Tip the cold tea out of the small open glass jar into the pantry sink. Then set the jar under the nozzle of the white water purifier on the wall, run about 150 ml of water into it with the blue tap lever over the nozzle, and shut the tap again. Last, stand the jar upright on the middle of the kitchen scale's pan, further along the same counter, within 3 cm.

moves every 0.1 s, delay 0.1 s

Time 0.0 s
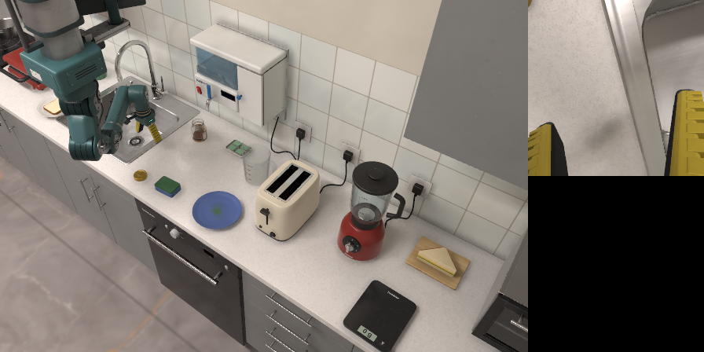C545 R360833643500600500421500562092e341776571

hold
R502499500499495500500
R505497501498488500500
R509495503496479501500
R513493504494468501500
R517491505492460501500
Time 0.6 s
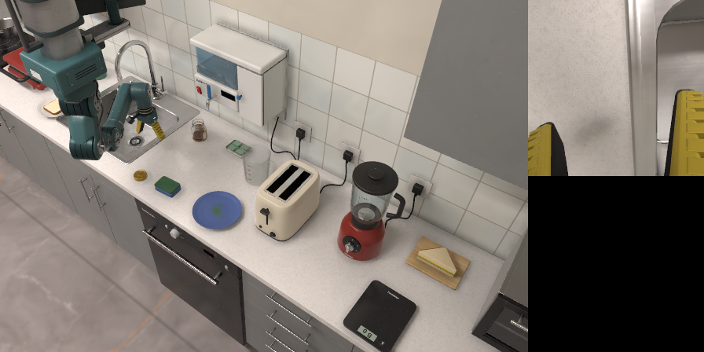C545 R363831644499600495408501540092e342776574

R518491504490457500500
R519491504489456498500
R519492504488455497500
R519493505487455494500
R519494506487456491500
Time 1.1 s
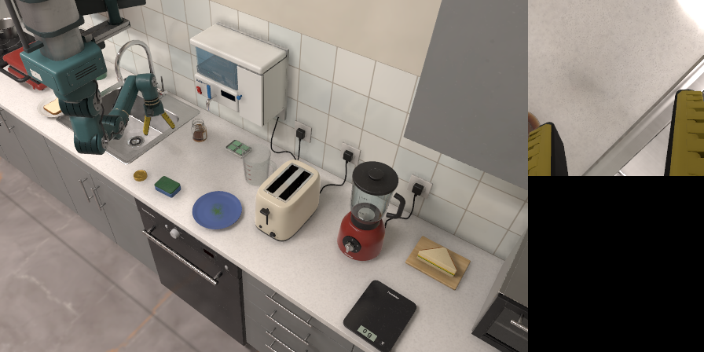C545 R374827646512597479409503459092e344772586

R519496505488457488500
R520497505489457486500
R520498506491458483500
R520499507494458480500
R521501507497458478500
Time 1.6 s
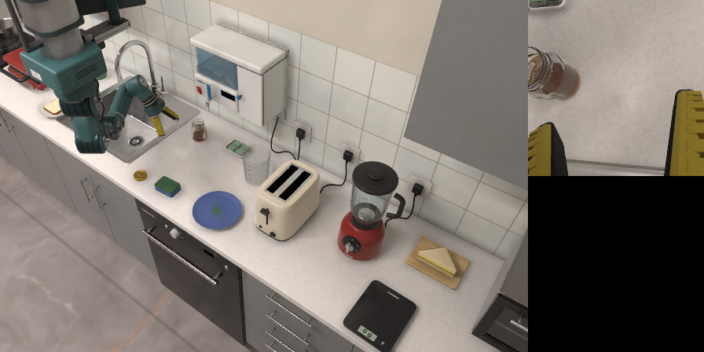C545 R386825650557582489476503403092e340775583

R523501508500459477500
R523502508502462477500
R522502508505465478500
R517502507506471482500
R511502504504479487500
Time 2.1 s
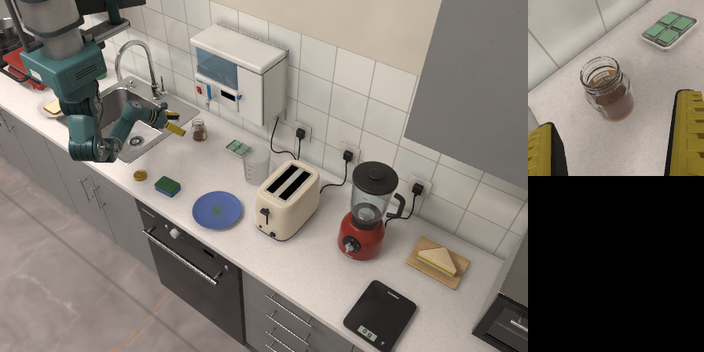C545 R397825654576555533539501408092e340782565

R505501503503488493500
R502500501502495497500
R500500500
hold
hold
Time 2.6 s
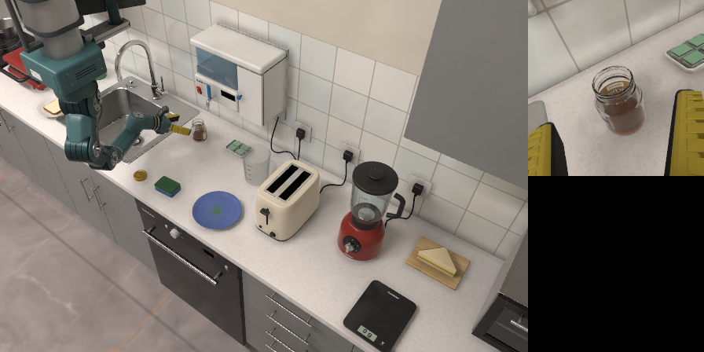C545 R399826655575547546553499415092e340784558

R504504502
R509511504
R515518508
R521524512
R524524514
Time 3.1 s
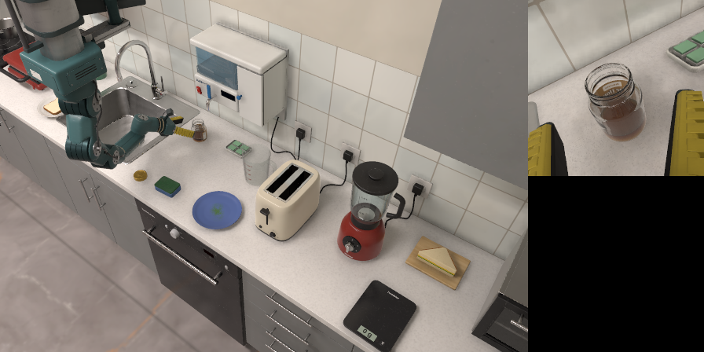C545 R404832657575547546553499415092e341785561

R523521514
R520516512
R516511510
R510507506
hold
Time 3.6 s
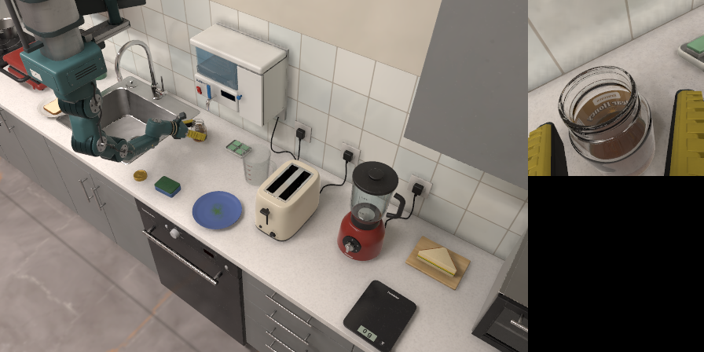C545 R415841664575547546553500415092e346787573

hold
R500500500500500501460
R500500501500500500460
R500500500500500500460
R500500500500500500460
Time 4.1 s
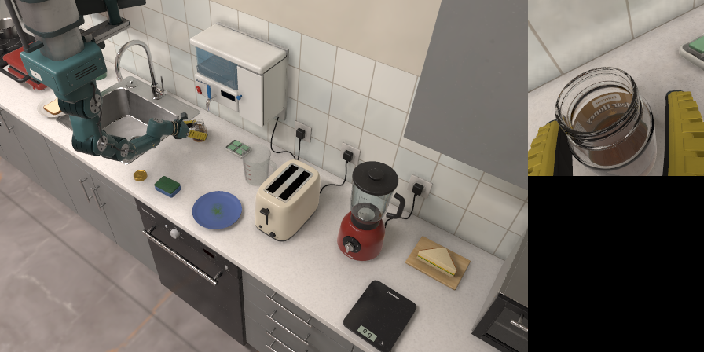C545 R415841664575547546553500415077e347787574

R500500500500500500460
R500499500500500500490
R500499500500500500490
R500499500500500500490
hold
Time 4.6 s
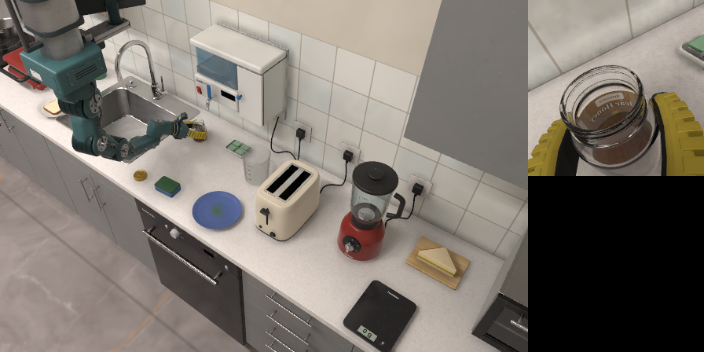C545 R415842664575547546553500415067e347787574

hold
hold
hold
hold
R500498501
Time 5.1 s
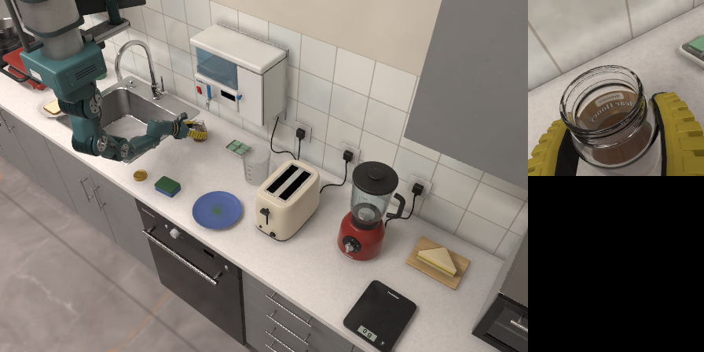C545 R415841664575547546553500415067e347787574

R500492501
R498483500
R490474501501498500500
R478470502501496501500
R461478504501494501500
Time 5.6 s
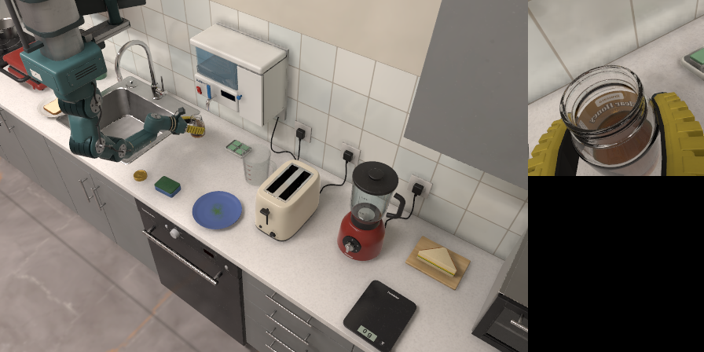C545 R411831664573547549556501417067e344785569

R447489506502492501500
R440496506502491502500
R440498507502490502500
R439499507503490502500
R439499507503490502500
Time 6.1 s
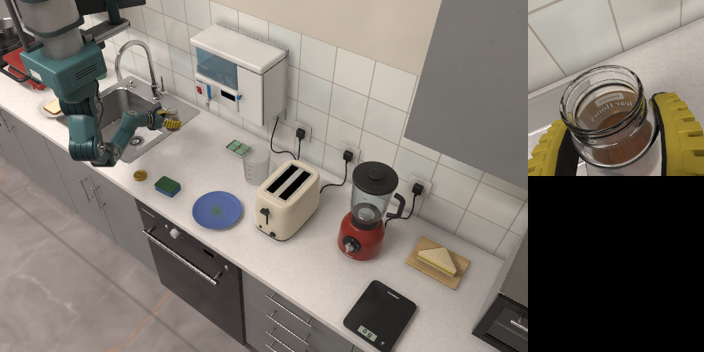C545 R383828668563547561567505426067e340784562

R439498507502490502500
R439498507502489502500
R438498507502489503500
R438499507502490503500
R438498508503490503500e493498508
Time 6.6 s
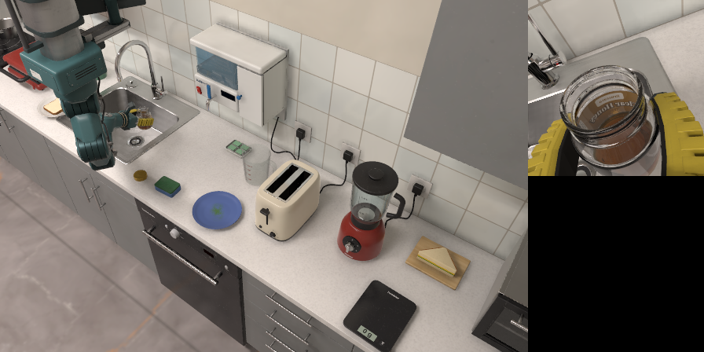C545 R349827672549547574580511441067e339785559

R440498507504491505500e491498510
R447499508507496511500
R456500509511502518500
R472499509515508523500
R487500507516512527500
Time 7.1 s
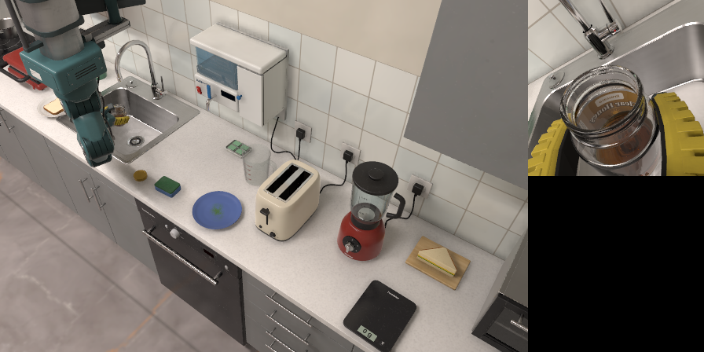C545 R321826677536543583578536448067e334785565

R496500506515513528500
R498499506515513527500
R499499505514511525500
R500499503513510523500
R501500502512509522500
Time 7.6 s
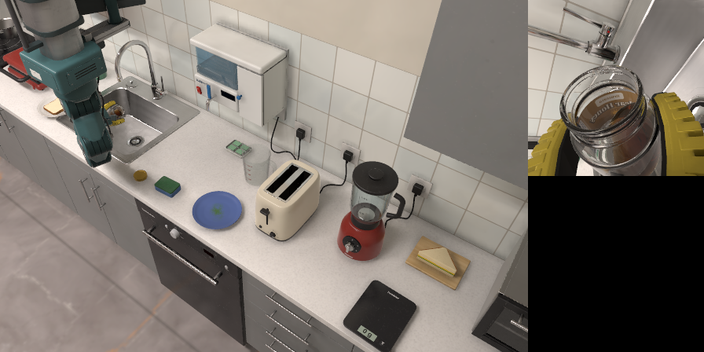C545 R319826680537535586532583453067e332788568

R502499502512509522500
R503499501512508522500
R503499500512508521500
R504499499512508521500
R505500499512507522500
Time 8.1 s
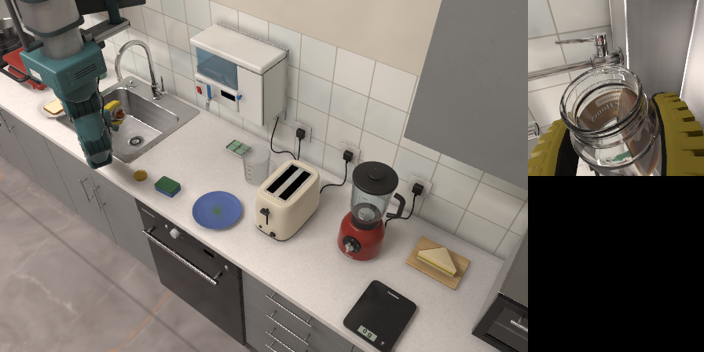C545 R321826680537529588488596473067e333790567

R506500498512507522500
R506499497512507522500
R506499497513507523500
R506499496513506523500
R506499495512506522500
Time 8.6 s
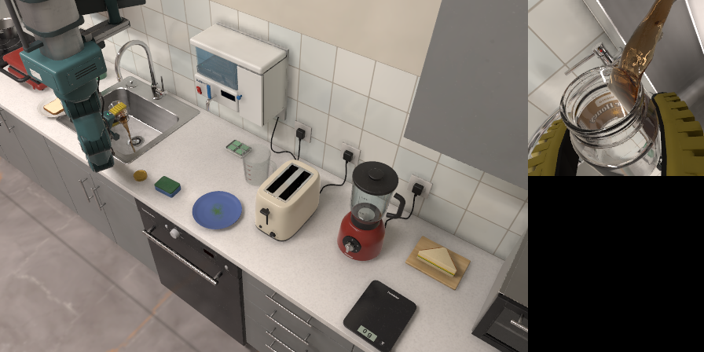C545 R324826678538523590447585501067e335792564

R506500495511506522500
R506500496511506523500
R506500496510505523500
R504500496507504519500
R503500496505503513500
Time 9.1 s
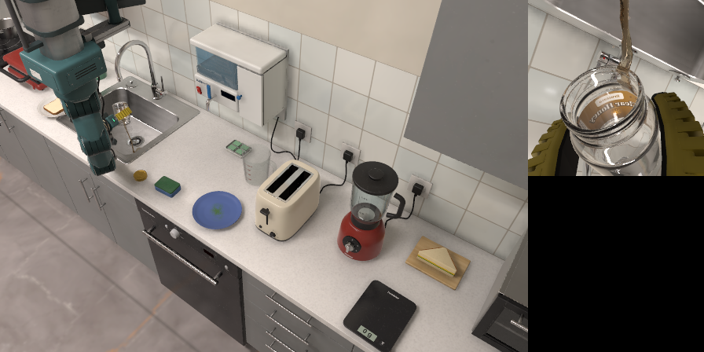C545 R327826676538521590419555521067e337793561

R501499498503502507500
R501500499
hold
hold
hold
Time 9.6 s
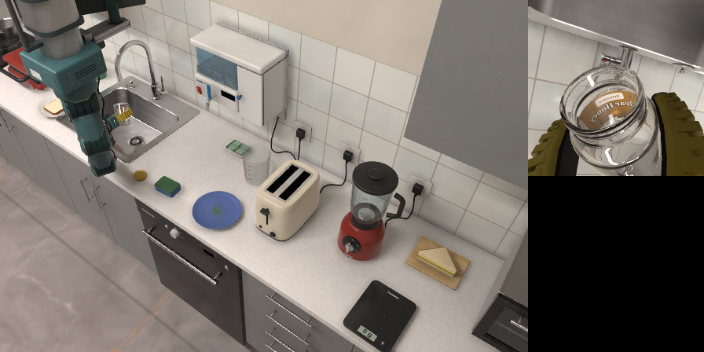C545 R327826675538521590416549524067e337793561

R498500502497498494500
R496500503493496486500
R493499505488493476500
R492499506484491468500
R493500507481489461500
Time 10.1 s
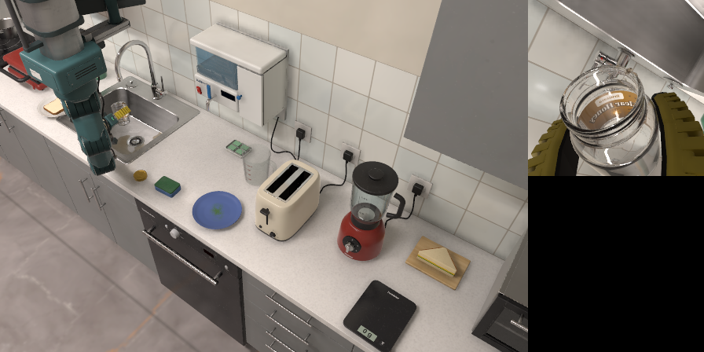C545 R325826677537524590432573509067e336793562

R496500506478487457500
R504500505476486456500
R513500504475485456500
R524500502475484457500
R532500500474484458500
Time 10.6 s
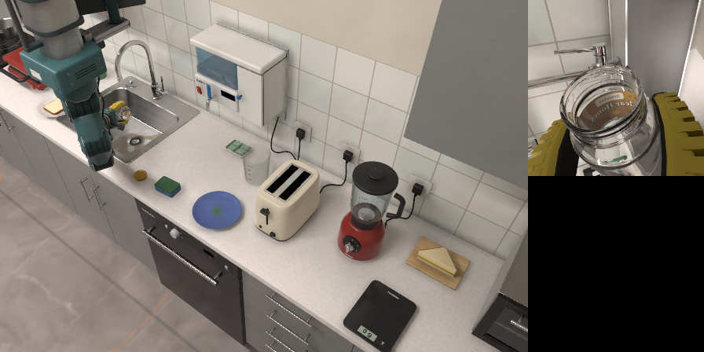C545 R328826680537535586508591460067e335790565

R540501499473485458500
R545501499473486458500
R553504499475488461500
R558507498477490465500
R556508498482493473500
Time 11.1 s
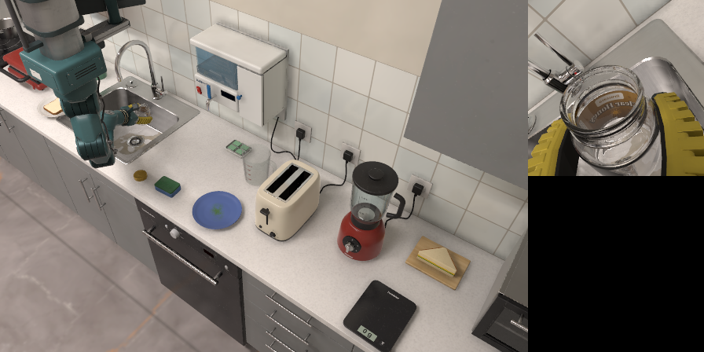C545 R353828679546546576572531438067e337786564

R549508498488497482500
R536506499493499489500
R523504500496500494500
R511502500
hold
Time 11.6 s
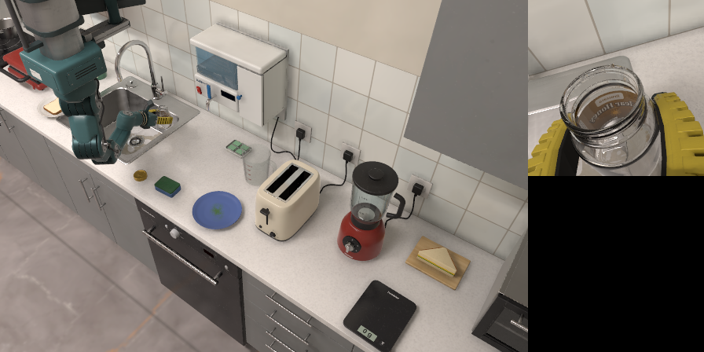C545 R373832678554547570579501438067e339785566

hold
R499499500500500499500
hold
hold
hold
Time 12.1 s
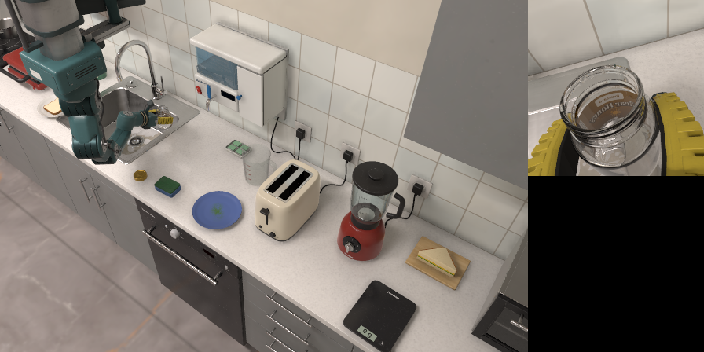C545 R373831677555547569579500438067e340785567

B500494500
B500483500
B500470500
B500460500
B500451500
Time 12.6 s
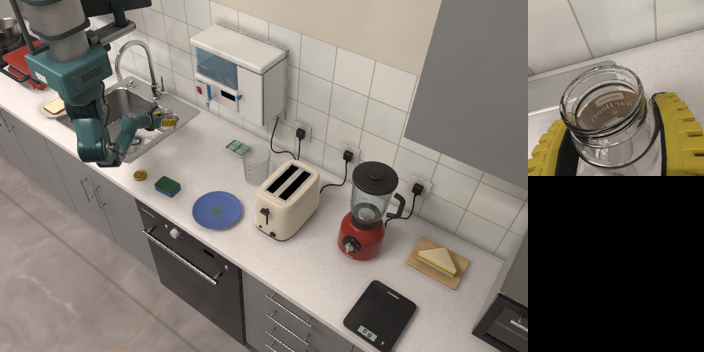C545 R380831672555547569579500438067e345785562

B500444500
B500439500
B500436500
B500436500
B500439500
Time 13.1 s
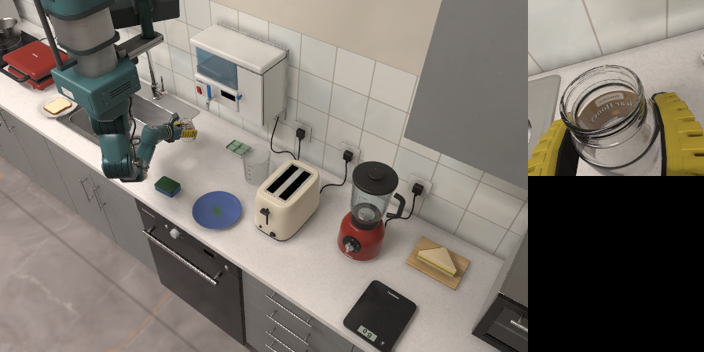C545 R406831652555547569579500438067e370785543

B500444500
B499451500
B499459500
B501470500
B501481500
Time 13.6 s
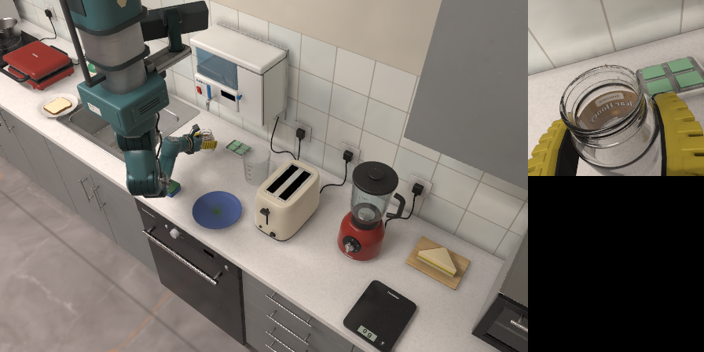C545 R428832634554547570579500438067e393785525

hold
hold
hold
hold
hold
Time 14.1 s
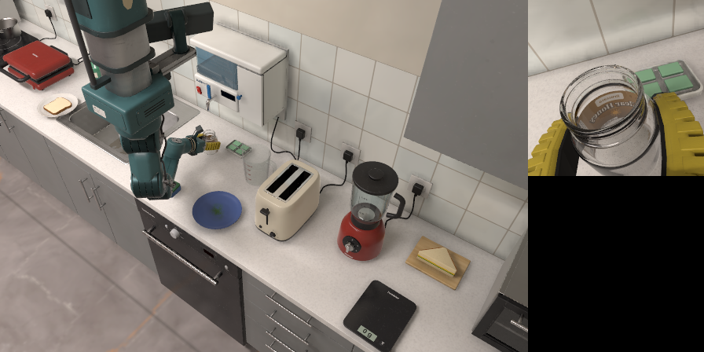C545 R431831633555547570579500438067e397785522

hold
R502506502
R503514504
R504518504
R503518503
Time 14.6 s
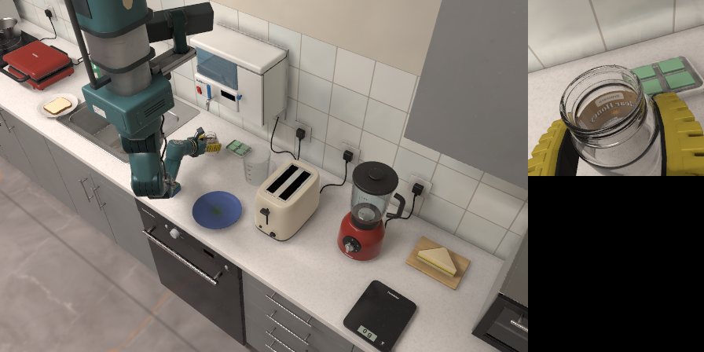C545 R432837634555547569579500438067e397787525

R502515502
R500511501
R500506500
hold
hold
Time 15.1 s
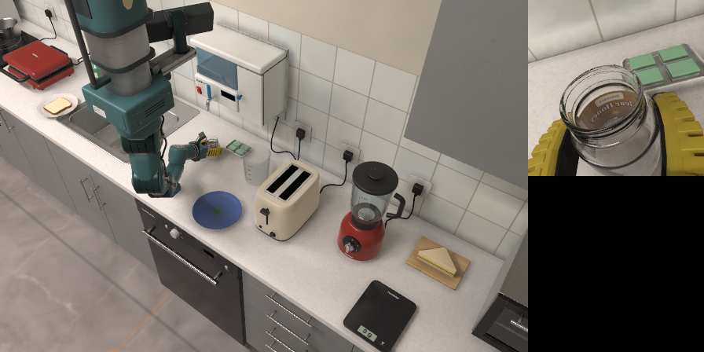C545 R432842635555547570579500438067e397788527

R500501500500500500523
hold
hold
hold
hold
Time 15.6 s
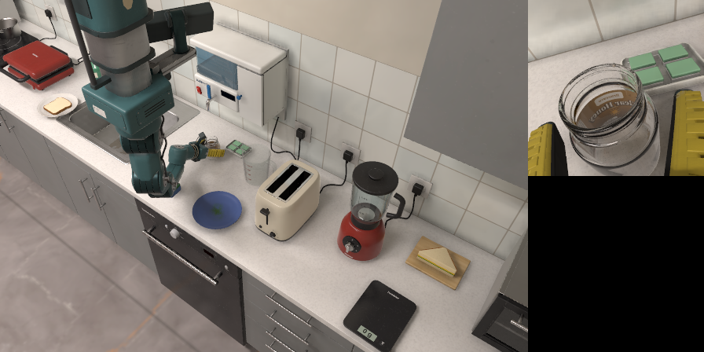C545 R432842635555547570579500438092e397788527

hold
R499499499
R495496493
R490491487
R484485478
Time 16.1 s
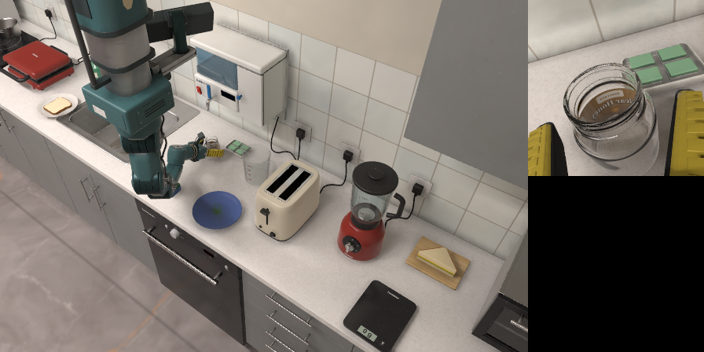C545 R431840633554547570579500438092e397788525

R480477473
R481467474
R486455480500500500500
R492444489499500501500
R496439495
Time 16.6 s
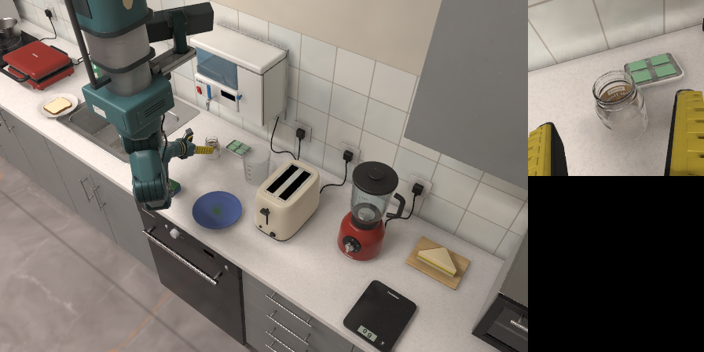C545 R421819620553548570579500439092e398782508

R498436500499501500500
R500436499499501500500
R501436501
R502438503499500501500
R504441506
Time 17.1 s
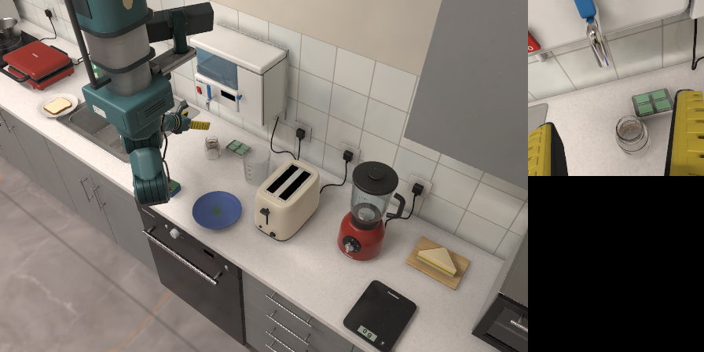C545 R421788620553549569579500439092e398776508

R506444507
R507448508
R507455509e494489526
R506467507e495493522
R504479505e497494515
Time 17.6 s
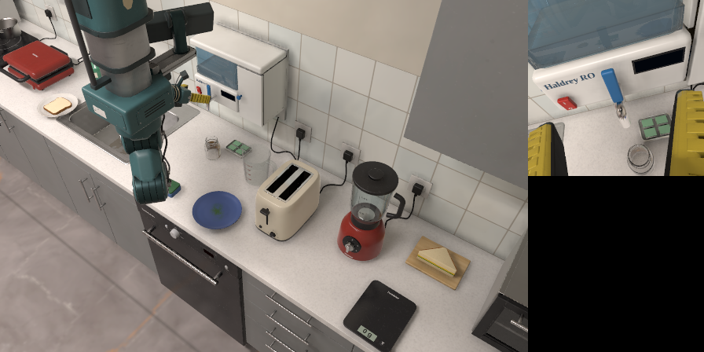C545 R424760624553550569579500439092e395769520

R502489502e498496507
Re499498502
hold
hold
hold
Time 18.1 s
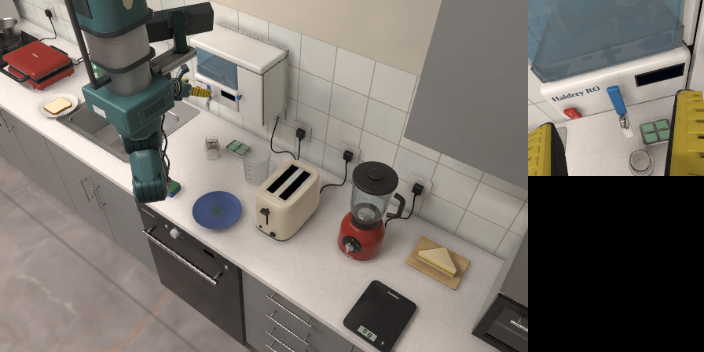C545 R425756625553550569579500439092e395767524

hold
R504504505500500500460
R508507510500500500460
R511509514500500500460
R512511515500500500460
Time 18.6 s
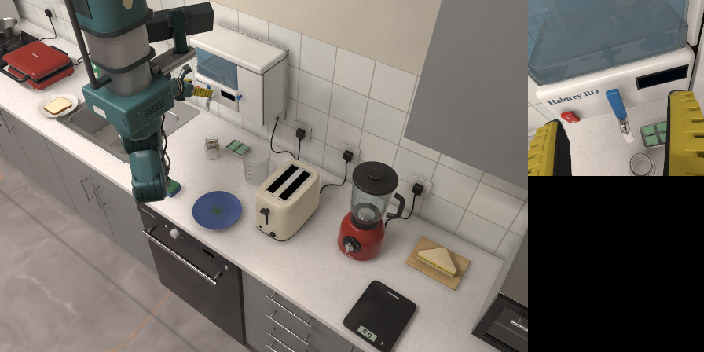C545 R428758629553550569579500439073e395767526

R513512516500500500460
R512512516500500500468
R510510514
R508507510
R505504505
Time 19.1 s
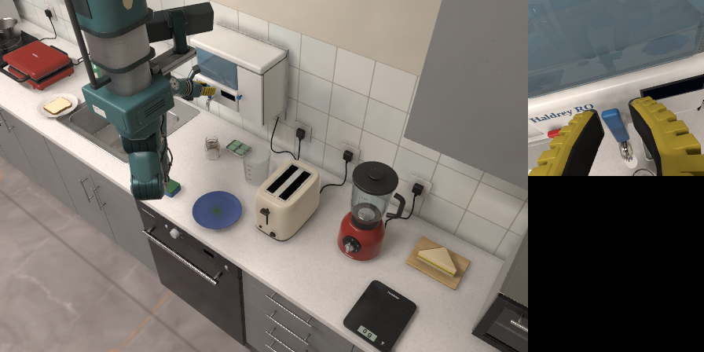C545 R434764636553550568579500439029e396767530

hold
hold
hold
hold
R499499500
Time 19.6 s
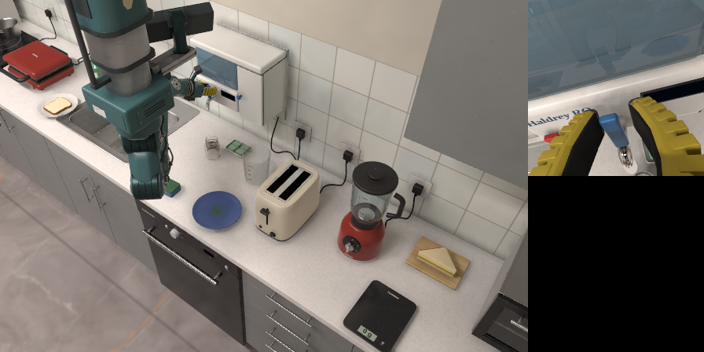C545 R435764637553550568579500439029e396767531

hold
hold
hold
R500500500500500500471
hold
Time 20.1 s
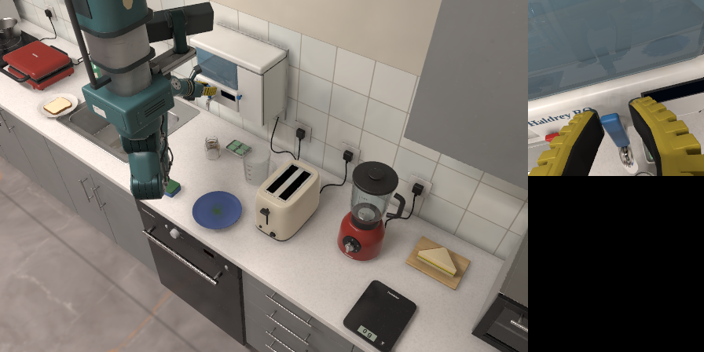C545 R434764637553550568579500439029e396767531

hold
hold
hold
hold
hold
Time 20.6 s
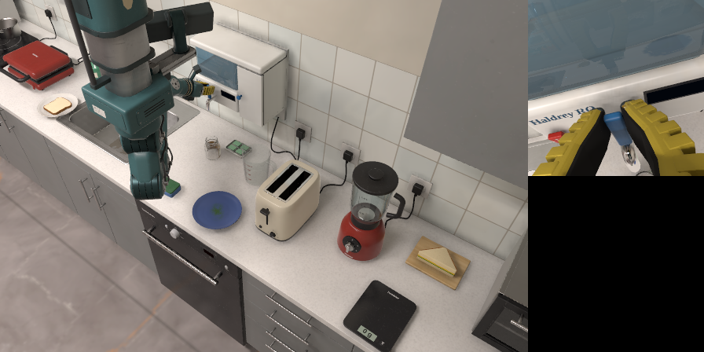C545 R434764637553550569579500439013e396767531

hold
R501501497
R499501495
R497502491
R495504488
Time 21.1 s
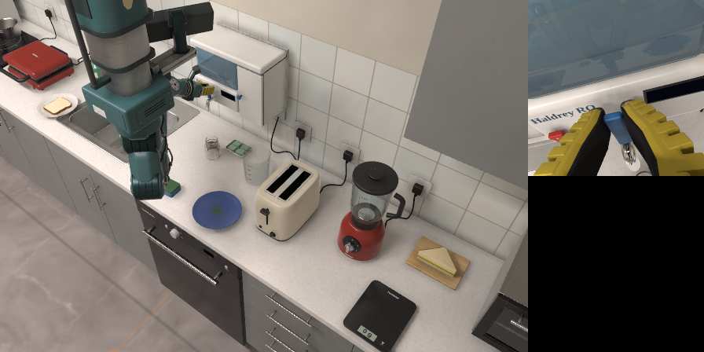C545 R433764636553549569579501439013e396768531

R493506487
R493508487
R494509488
R495510489
R496508491
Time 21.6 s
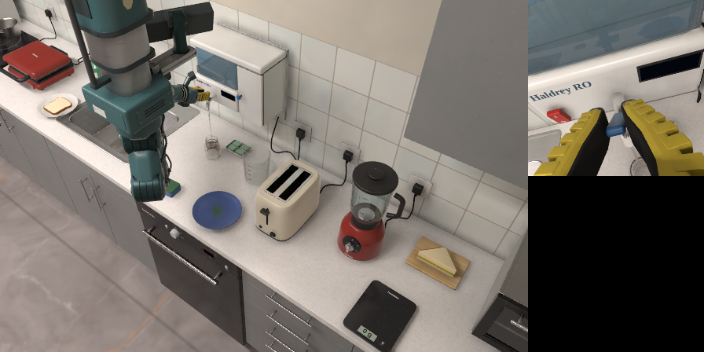C545 R429768631553549569579501439012e395770525

R498506493
hold
hold
hold
hold
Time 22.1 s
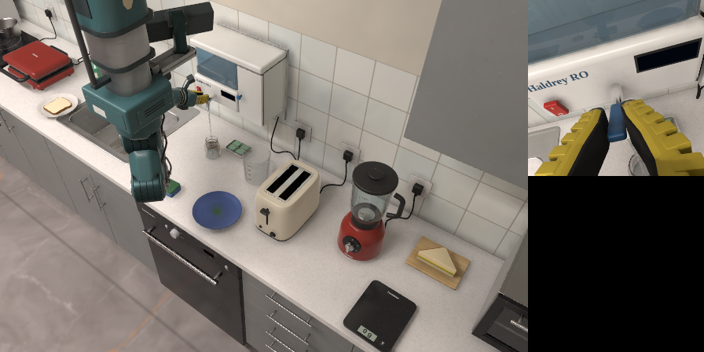C545 R428770630553550569579501439011e395771522

hold
hold
hold
hold
hold
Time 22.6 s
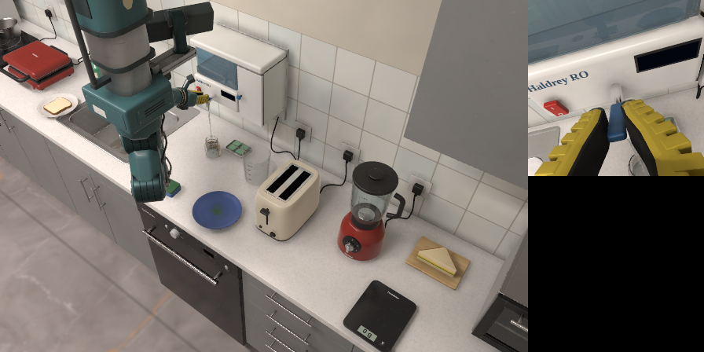C545 R428770630553550569579501439011e395771522

hold
hold
hold
hold
hold
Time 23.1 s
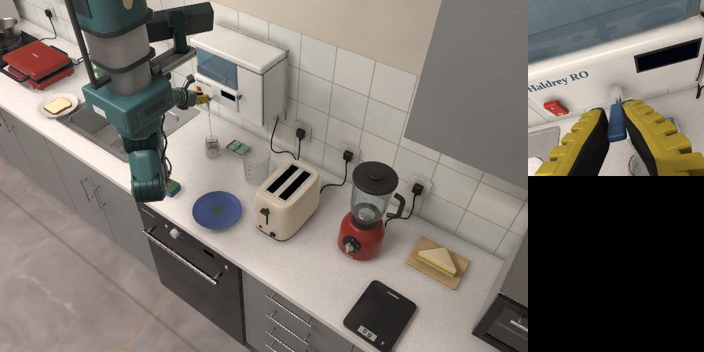C545 R428770630553550569579501439011e395771522

hold
hold
hold
hold
hold
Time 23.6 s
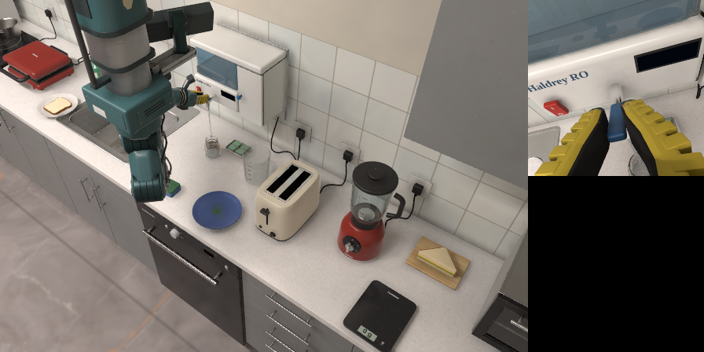C545 R428770630553550569579501439011e395771522

hold
hold
hold
hold
hold
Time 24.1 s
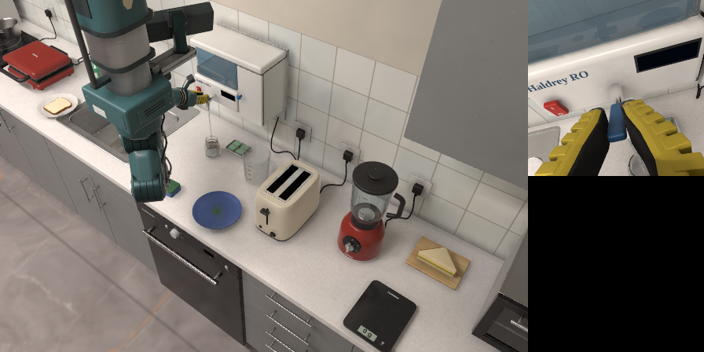C545 R428770630553550569579501439011e395771522

hold
hold
hold
hold
hold
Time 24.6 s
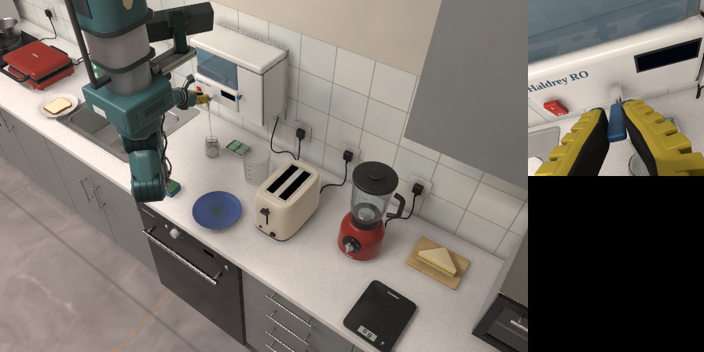C545 R428770630553550569579501439011e395771522

hold
hold
hold
hold
hold
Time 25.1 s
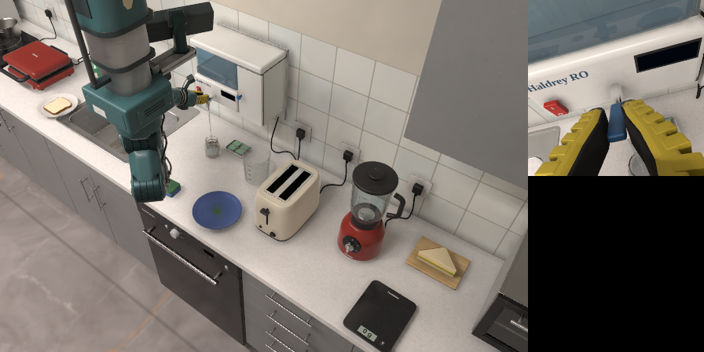C545 R428770630553550569579501439011e395771522

hold
hold
hold
hold
hold
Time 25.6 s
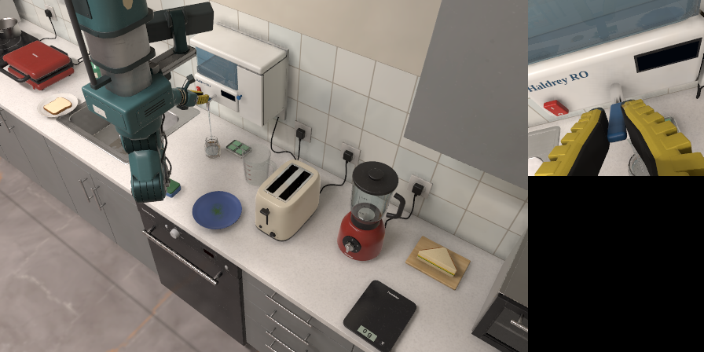C545 R428770630553550569579501439011e395771522

hold
hold
hold
hold
hold
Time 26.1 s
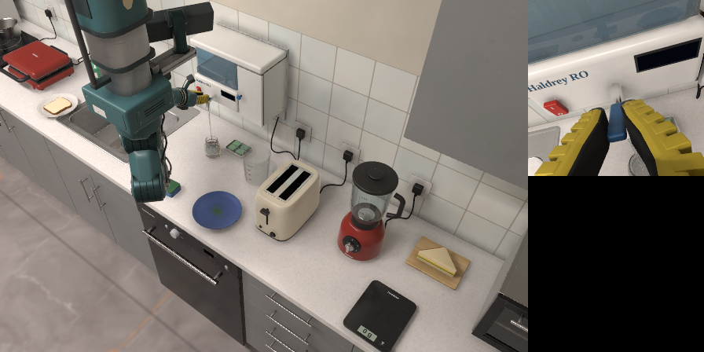C545 R428770630553550569579501439011e395771522

R500500496
hold
hold
hold
R501498497
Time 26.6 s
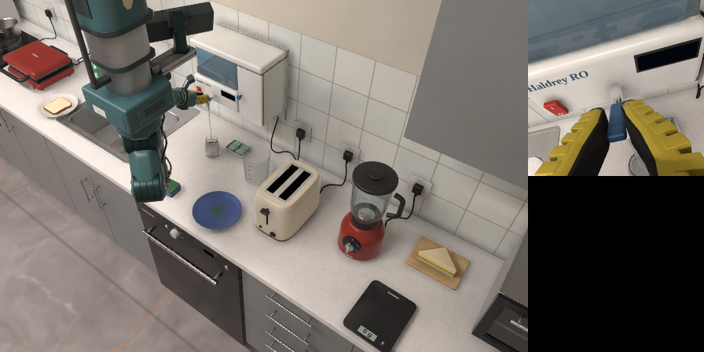C545 R428770630553550569579501439011e395771522

R502496499
R504492502
R507489505
R509489508
R510491510
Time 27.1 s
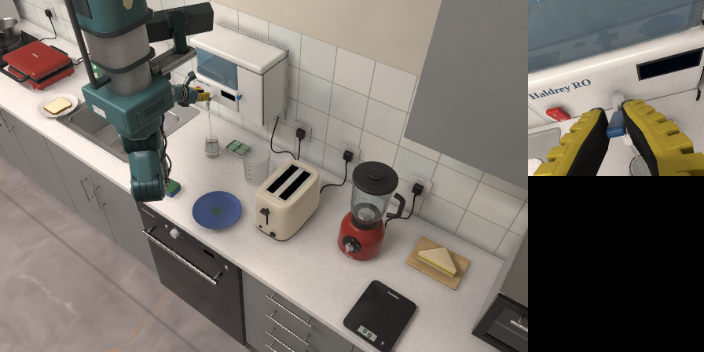C545 R430766632552551568579500439013e395769526

R511494510
R511496510
R510499509
R508500506
R506501503
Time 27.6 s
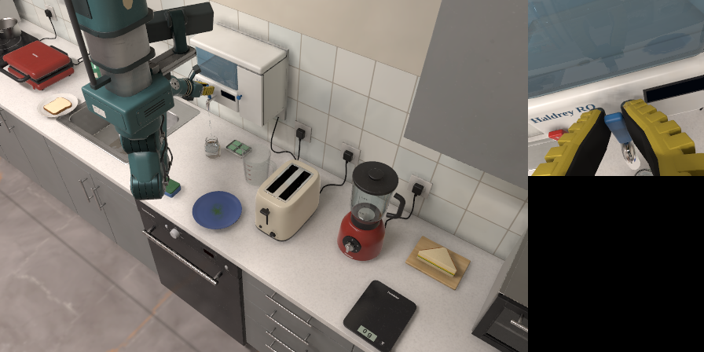C545 R434764637552551568579501439013e396767532

hold
R504501501
hold
R504501501501501499540
R504501501500501499540
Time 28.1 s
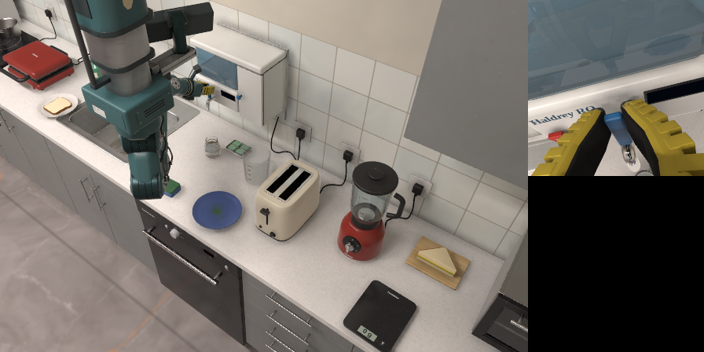C545 R434764637552551568579500439013e396767532

R503501500500500499540
R503500500500500499540
R502500498500500499540
R496499491500500500540
R487501483500500500540
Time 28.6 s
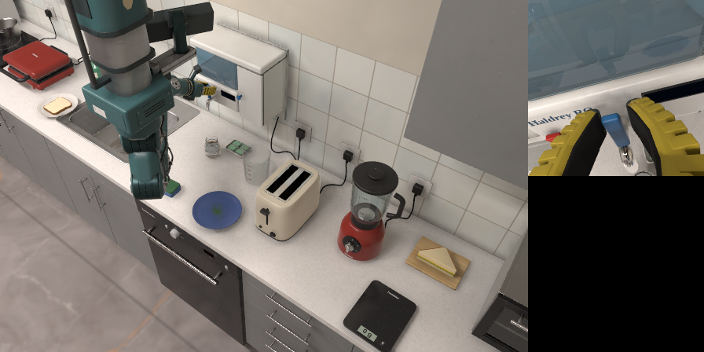C545 R433764635553550568579500439038e396768530

R479508473500500500540
R475518466501500500540
R478536469501501499527
R483553477
R488562484501500499500
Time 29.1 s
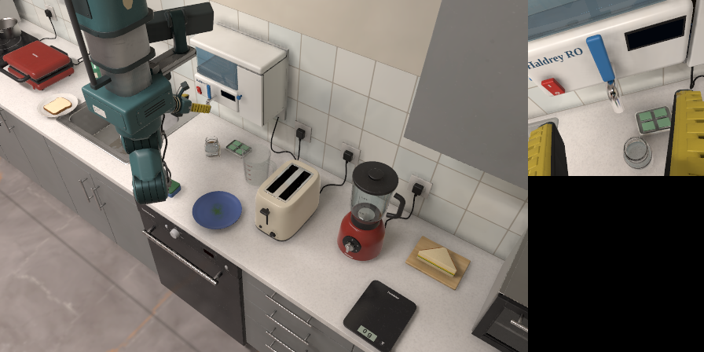C545 R422775622554549569579500438092e396772515

R492565488
R495566493501500499500
R498563498
R501559502
R503552505500499500500
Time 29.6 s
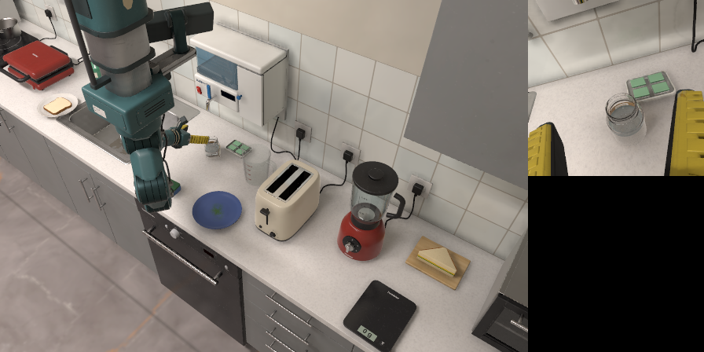C545 R419810617555547569578500438092e399781505

R503538505
R503524503
R502512501
hold
hold
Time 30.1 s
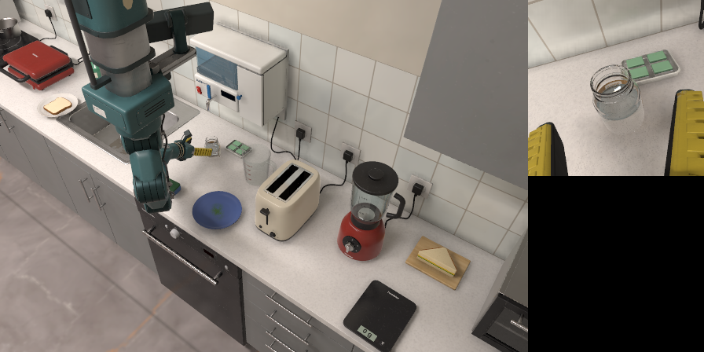C545 R421826619554547570579500439092e398785507

hold
R504506505
R508514511
R513521517
R516524520
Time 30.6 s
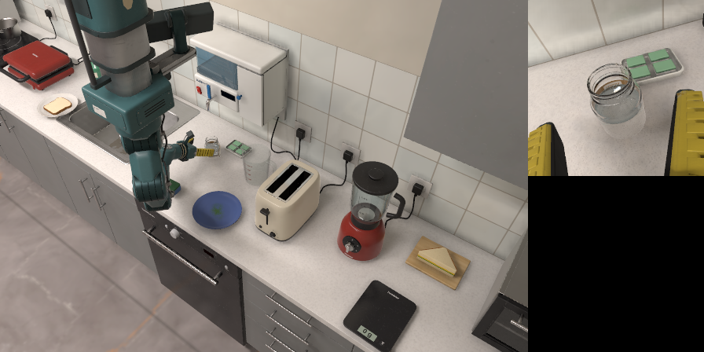C545 R423830622554547570579500439092e397786510

R517523522
R516519521
R513514517
R510510513
R505505507
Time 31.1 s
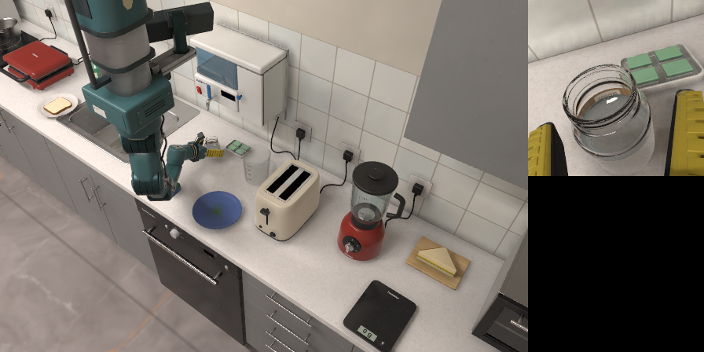C545 R432841634554547569579500438092e397788525

hold
hold
hold
R500500500
R500501500500500500460
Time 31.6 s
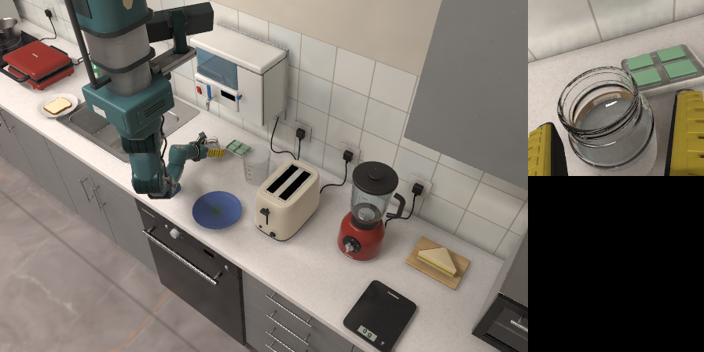C545 R433841634554547570579500439092e397788525

R500500500500500500460
R500500500500500500460
R500500500500500500460
R500500500500500500460
R500500500500500500490
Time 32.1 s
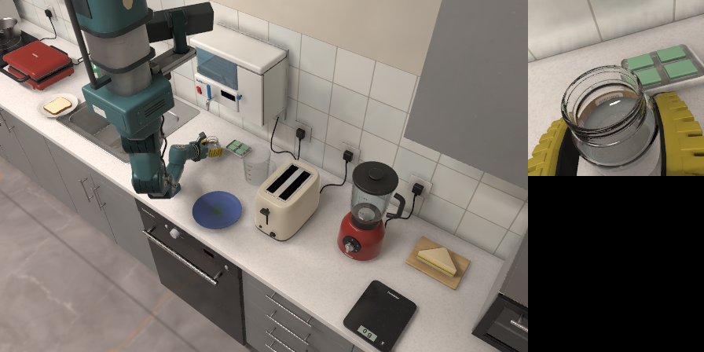C545 R433841634554547570579500439067e397788525

R500500500500500500490
R500500500500500500490
hold
hold
hold
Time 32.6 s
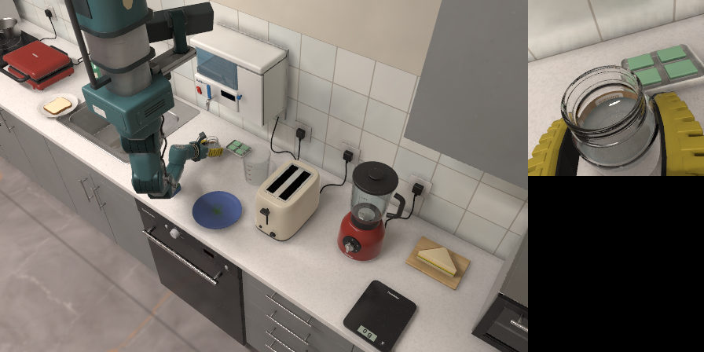C545 R433841634554547570579500439067e397788526

hold
hold
hold
hold
hold
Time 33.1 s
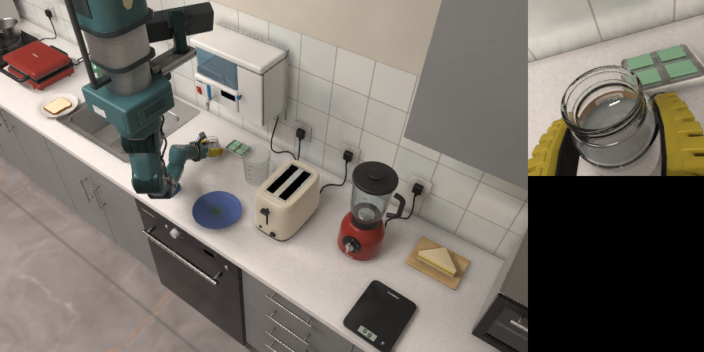C545 R433841634554547570579500439067e397788526

hold
R497493496
R494485492
R488476485
R481473476
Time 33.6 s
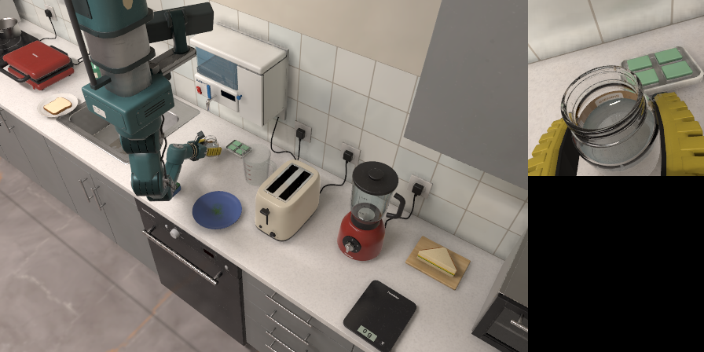C545 R431837631554547569579500439067e397788523

R472479464
R465486458
R462490454
R462492453
R463494453
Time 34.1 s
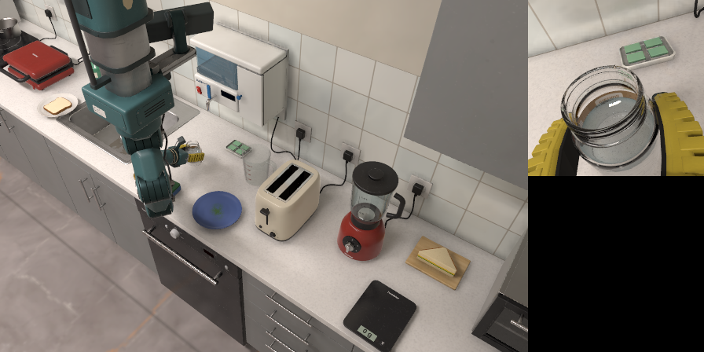C545 R411828607554547570579500439067e402784499

R463495453
R463496453
R464498453
R468499458
R473499466
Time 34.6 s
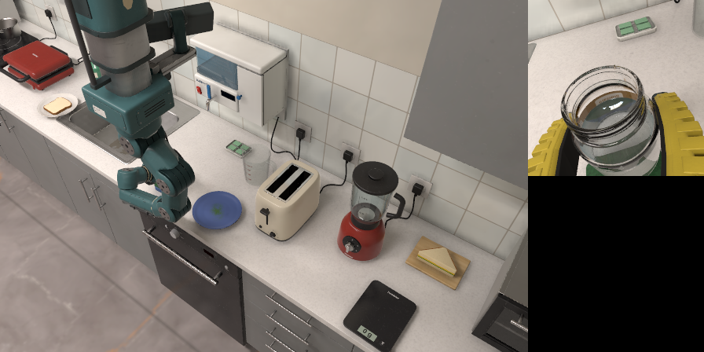C545 R390826582554547570579500439067e416781499

R481499475
R488500484
R494500492
hold
hold
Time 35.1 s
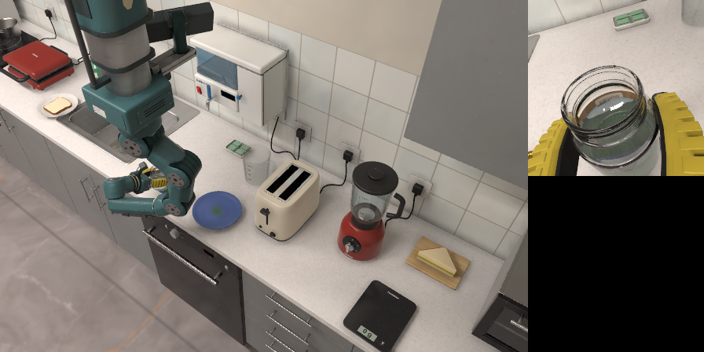C545 R384826574554547569579499439067e417781503

hold
R500500500501500500500
hold
B500498500
B500494500
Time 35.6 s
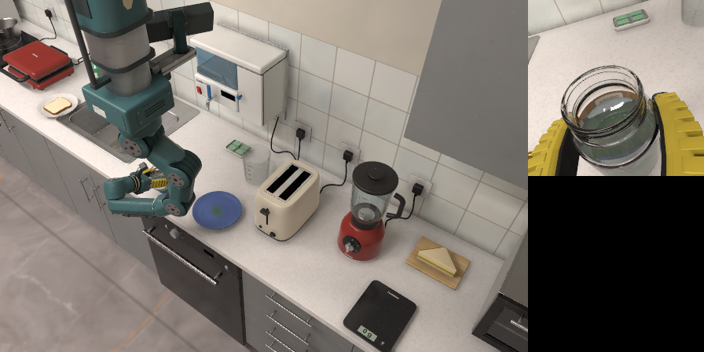C545 R384826574554547570579500439067e417781503

B500488500
B500483500
B500478500
R500499500 B500473500
B500468500
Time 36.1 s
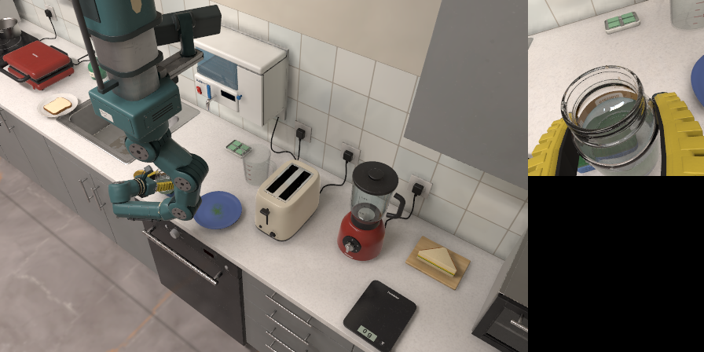C545 R391826569554547570579500439067e423781499

B499464500
B499460500
B501456500
B501452500
B499449500
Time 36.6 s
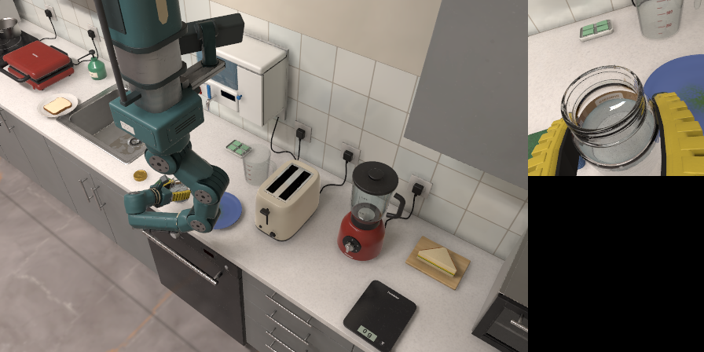C545 R409826556554547570579500439067e439781486

B499445500
B500442499
B500439499
B500437500
B500434500
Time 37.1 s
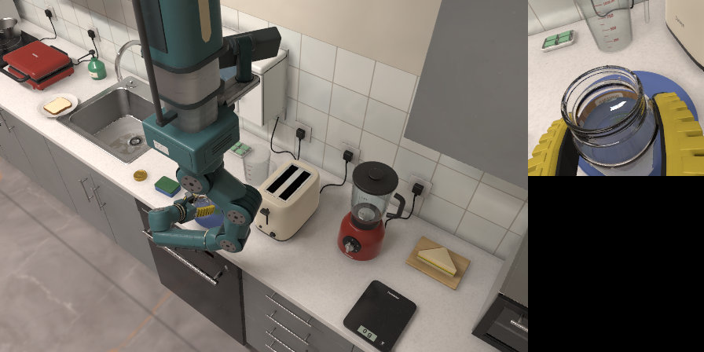C545 R434826536554547570579500438067e463781467

B500432500
B500430500
B500429500
B500428500
B500427500
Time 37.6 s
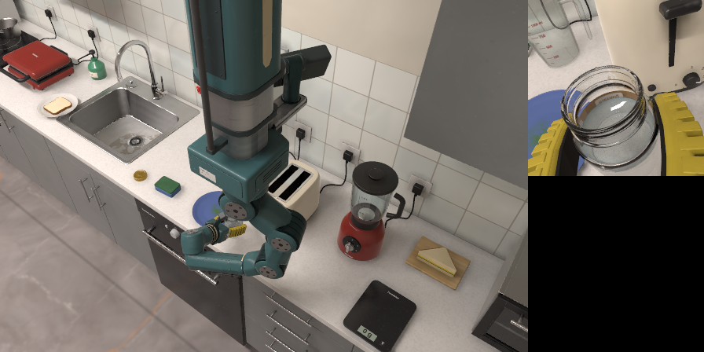C545 R467826510555547570579500438067e500781438

B500426500
B500426500
B500427499
B500428499
B500429500
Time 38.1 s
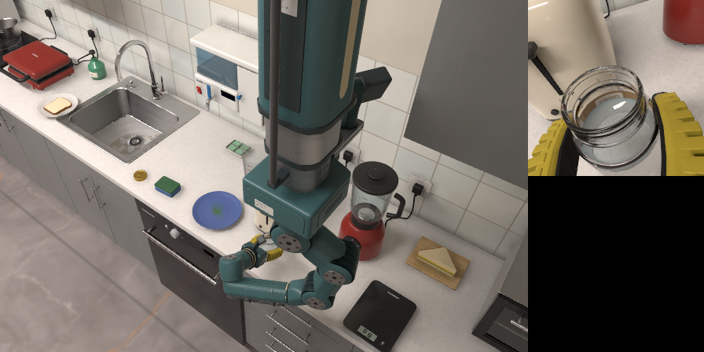C545 R496826487555547570579500438067e525781418

B500430500
B500431500
B500433500
B500436500
B500438500
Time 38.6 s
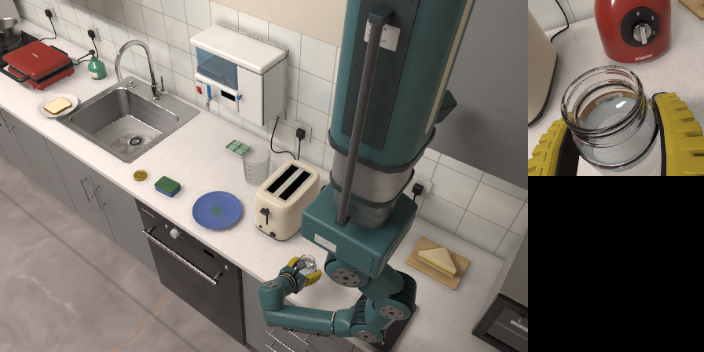C545 R527826463555547570579500438067e556781394

B500441500
B500444500
B501447500
B501451500
B499455499
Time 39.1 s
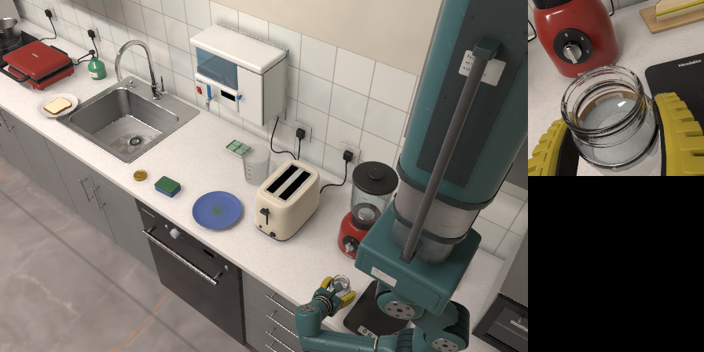C545 R552826444555547570579500438067e581781374

B499459499
B501463500
B501467500
B500472500
B500477500
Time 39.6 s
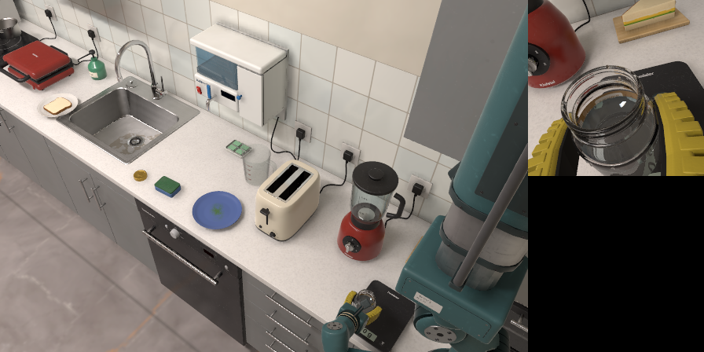C545 R569826430555547570579500438067e601781359

B500482500
B500486500
B500491500
hold
hold
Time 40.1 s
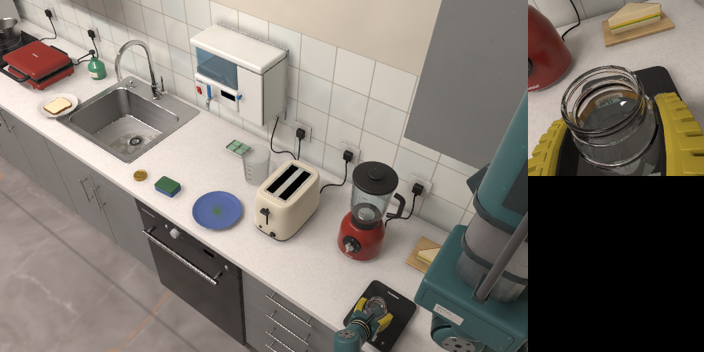C545 R574826426555547570579500438067e606781355

hold
hold
R505501506
R511502512
R517503519
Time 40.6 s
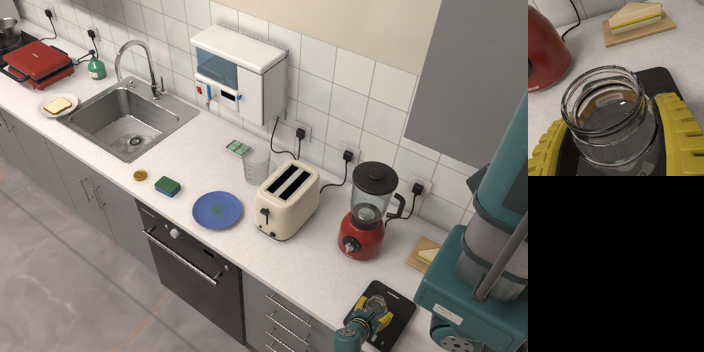C545 R576827428555547569579500438067e606781354

R521504524
R524506527
R522509525500499500500
R514514515
R505517506
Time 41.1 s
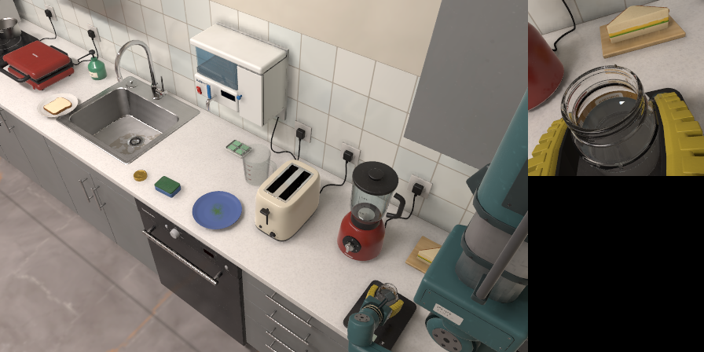C545 R588832441555547569579500438067e601783347

R501516501
R500511500
R500505500
R500502500
hold
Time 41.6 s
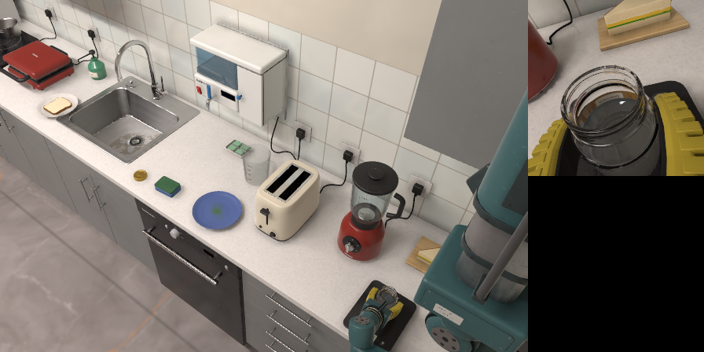C545 R588837441554547570579500439067e600784348

hold
R500502500500500500523
hold
hold
hold
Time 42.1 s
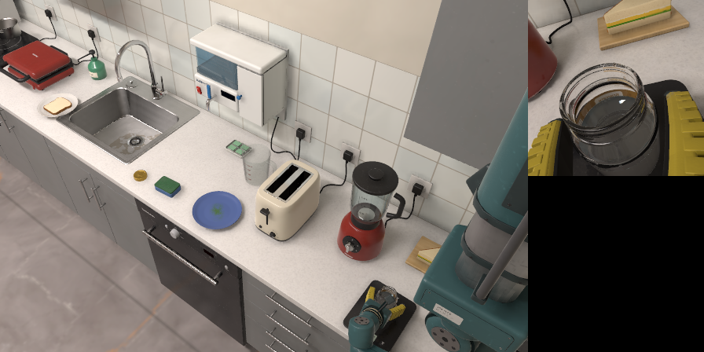C545 R588837441554547570579500439087e600784348

hold
hold
R497498496
R493494491
R489487485
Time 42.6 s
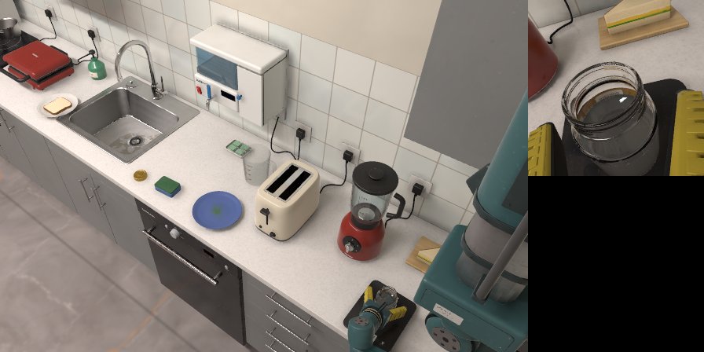C545 R587837440554547570579500439092e600784348

R486478480499500501500
R487467482
R493457490498501501500
R497453497497501502500e506495498
R499454500497500502500
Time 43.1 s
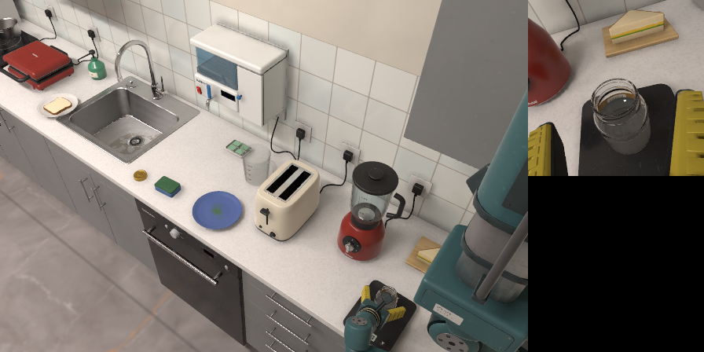C545 R581819433553550569579500439092e607779349

R500461500498500501500
R501472500499501500500
R501485500499501500500
R500494500
hold
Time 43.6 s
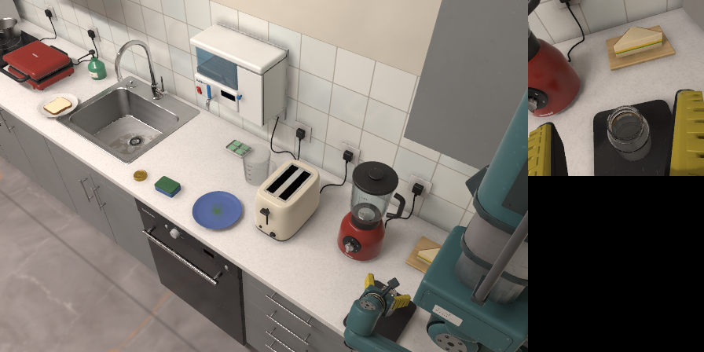C545 R581804432552553567579500439092e608777348

hold
hold
hold
hold
R501500500
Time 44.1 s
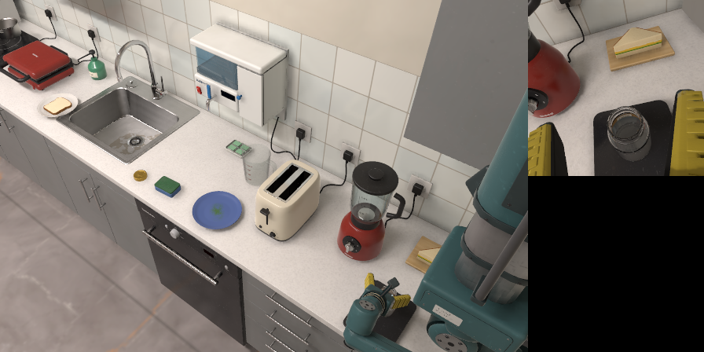C545 R581804432552553567579500438092e608777348

hold
hold
hold
hold
hold
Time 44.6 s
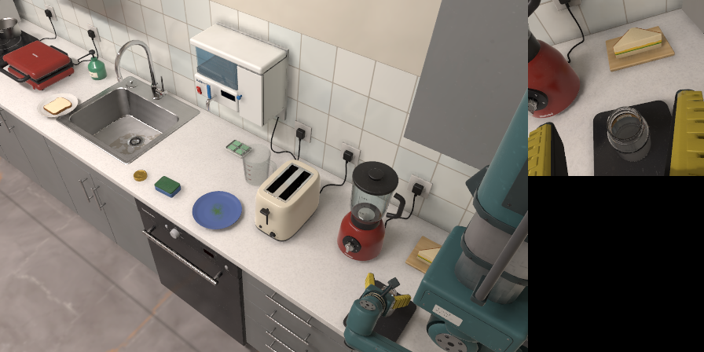C545 R581804432552553567579500438092e608777348

hold
hold
hold
hold
hold
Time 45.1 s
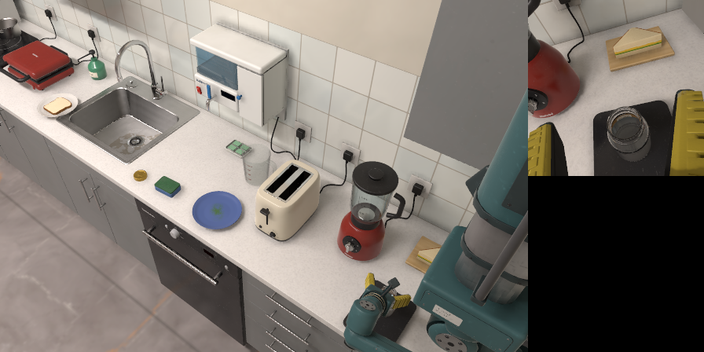C545 R581804432552553567579500438092e608777348

hold
hold
hold
hold
hold
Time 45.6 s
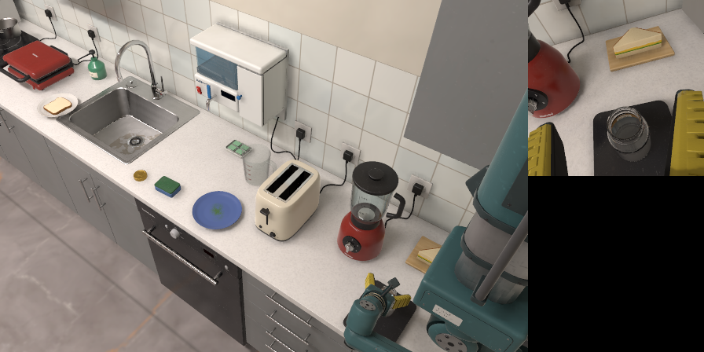C545 R581804432552553567579500438092e608777348

done
